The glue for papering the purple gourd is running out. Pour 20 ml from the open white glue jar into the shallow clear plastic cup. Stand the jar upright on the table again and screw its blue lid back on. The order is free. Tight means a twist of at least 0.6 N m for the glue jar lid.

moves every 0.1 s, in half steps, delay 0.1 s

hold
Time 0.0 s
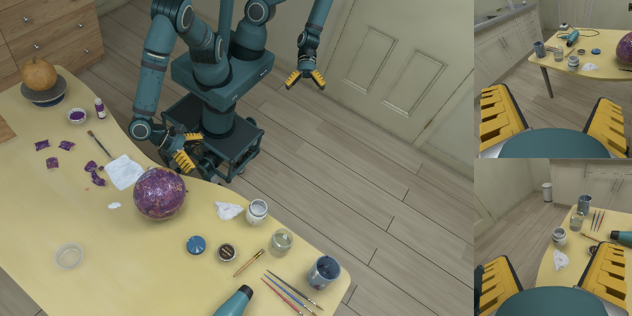C553 R501734422589543485487493401087e477647478 L595728502493540409406528519087e612644600

hold
Re486500506
Re478502509
Re478502509
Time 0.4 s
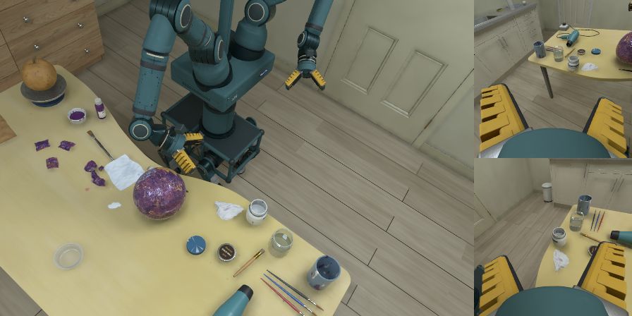C553 R501734422589543485487493401087e476647478 L595728502493540409406528519087e612644600

Re480502509
Re480502509
Re480502509
Re480502509
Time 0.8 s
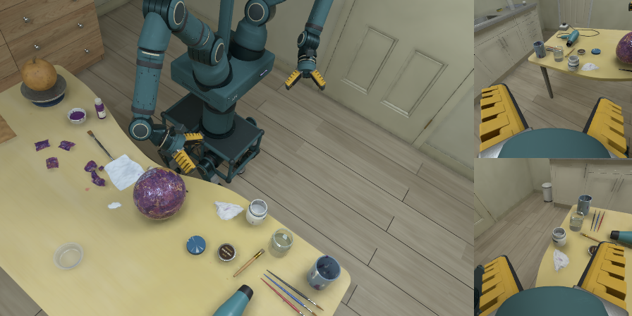C553 R501734422589543485487493401087e471647480 L595728502493540409406528519087e612644600

Re480504509
R502504502502500502500
R502508504506500504500
R506518506510502510500
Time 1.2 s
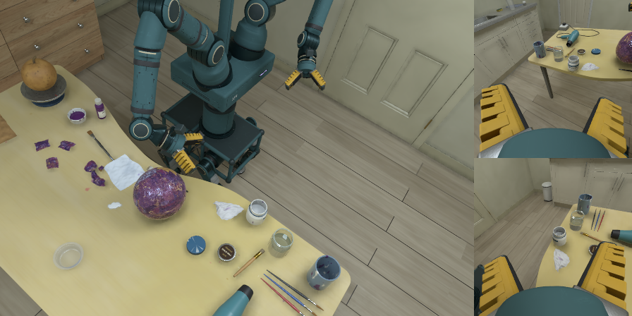C553 R501735422589544486487494401087e468648481 L595728502493540409406528519087e612644600

R510530510516502516500
R515540518523504523500
R515550524527504529500
R517558527529504535500
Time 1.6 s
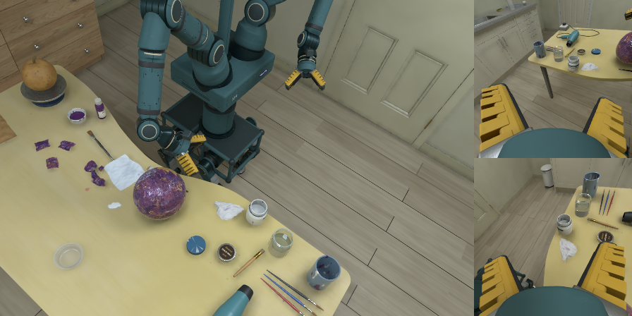C553 R504742425581557491485506401087e469647481 L595728502493540409406528519087e612644600

R517560531529506537500
R517562531525508539500
R519564533519508541500
R525566531511510542500
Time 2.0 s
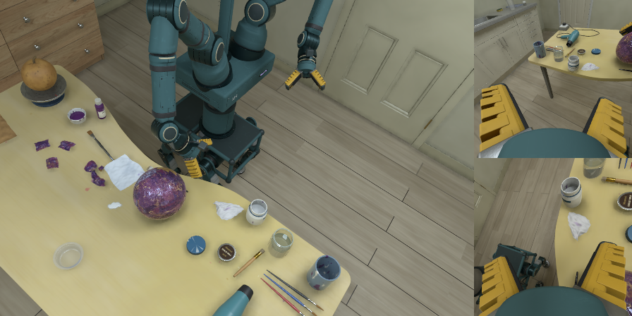C553 R507756432562578501477520405087e474647479 L595728502493540409406528519087e612644600

R531566523501514540500
R542568515491518534500
R552568506483522527500e511528464
R554560498479522517500
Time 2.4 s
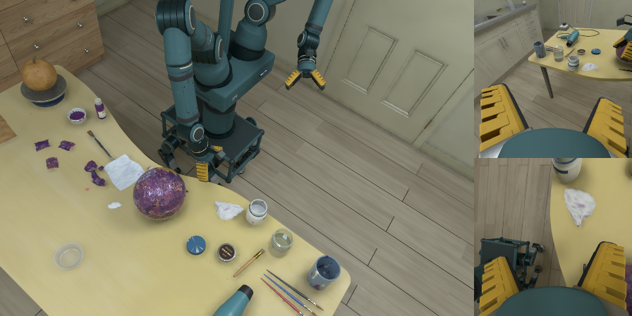C553 R515771436539592494461510408087e480649474 L595728502493540409406528519087e612644600

R554550490474522507500
R556544488472524499500e438582452
R559536482470526491500e434602450
R565530476466528485500
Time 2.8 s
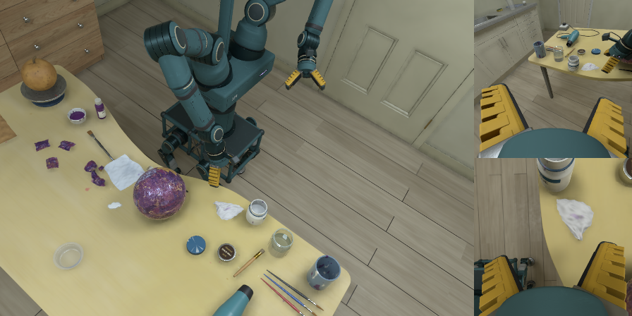C553 R528782435533590471446492416087e473662464 L595728502493540409406528519087e612644600

R561524474467530479500
R557516474469530473500
R549508476471530471500
R545504479471530469500
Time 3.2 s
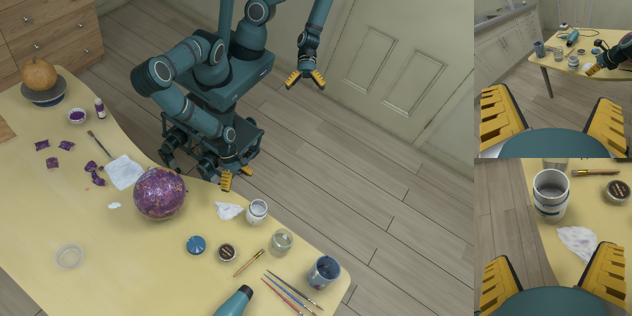C553 R539786430536577448430486430087e464687454 L595728502493540409406528519087e612644600

R537500481473528469500
R529498483477526469500
R524496487481522473500
R518496491485518478500
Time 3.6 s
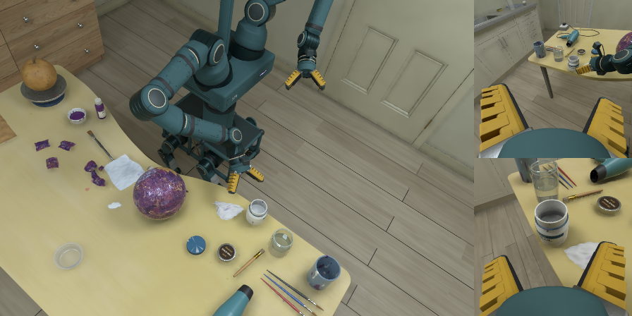C553 R548786426538554425413494451087e461710450 L595728502493540409406528519087e612644600

R510496494490512486500
R506498496494506490500
hold
hold
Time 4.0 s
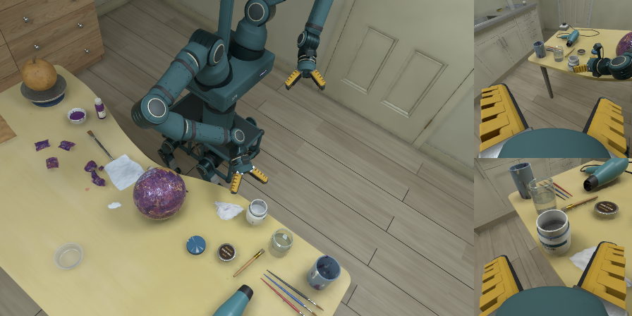C553 R551785425537546419409500458087e461720450 L595728502493540409406528519087e612644600

R500502500
R502508494
R504514488
R509524478
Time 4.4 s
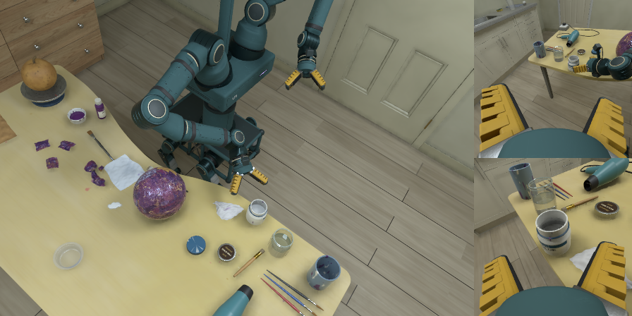C553 R551786424537545419409500458087e461721450 L595728502493540409406528519087e612644599

R513534468
R515538462
R515538460498500500500
R515530460
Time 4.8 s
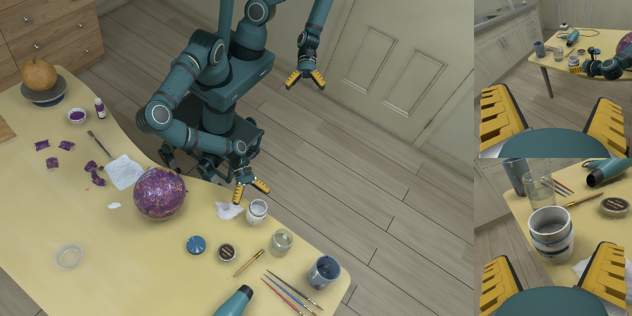C553 R554793416537545419409500458087e464725449 L595728502493540409406528519087e612644599

R515520464
R513512468
R511508474
R507506482
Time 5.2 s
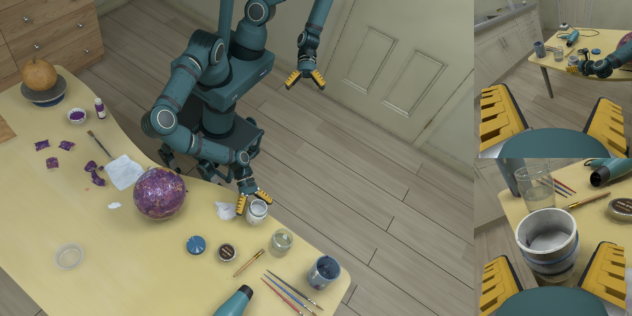C553 R557797409537545419409500458087e468729448 L595728502493540409406528519087e612644600

R506504488
hold
hold
R500500500500500500460
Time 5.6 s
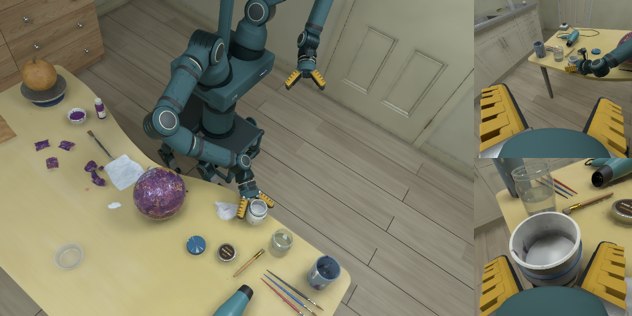C553 R558798406537545419409500458087e469730447 L595728502493540409406528519087e612644600

R500500500500500500460
R500500500500500500460
hold
hold
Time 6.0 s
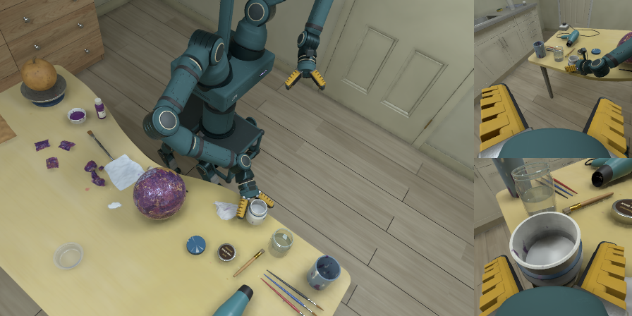C553 R558798406537545419409500458085e469730447 L595728502493540409406528519087e612644599

R500500500500500500460
R500500500500500500490
R500500500500500500490
R500500500500500500490
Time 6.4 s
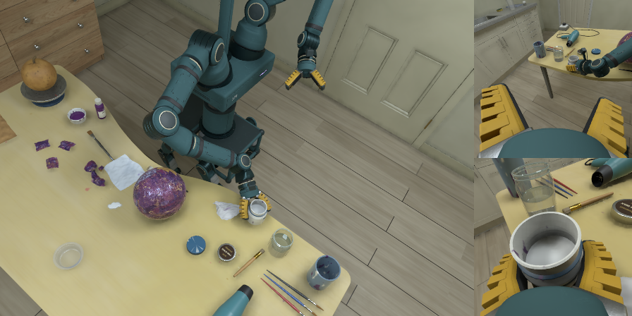C553 R558798406537545419409500458067e469730447 L595728502493540409406528519087e612644599

hold
hold
hold
hold
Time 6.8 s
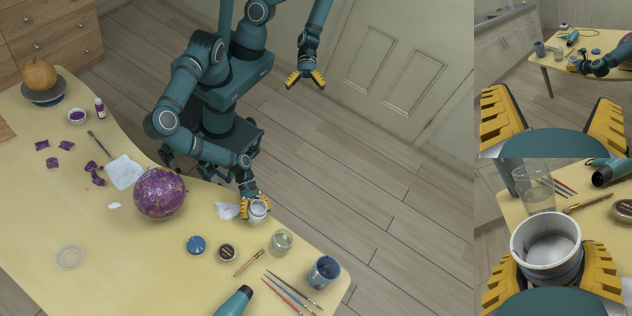C553 R558798406537545419409500458067e469730447 L595728502493540409406528519087e612644599

R500492500
R500484500
R496472498
R490462496
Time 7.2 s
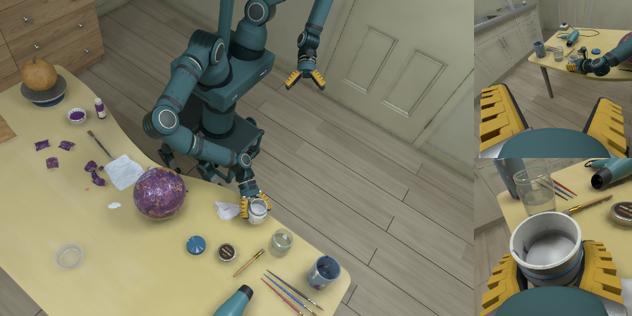C553 R558796406537545419409500458067e469728447 L595728502493540409406528519087e612644599

R476450491500502500500
R462442485500504500500
R441442478500506500500
R427444472500508500500
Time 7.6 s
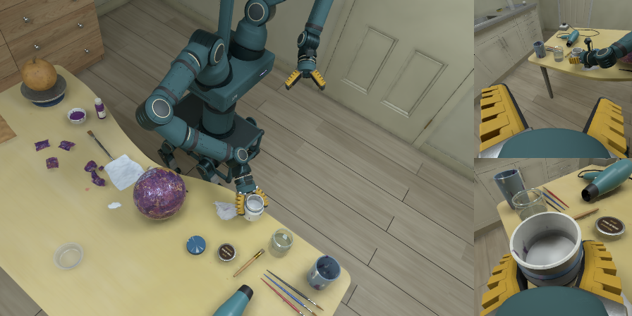C553 R551785404536545418408500460067e464719448 L595728502493540409406528519087e612644600

R417446471500506500500
R409446467500508500500
R407446467500508500500
R409446469500508500500
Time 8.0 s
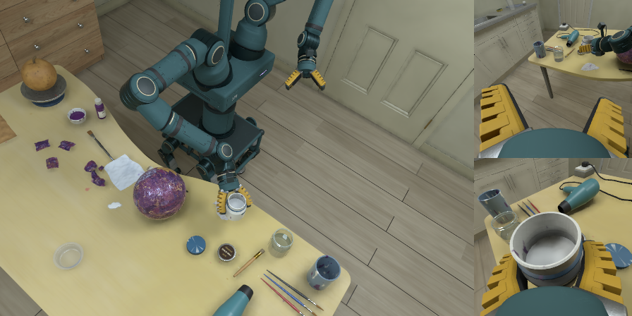C553 R533773397531545416406500465067e453704455 L595728502493540409406528519087e612644600

R411448469500508500500
R407448469500508500500
R409450473500508500500
R409448473498508500500
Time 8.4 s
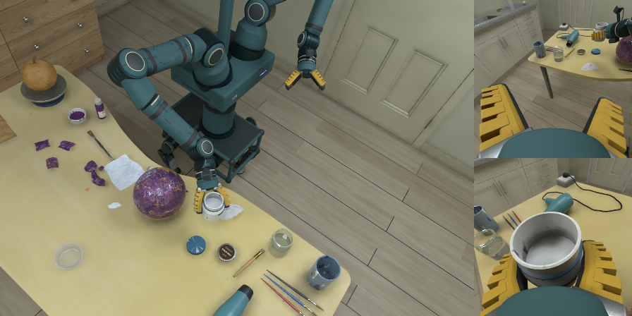C553 R513762390526546415404500471067e444690465 L595728502493540409406528519087e612644599

R409452475498508500500
R405456475500508500500
R405460475500508500500
R403466475500508502500
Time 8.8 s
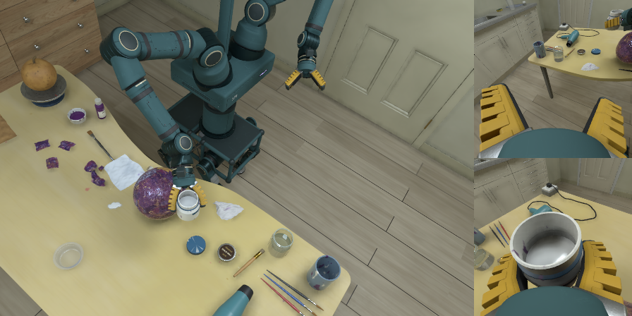C553 R493752385521545413403500477067e439680476 L595728502493540409406528519087e612644599

R399480477502508504500
R397490477502508506500
R395502477502508508500
R399514479506508512500
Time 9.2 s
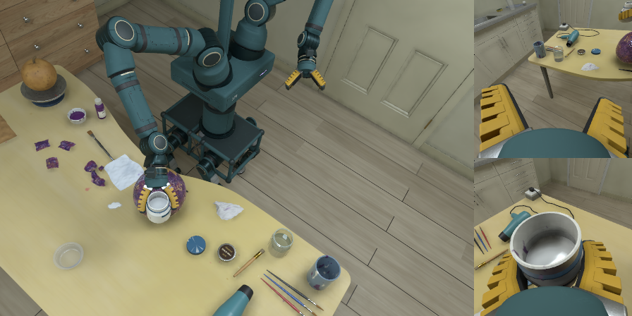C553 R472749379514547413402497482067e435676483 L595728502493540409406528519087e612644599

R399528481509508518500
R403536483511508520500
R403542485513508522500
R404542487513508526500
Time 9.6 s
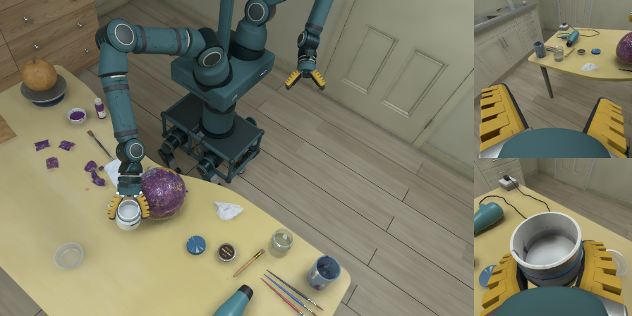C553 R450755375503554416402485487067e435678483 L595728502493540409406528519087e612644600

R404544489515508528500
R406544489515508526500
R404546489517510525500
R404546491517510525500
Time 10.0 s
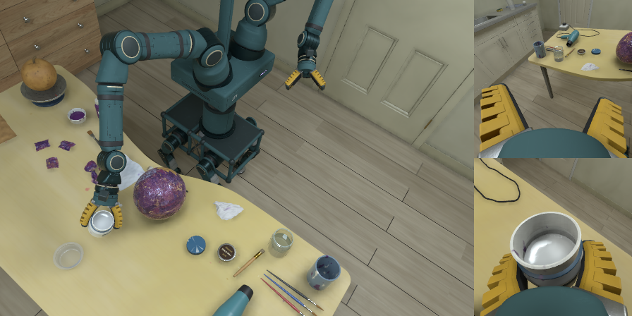C553 R429765372488562422406468490067e439680476 L595728502493540409406528519087e612644600

R404544491515508526500
R404544493513508522500
R406544495513508518500
R412542497510508514500
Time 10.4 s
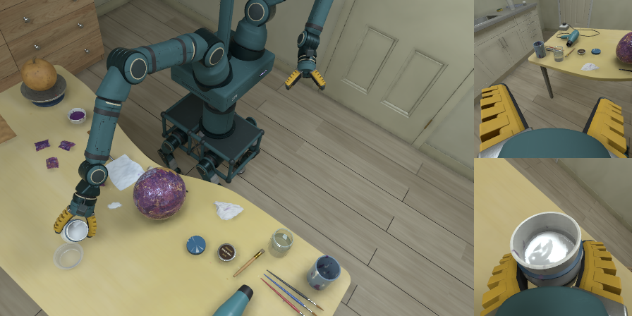C553 R408775370473566430412454491067e444688466 L595728502493540409406528519087e612644600

R424538496506508512500
R438532498504506508500
R456522499504504506500
R474512501
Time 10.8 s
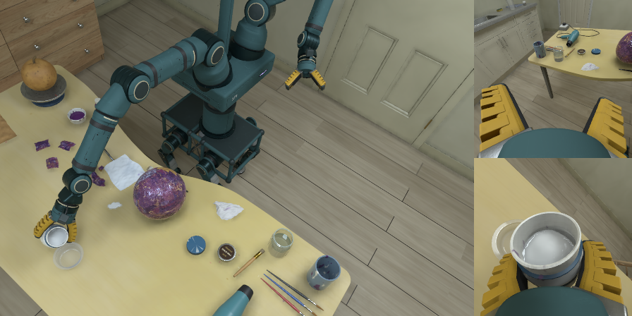C553 R392783369465568435415448492067e446701461 L595728502493540409406528519087e612644600

R488504500
hold
R500500500
hold
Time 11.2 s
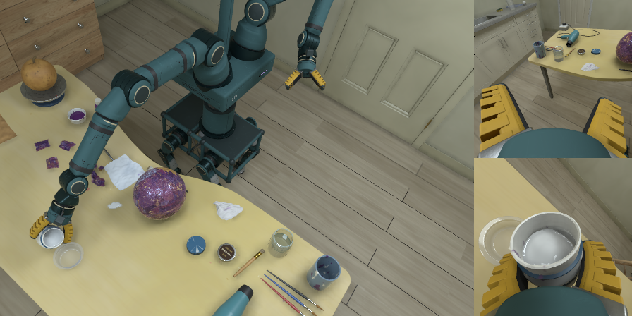C553 R390784369464568436416447492067e446705460 L595728502493540409406528519087e612644599

hold
hold
R500500498502496504500
R500502496504492508500
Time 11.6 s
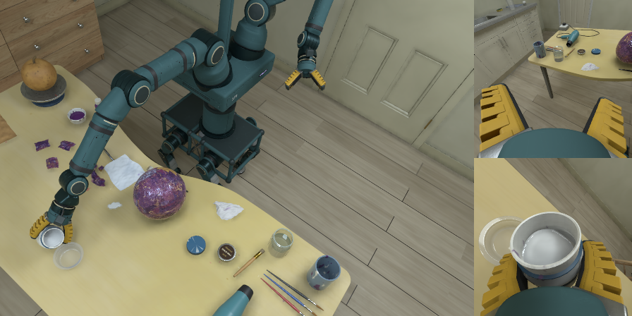C553 R390784369464568436416447492067e446705460 L595728502493540409406528519087e612644599

R502506492508486514500
R504508488513482520500
R504508486515478524500
R502506486515474528500
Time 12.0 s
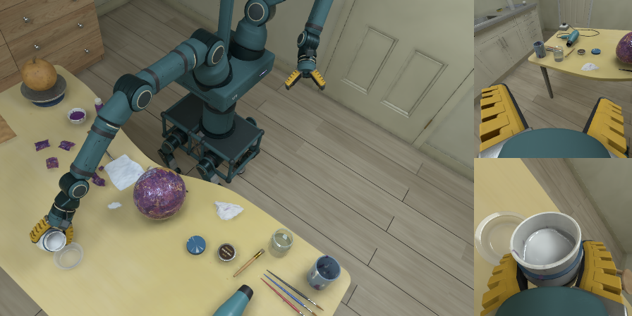C553 R390785367463568437423440481067e448708458 L595728502493540409406528519087e612644600

R498500488513474530500
R498498488511474530500
R498494488511476530500
R498496490509478528500
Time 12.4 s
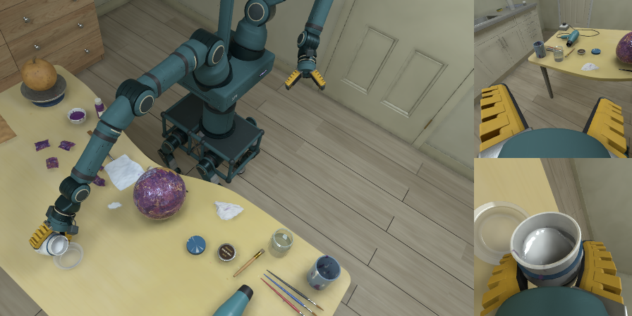C553 R390786364461566436445427459067e449712457 L595728502493540409406528519087e612644600

R500496492507480526500
R502498494507482526500
R502496492505484524500
R502496492505486520500
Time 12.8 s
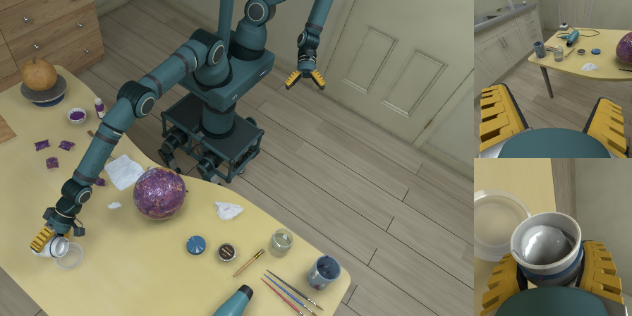C553 R390785362458561433468421448067e450713456 L595728502493540409406528519087e612644600

R502496494502490516500
R500498498500494510500
R500498500500496504500
hold
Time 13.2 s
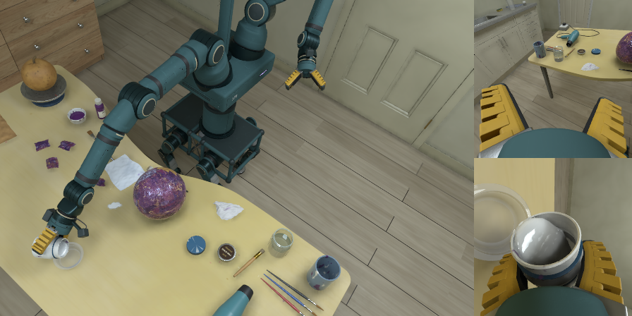C553 R390785361456558431479419445067e451714456 L595728502493540409406528519087e612644599

R500498500
hold
hold
hold
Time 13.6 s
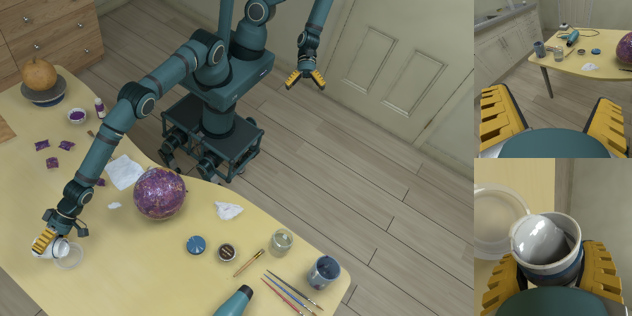C553 R390785361457558431480419445067e450714456 L595728502493540409406528519087e612644600

hold
hold
hold
hold
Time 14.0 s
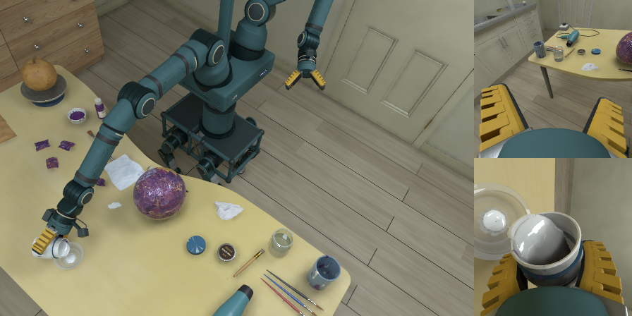C553 R390785361457558431480419445067e450714456 L595728502493540409406528519087e612644599

hold
hold
hold
hold
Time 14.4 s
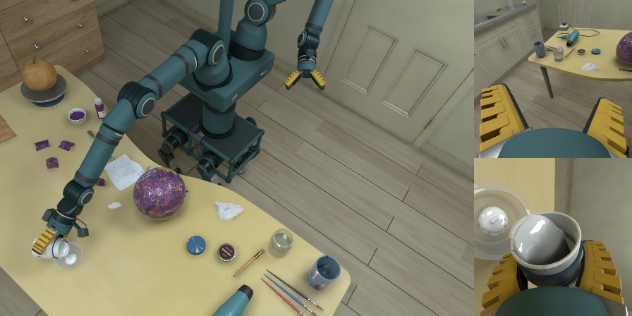C553 R390785361457558431480419445067e450714456 L595728502493540409406528519087e612644599

hold
hold
hold
hold
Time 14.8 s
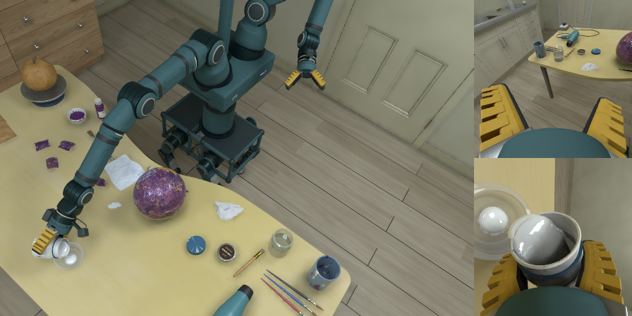C553 R390785361457558431480419445067e450714456 L595728502493540409406528519087e612644599

hold
hold
hold
hold
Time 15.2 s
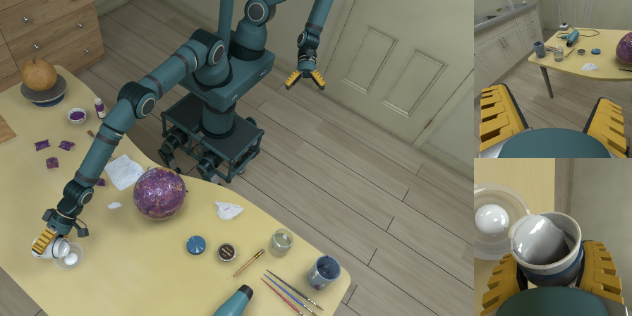C553 R390785361457558431480419445067e450714456 L595728502493540409406528519087e612644599

hold
hold
hold
hold
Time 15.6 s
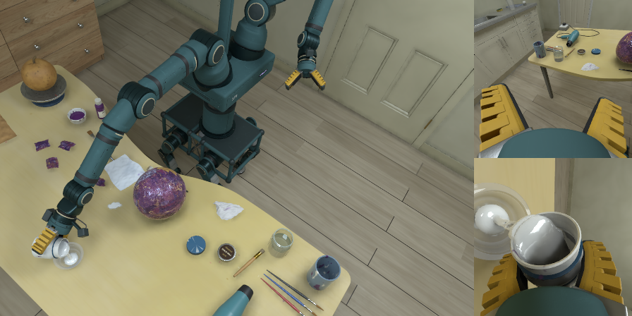C553 R390785361457558431480419445067e450714456 L595728502493540409406528519087e612644599

hold
hold
hold
hold
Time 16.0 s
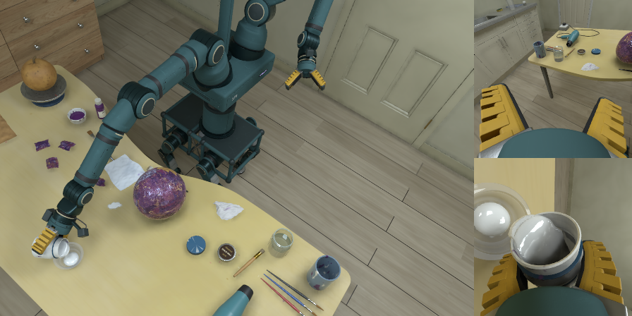C553 R390785361457558431480419445067e450714456 L595728502493540409406528519087e612644599

hold
hold
hold
hold
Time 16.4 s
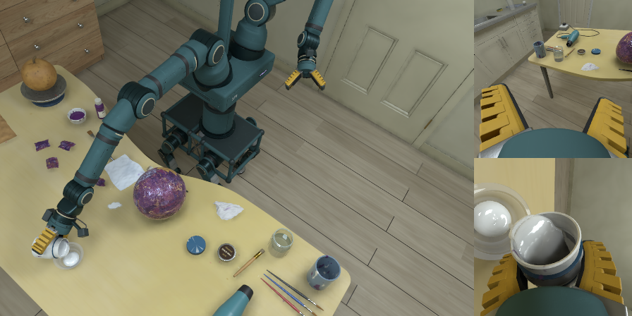C553 R390785361457558431480419445067e450714456 L595728502493540409406528519087e612644599

hold
hold
hold
hold
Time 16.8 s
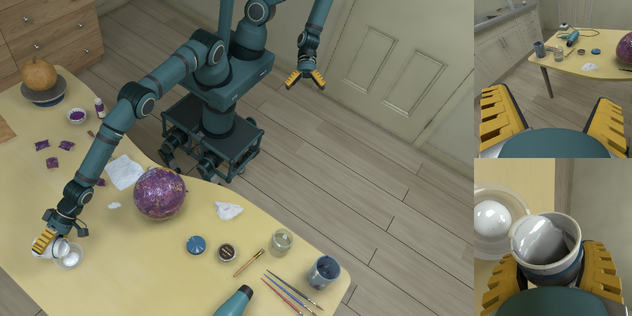C553 R390785361457558431480419445067e450714456 L595728502493540409406528519087e612644599

hold
hold
hold
hold
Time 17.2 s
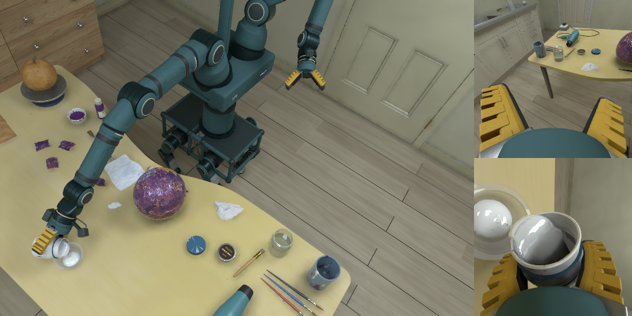C553 R390785361457558431480419445067e450714456 L595728502493540409406528519087e612644599

hold
hold
hold
hold
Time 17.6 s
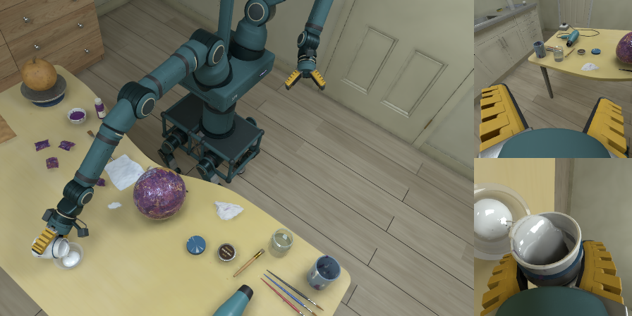C553 R390785361457558431480419445067e450714456 L595728502493540409406528519087e612644599

hold
hold
hold
hold
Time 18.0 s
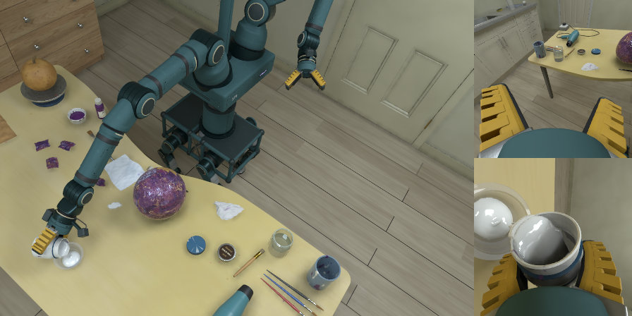C553 R390785361457558431480419445067e450714456 L595728502493540409406528519087e612644599

hold
hold
hold
hold
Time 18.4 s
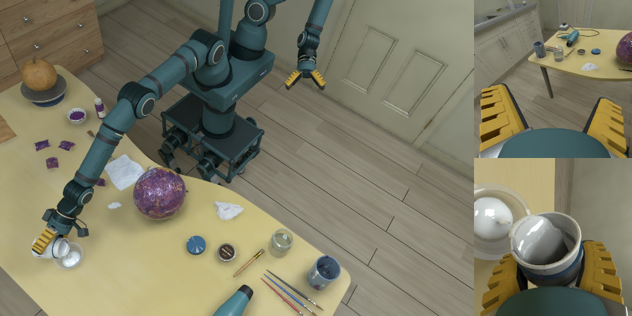C553 R390785361457558431480419445067e450714456 L595728502493540409406528519087e612644599

hold
hold
R500500502500506494500
R500500506498512484500
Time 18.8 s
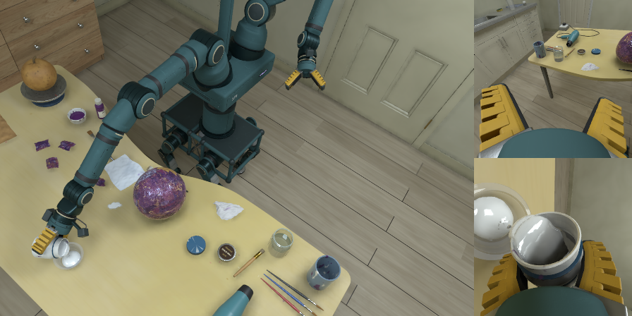C553 R390785361457558431479419445067e450714456 L595728502493540409406528519087e612644599

R500500510493520472500
R500500514491526462500
R504500514489530458500
R506498512487534458500
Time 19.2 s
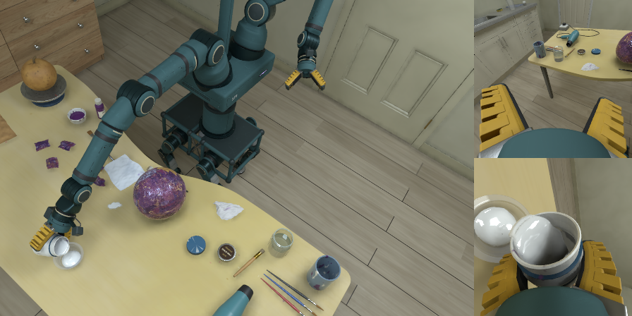C553 R390785363459563434457423453067e450712457 L595728502493540409406528519087e612644599

R508496512483534461500
R512496510481534461500
R512498510479530459500
R512500506477524459500
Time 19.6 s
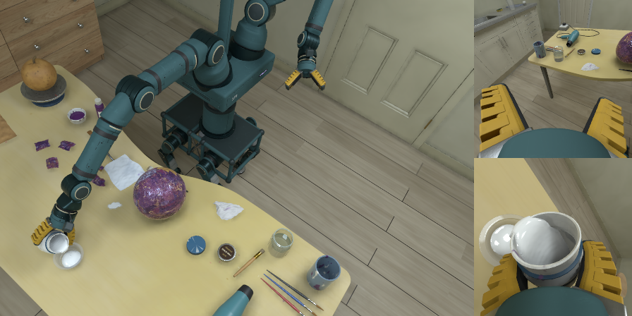C553 R392785366463568436423439480067e449708457 L595728502493540409406528519087e612644599

R512504502475516457500
R512506496471508459500
R510508494469504459500
R506506494469502461500
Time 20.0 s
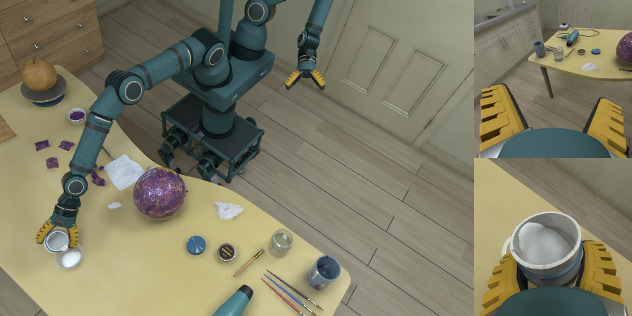C553 R395786365477564427406465499067e440709465 L595728502493540409406528519087e612644600

R504504496473500469500
R502502498481500479500
R500500498490498490500
R500500500
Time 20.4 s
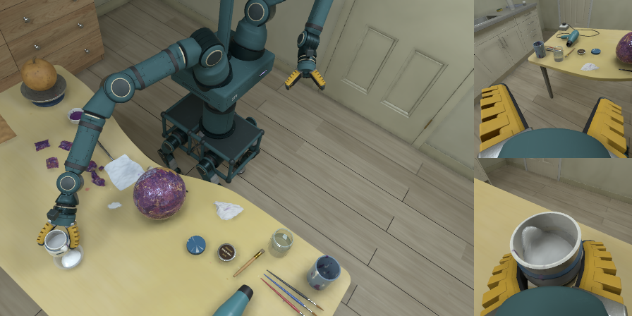C553 R396787364489555417401485504067e431720474 L595728502493540409406528519087e612644600

hold
R500500500500500500500
hold
hold
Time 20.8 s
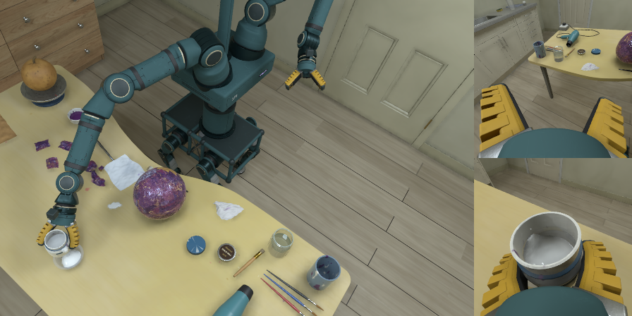C553 R396787364489554416401486503067e430722475 L595728502493540409406528519087e612644599

hold
hold
hold
hold
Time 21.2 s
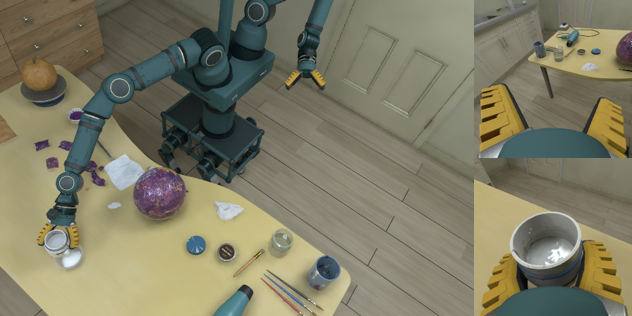C553 R396787364489554416401486503067e430722474 L595728502493540409406528519087e612644600

hold
hold
hold
hold
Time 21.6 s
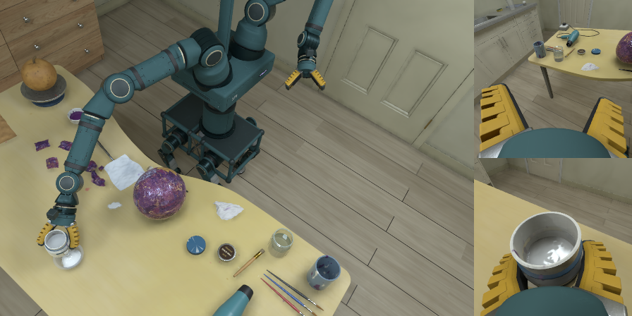C553 R396787364489554416401486503067e430722474 L595728502493540409406528519087e612644600

hold
hold
hold
hold
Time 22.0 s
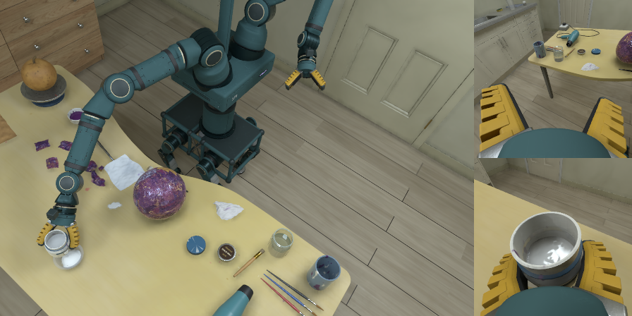C553 R396787364489554416401486503067e430722474 L595728502493540409406528519087e612644600

hold
hold
R508494502
R520488503500500498500
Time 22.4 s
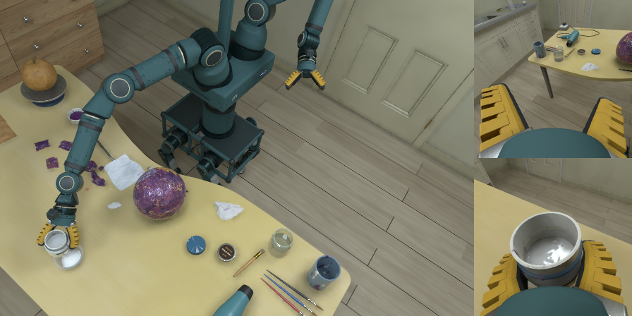C553 R396787364489554416401486503067e430722474 L595728502493540409406528519087e612644600

R534480505498498498500
R550472504498496496500
R568462506496494494500
R580454508496494494500
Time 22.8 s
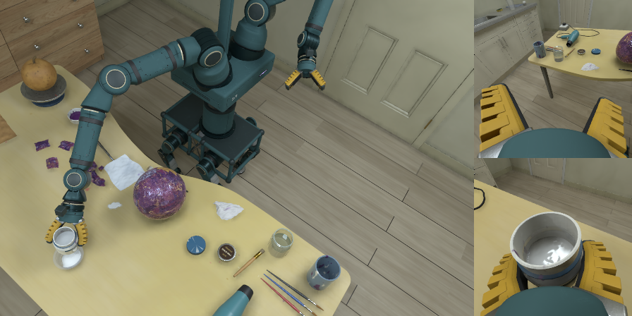C553 R405782365492553416401488502067e428716478 L595728502493540409406528519087e612644599

R586452511496492492500
R592450511494492492500
R590450511494492492500
R590448511494492490500
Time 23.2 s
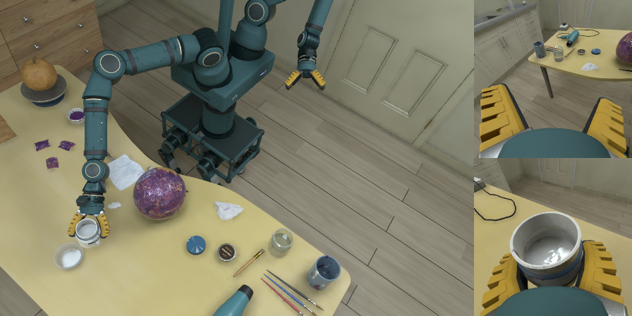C553 R424771368499550413400493497067e423709485 L595728502493540409406528519087e612644599

R588450513496492490500
R591450515496492492500
R591450515496494494500
R589452515498494496500
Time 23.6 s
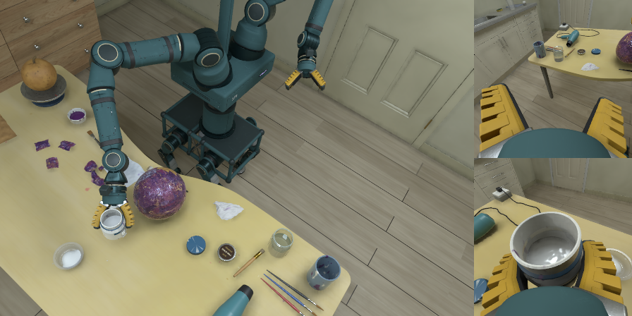C553 R444760371507547412400499492067e422703489 L595728502493540409406528519087e612644599

R591454517498492498500
R593456519498492498500
R591466519500492498500
R595476521500492500500
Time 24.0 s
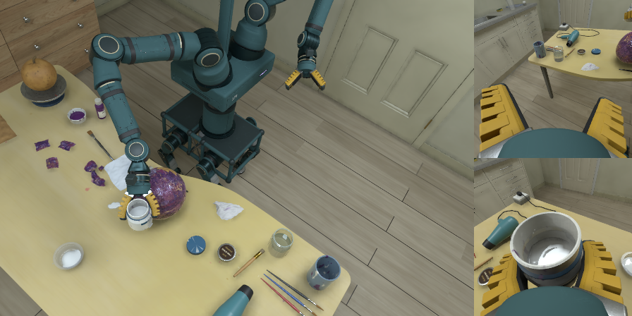C553 R463751375512545412401500487067e423697489 L595728502493540409406528519087e612644599

R595492523500492500500e513490482
R597506525500492500500
R593520525500492500500
R595530525500492500500
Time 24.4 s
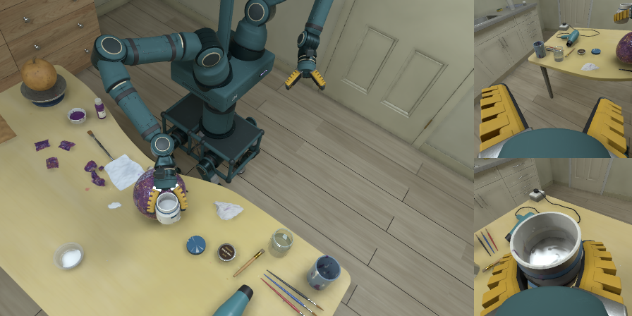C553 R484750381517545412402500481067e426695485 L595728502493540409406528519087e612644600

R593538527500492500500
R591542527500492500500
R593546529500492500500
R591548531500492500500
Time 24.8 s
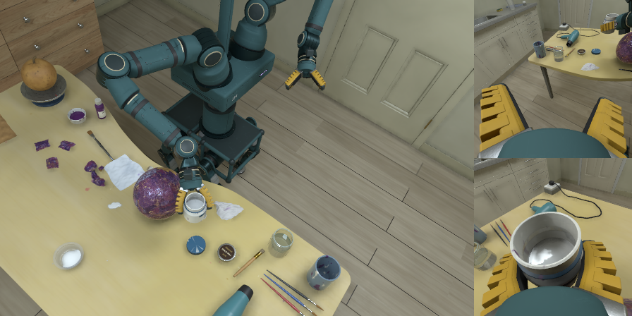C553 R504758387522545413403500475067e429704477 L595728502493540409406528519087e612644600

R591550531500494500500
R589550531500494500500
R587548531500492500500
R589550533502492498500
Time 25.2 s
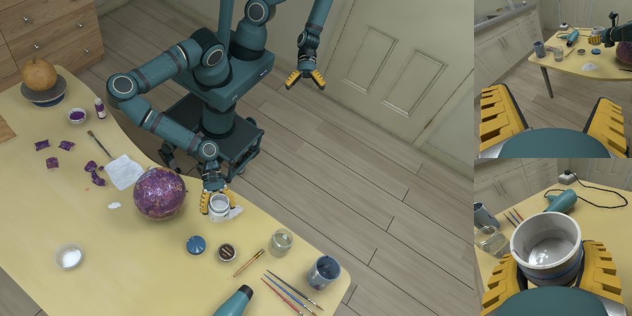C553 R523769393526545415404500470067e436718468 L595728502493540409406528519087e612644600

R585548533502492500500
R583548533500492500500
R583550533500492500500
R579550532500494500500
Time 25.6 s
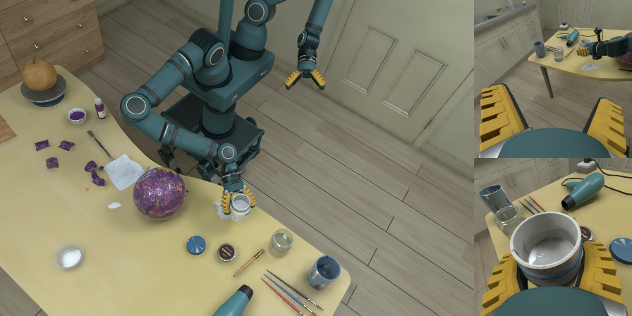C553 R542780401532545417406501465067e446731460 L595728502493540409406528519087e612644600

R567550528500494500500
R551550522500494500500
R534546515
R520542509
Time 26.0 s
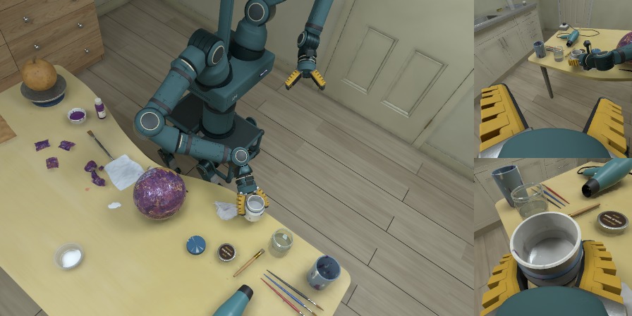C553 R554789406535545418408500461067e457742456 L595728502493540409406528519087e612644600

R510530506
R502520502
R500512500
R500506500500500500517
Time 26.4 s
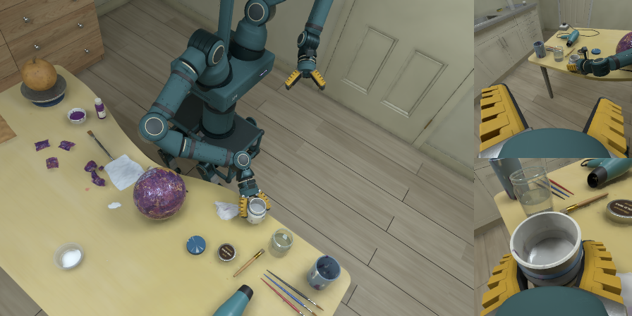C553 R557797407535545418408500461067e460748457 L595728502493540409406528519087e612644600

R500502500
hold
hold
hold
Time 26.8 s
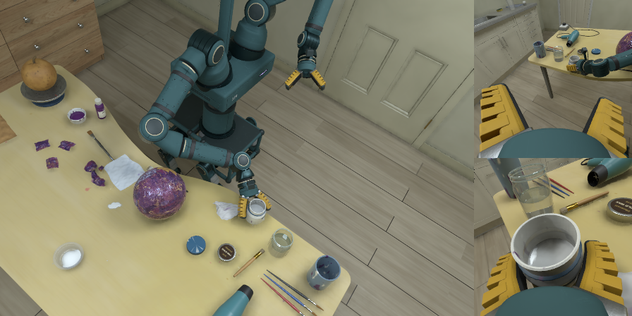C553 R557798407535545418408500461081e460749457 L595728502493540409406528519087e612644600

hold
hold
hold
R498496504 L498506494
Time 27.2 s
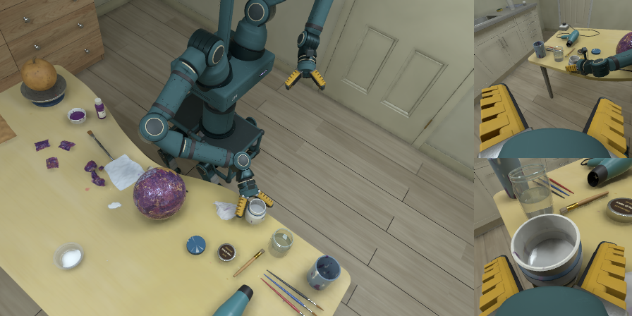C553 R557798407535545418408500461087e460748457 L595728502493540409406528519087e612644600

R494492510 L494512484498500502500
R491484518 L489524470496500504500
R489474524 L485534456496502506500
R487460528 L478544445496502506500
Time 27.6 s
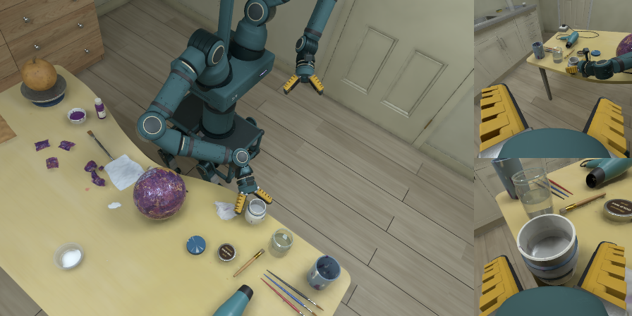C553 R555795410535545418408500461087e459747458 L594732497492539408405526519087e615647595

R483446529502498502500 L474554433494502508500
R476440513506494506500 L472558429492500508500
R470438497512490512500 L470560427492500510500e525578405
R459446475519484519500 L470560429492502510500e515578411
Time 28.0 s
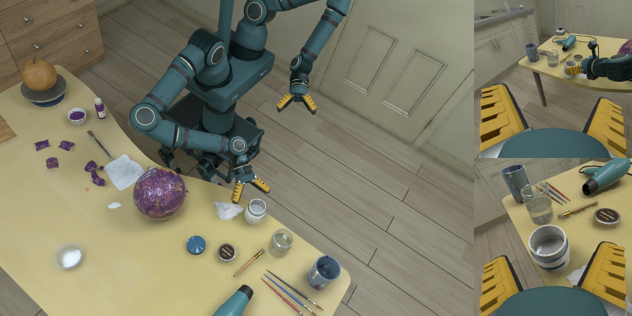C553 R551783414536549421409499458087e453738458 L588743482489534406404521519087e623661576

R449458460525478525500 L470560427492502508500
R440476446531474529500 L468560427492502508500
R436492442533472531500 L468556431494502508500
R446500450527476525500e542372501 L474544445494500508500
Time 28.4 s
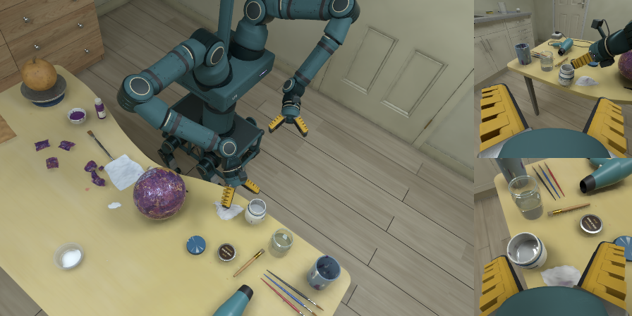C553 R540776405536570438419491442087e450708457 L581756467485528405403515520087e626678558

R459504463521482519500e544412499 L483532461496500506500
R465510471519486517500e556424494 L485526468496500504500
R467510471516488516500e564434492 L485522470496500504500
R467508469514488516500e550458492 L485526468496500504500
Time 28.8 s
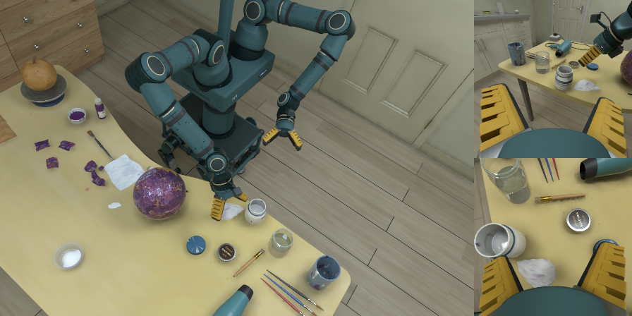C553 R531778397532583455429489431087e460686457 L577763458484524404403512519087e625691550

R465510469514488516500e518498491 L485526466496502504500
R465516469517486517500e490534490 L483526467496502504500
R465520471517484517500e476556489 L485528466498500504500
R461520469519484517500 L483530465498500504500
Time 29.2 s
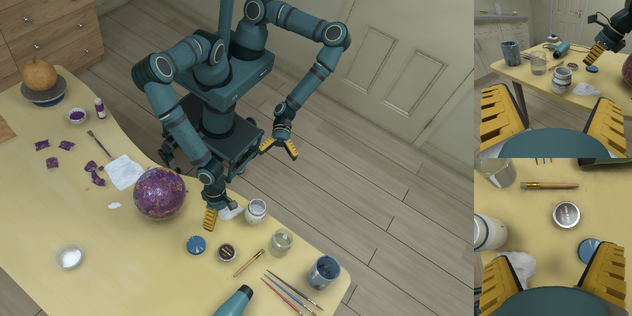C553 R523780390525591467437489423087e465684455 L574769450482521404402509520087e623700544

R447526458525478525500 L474540451494502506500e475558465
R434532448531472531500 L466554437492502508500
R438532450529474527500 L464560429494502508500
R447526460523478523500 L464556431494500508500
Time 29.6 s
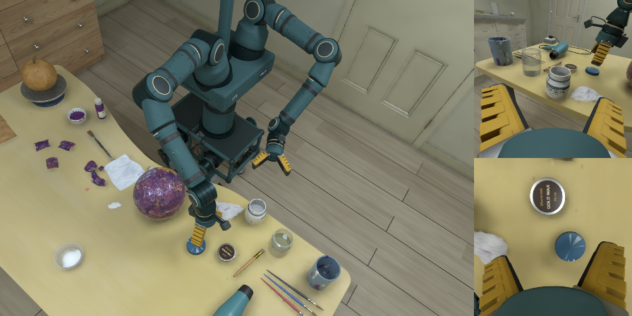C553 R511786380511599488453495412087e464698450 L568779438480516403402505521087e618713536

R463516473515486520500 L468548443494500508500
R477510483510492514500 L475540455494500508500e457556477
L483528469e465538481
R496502498500498502500 L489516482498500502500
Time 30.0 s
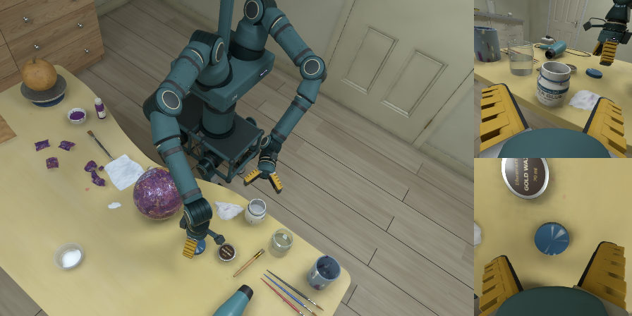C553 R504789375501600500462500408087e472708446 L562789426479511403402500521087e608729530

L496506492
R500498500
hold
hold
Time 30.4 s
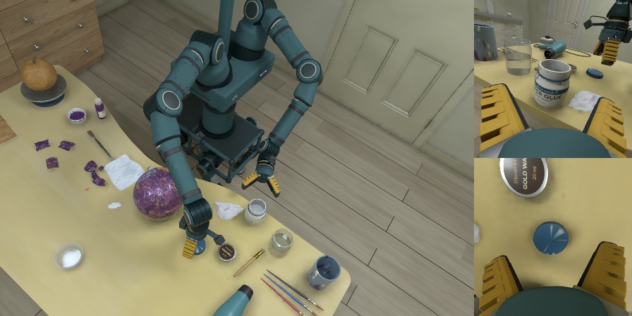C553 R504789375500600500462500407087e472708446 L561791425479511403402500521087e605732528

R500506502 L500504494498500500500
R502512502 L498510486496500502500
R502522502 L493518474492502502500
R502528502 L491522466490502502500
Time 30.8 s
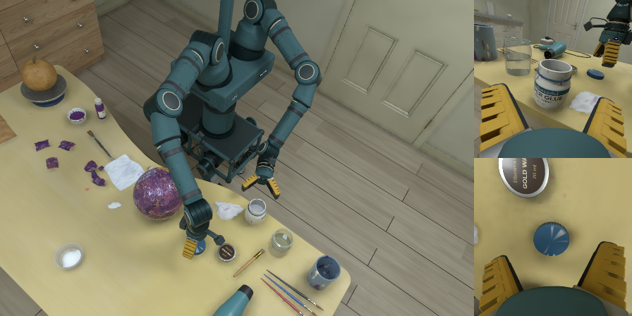C553 R504791375500600500462500407087e472709446 L560792423479508403402500521087e604734528

R502532502 L489524460490500502500
R502534502 L489524456490500502500
R500532502 L489518458
R500528500 L491508464496498500500
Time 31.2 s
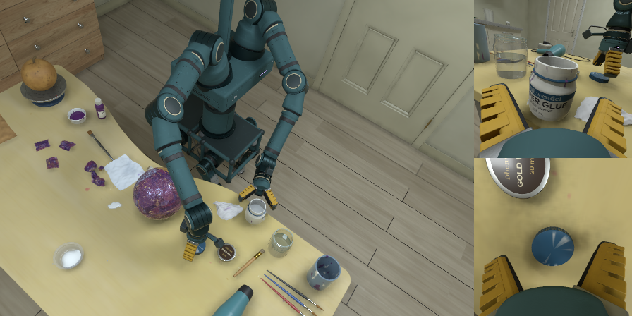C553 R505798375500600500462500407087e473713445 L558797414478501403403500522087e593744525

R502524500 L493502468
R500520500 L493502472500500500500
R498512500 L497500482
R500508500 L498500490
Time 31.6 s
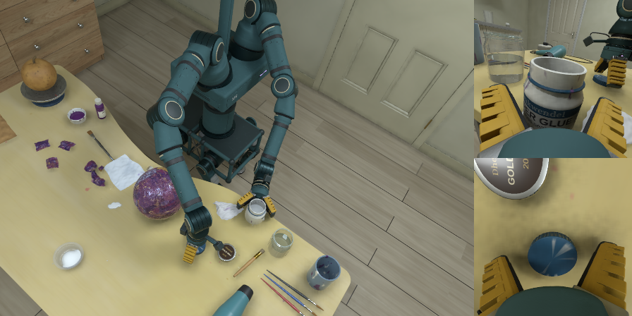C553 R505803375500600500462500407087e474717445 L557798407478500402402500522087e583749522

R500504500
hold
L500498498
R500500500502500500460 L500498498500500500460
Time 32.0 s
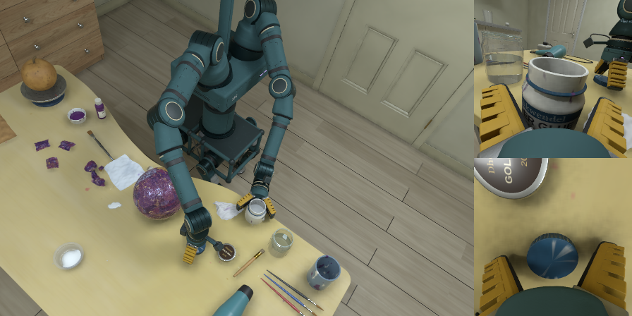C553 R504804375500600500462500407087e474717445 L556798406478500402402500522087e581749522

R500500500502500500460 L500500500500500500460
R502500500500500500460 L500502500500500500460
L500500500500500500460
R500500500500500500460 L500500500500500500460
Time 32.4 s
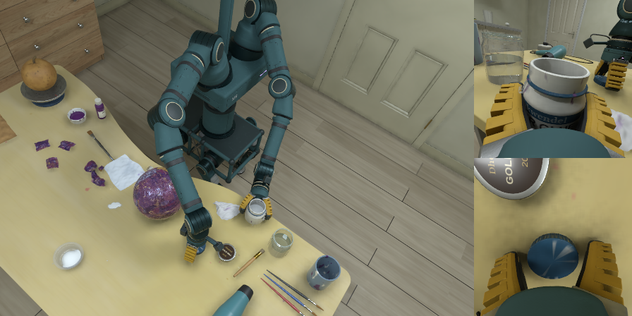C553 R505804375500600500462500407066e474718445 L556798406478500402402500522067e580749522

R500502502500500500460 L500500500500500500490
R500502502500500500490 L500500500500500500490
R500502502500500500490 L500500500500500500490
R500502500502500500490
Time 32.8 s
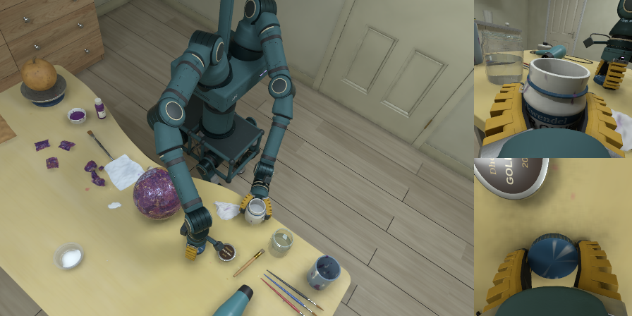C553 R505803375500600500462500407060e474717445 L556798406478500402402500522067e580749522

hold
R500502500500500500500
hold
hold
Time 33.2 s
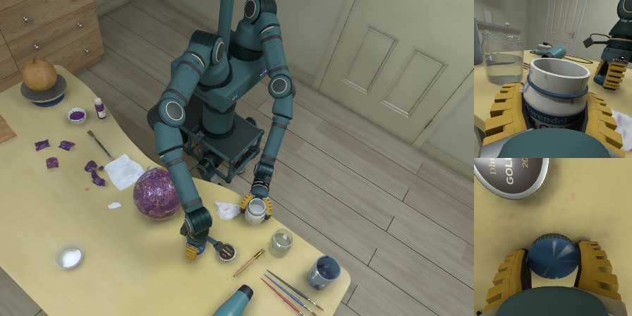C553 R505803375500600500462500407060e474717445 L556798406478500402402500522067e580749522

R500496500500496500500
R500490500500492500500
R502478502500484500500
R508470504500472500500
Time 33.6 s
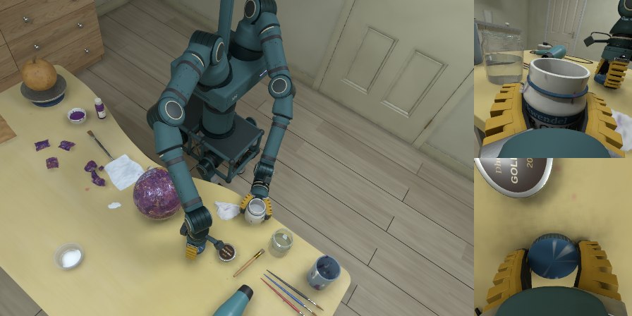C553 R505802375500600500466500406060e474717445 L556798406478500402402500522067e580749522

R518462507500458500500
R528460515502446500500
R543460525502432500500
R553466528500424500500
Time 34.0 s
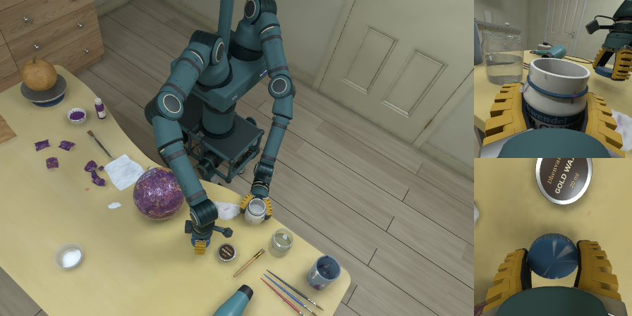C553 R509794378500600500501500400060e473711445 L556798406478500402402500522067e580749522

R561470532500420500500
R565470536500416500500
R569470540502414500500
R567470540502416500500
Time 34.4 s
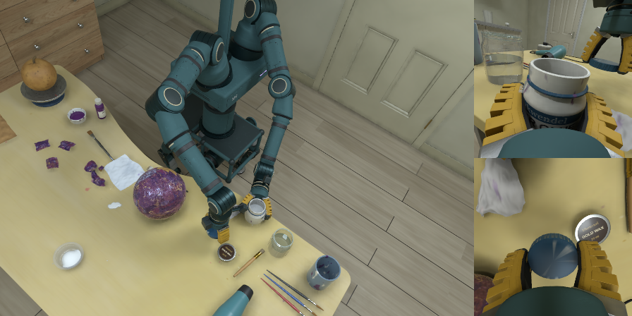C553 R523787386500600500559500419060e474705446 L556798406478500402402500522067e580749522

R563472538502416500500
R565472540500414498500
R565474542500414498500e514496496
R561476540500416500500
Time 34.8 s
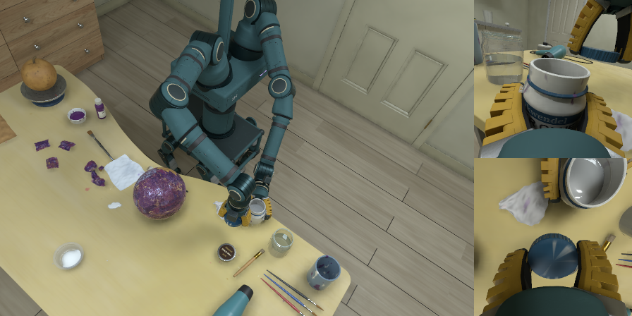C553 R537781394500600500595500470060e477701445 L556798406478500402402500522067e580749522

R563480540502416500500
R561482540502418500500
R555492536500428500500
R543500529500440500500
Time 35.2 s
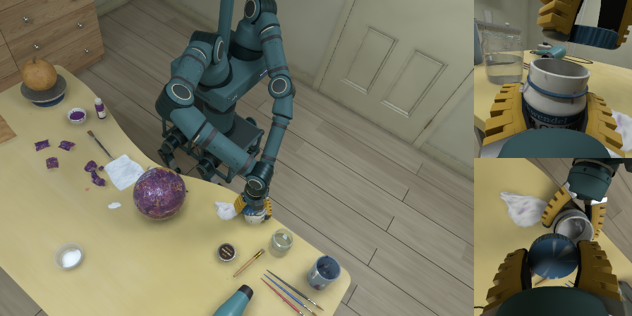C553 R550777403500600500595500531060e481700444 L556798406478500402402500522067e580749522

R531508521500456500500
R520510513500472500500
R510510508500484500500
R504506504
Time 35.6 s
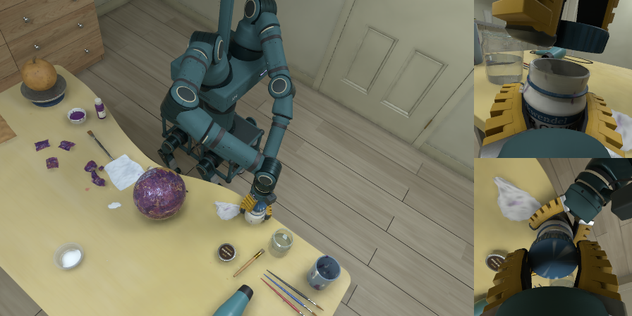C553 R556778407500600500582500557060e485702443 L556798406478500402402500522067e580749522

R500504500
hold
hold
hold
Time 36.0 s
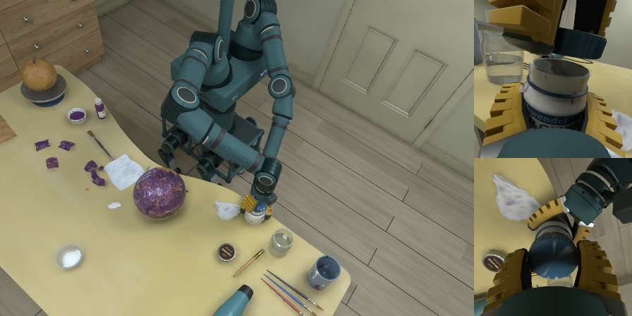C553 R556779407500600500581500558060e485702443 L556798406478500402402500522067e580749522

R500502502
R500506502
R500510502
R500512500
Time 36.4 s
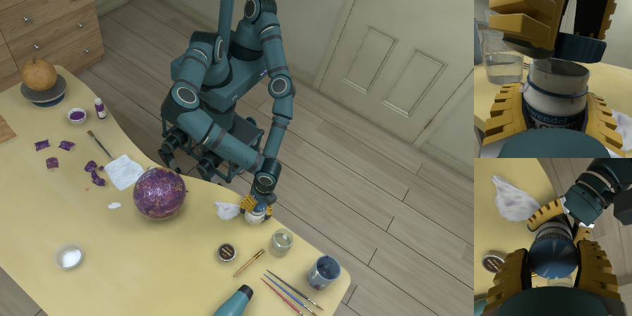C553 R556780408500600500581500558060e485702443 L556798406478500402402500522067e580749522

R500512500500500498500
R500510500
R500510500
R500510500
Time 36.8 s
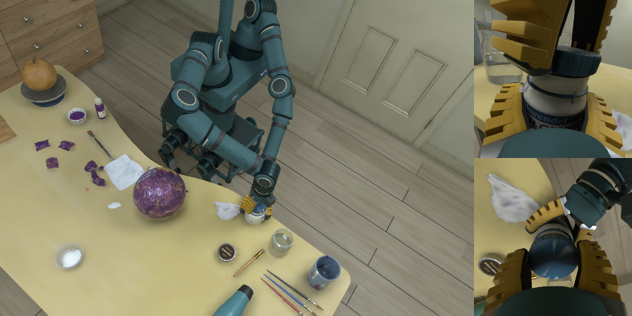C553 R556782408500600500581500558060e485704443 L556798406478500402402500522067e580749522

R500510500
R500510500
R500508500
hold
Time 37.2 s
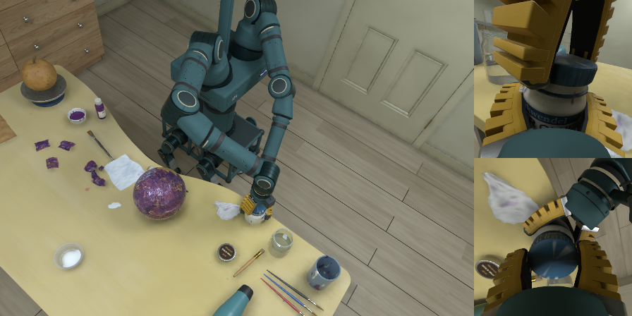C553 R556784408500600500581500558060e485705443 L556798406478500402402500522067e580749522

R500502500
hold
hold
R500500500500512500500
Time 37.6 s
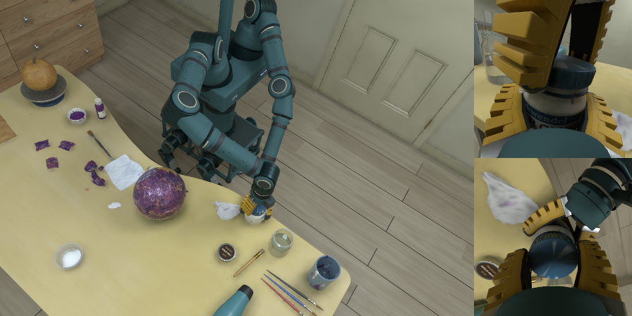C553 R556785408500600500581500558060e486706443 L556798406478500402402500522067e580749522

R500504500500546500500
R500508500500574500500
R498508500500584500500
R498510500500584500500
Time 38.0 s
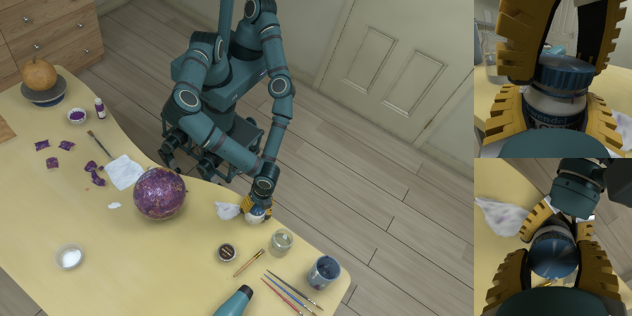C553 R557785408500600500597500524060e486704443 L556798406478500402402500522067e580749522

R498510500502586500500
R498510500502586500500
R496510500500588500500
R496510500500586500500
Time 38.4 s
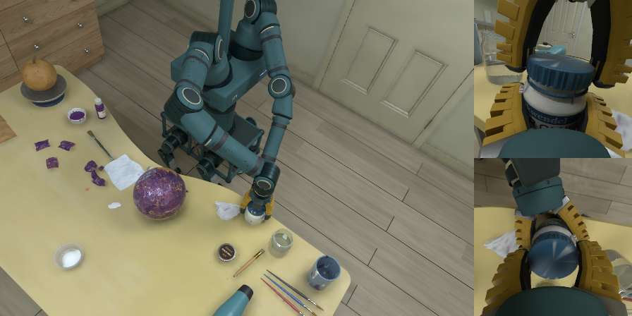C553 R557785408500600500592500461060e488702443 L556798406478500402402500522067e580749522

R496512500502586500500
R496512500502588500500
R496512500502586502500
R496512500502586502500
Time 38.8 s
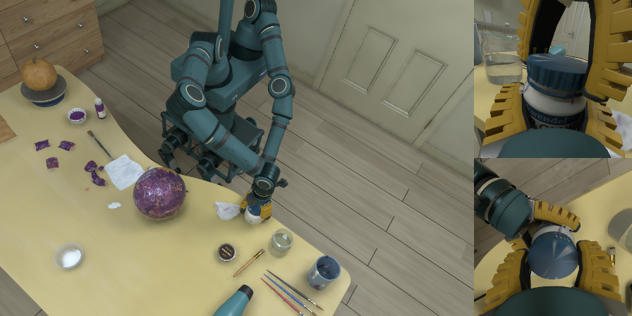C553 R557785408501600500551500414060e490699443 L556798406478500402402500522067e580749522

R496512502500586500500
R494512502500586500500
R494512502502588500500
R496514502502588502500
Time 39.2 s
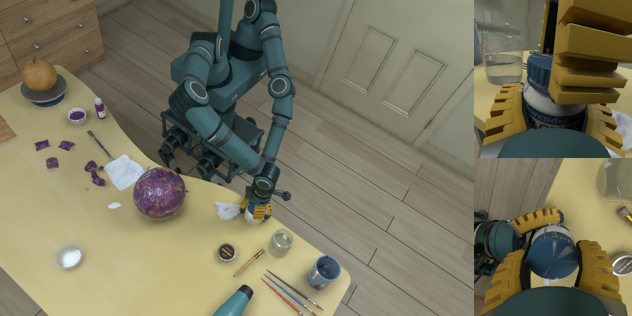C553 R557786408501600500490500400060e492696443 L556798406478500402402500522067e580750522

R496514502502588502500
R496514502502586500500
R496514502502588500500
R496514504502588502500
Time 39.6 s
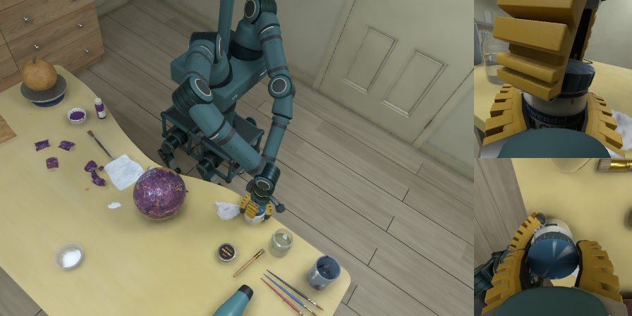C553 R557786407501600500432500426060e494693444 L556798406478500402402500522067e580750522

R496514504500586502500
R496512504500586500500
R496512504502588500500
R498514504502584500500
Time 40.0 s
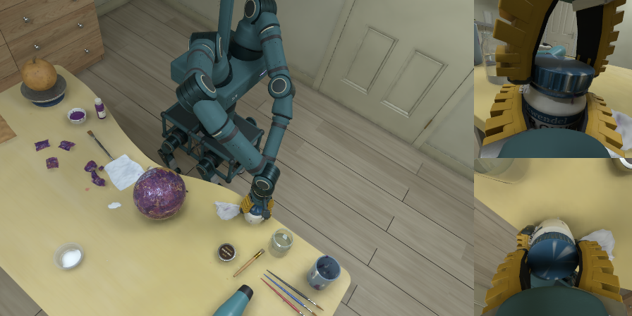C553 R556786407501600500402501482060e497690445 L556798406478499402402500522067e580750522

R498514504502586502500
R498512504502588502500
R498512504502588500500
R498512504500586500500
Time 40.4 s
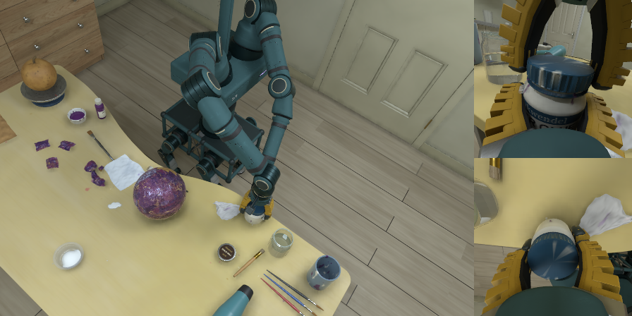C553 R556786407501600500410500544060e500687445 L556798406478500402402500522067e580750522

R500512504500584502500
R500512502502590502500
R500510502502588500500
R500500502500476500500 L500502498500500500500
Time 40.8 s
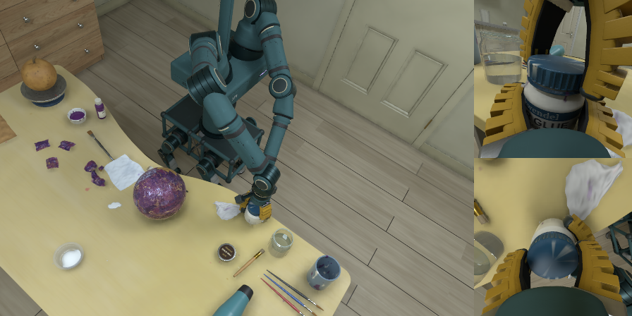C553 R557786407501600500452500588060e504684447 L556798407476500403403500524066e581749522

hold
R498502502500472502490
R498504504502496502490 L500500500500504502490
R498504504502496500490 L500500500500502500490
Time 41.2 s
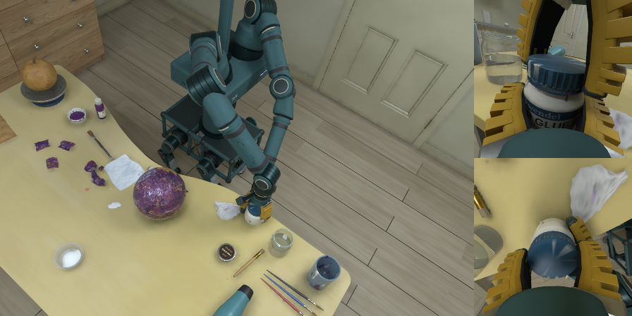C553 R557786407501600499438501579060e504684447 L556798407477500403403500523066e582751523

R500500500500500500500 L500500500500500500490e498496498
hold
hold
hold
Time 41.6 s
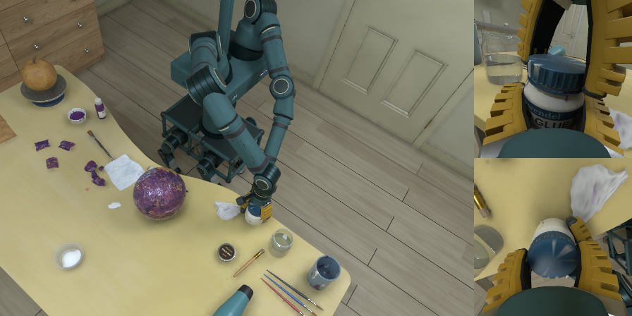C553 R557786407501600499439501579060e504684447 L557798407477499403403500523065e582751523

hold
R500500500500500500518 L500500500500500500521
hold
hold
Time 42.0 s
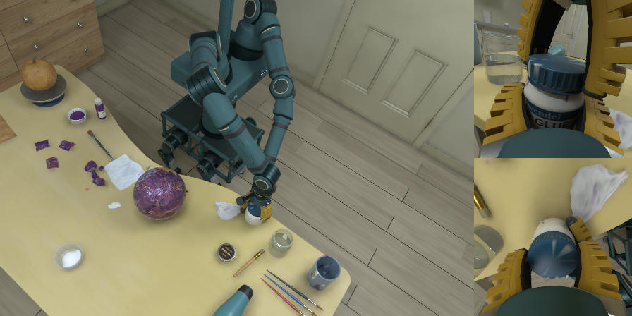C553 R557786407501600499439501579060e504684447 L557798407477499403403500523065e581751523

hold
hold
hold
R500498502500498500500 L500502504
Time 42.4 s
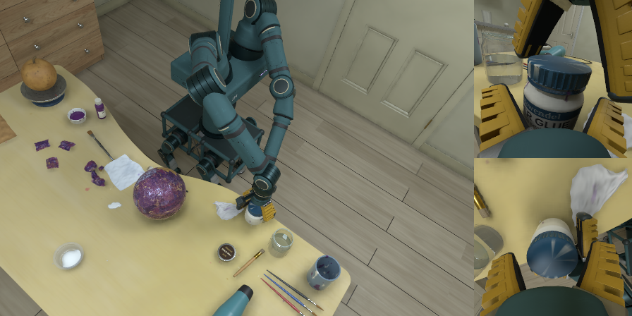C553 R557786407501600499439501579080e504684447 L557798407477499403403500523087e581751523

R498492502 L500502510500502500500
R498480502502498500500 L505500518
R500464502500498500500 L507500530
R500450504496498498500 L511498544502500500500
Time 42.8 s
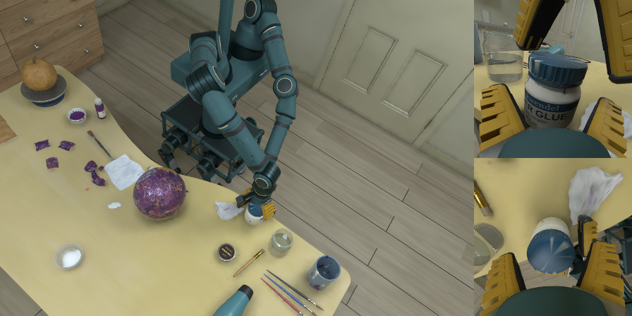C553 R556783407501600499437501578080e503682447 L557798410476499403403500524087e585750524

R498442508488500494500 L514494554504500500500
R494438512480500491508 L516486558504500500500
R491438518472500489500 L514480562506500498500
R491442520470500487500 L514476560510500498500
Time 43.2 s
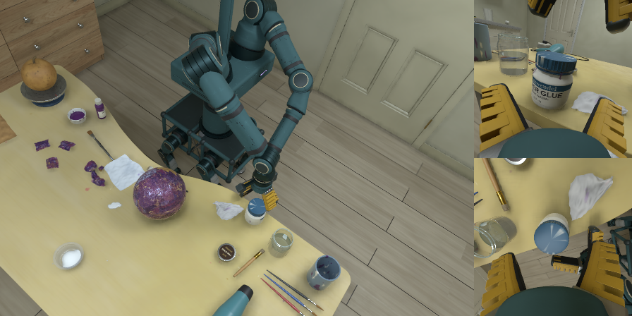C553 R555770409506599488437513577080e500671453 L560796421477502403403500523087e600746529

R493448518472500487500 L514474554510500498500
R492460514476500489500 L509478542508500498500
R494472512482500491500 L507486530506500498500
R496486508 L504492516
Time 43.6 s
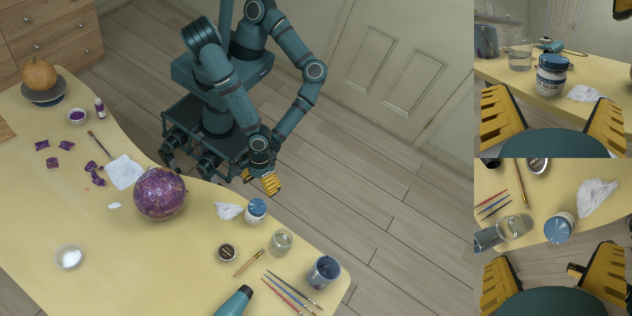C553 R554760413515594468440534572087e498656463 L562791432477509403403500523087e612738535

R498494502498500498500 L502498506502500500500
L500500500
hold
hold
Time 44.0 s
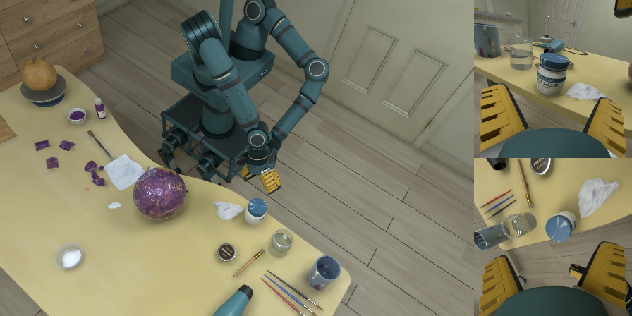C553 R553758414516593466440537571087e498653466 L563791434478511403403500522087e614736536

hold
hold
hold
hold
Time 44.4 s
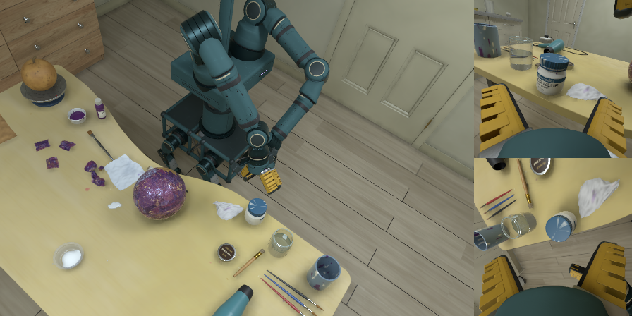C553 R553758414516593466440537571087e498653466 L562790434478511403403500523087e614736536

hold
hold
hold
hold
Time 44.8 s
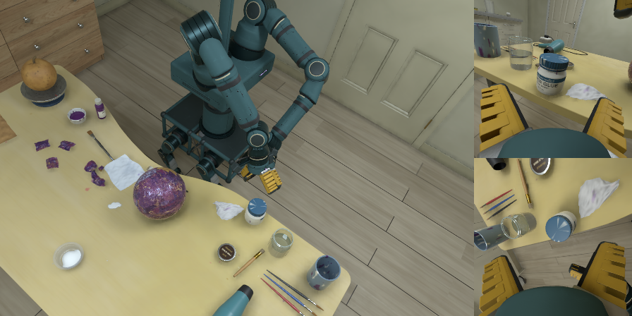C553 R553758414516593466440537571087e498653466 L562790434478511403403500523087e614736536

hold
hold
hold
hold
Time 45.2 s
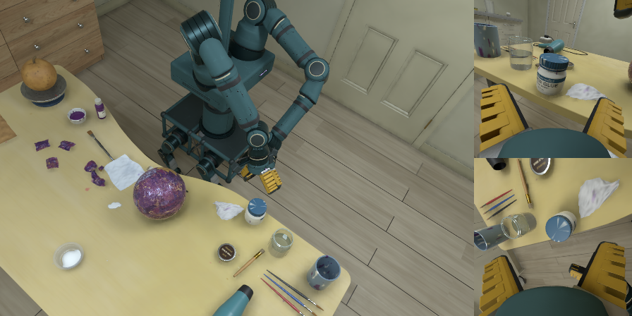C553 R553758414516593466440537571087e498653466 L562790434478511403403500523087e614736536

hold
hold
hold
hold
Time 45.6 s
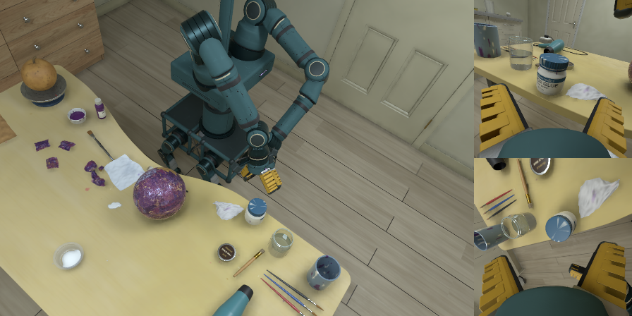C553 R553758414516593466440537571087e498653466 L562790434478511403403500523087e614736536

done
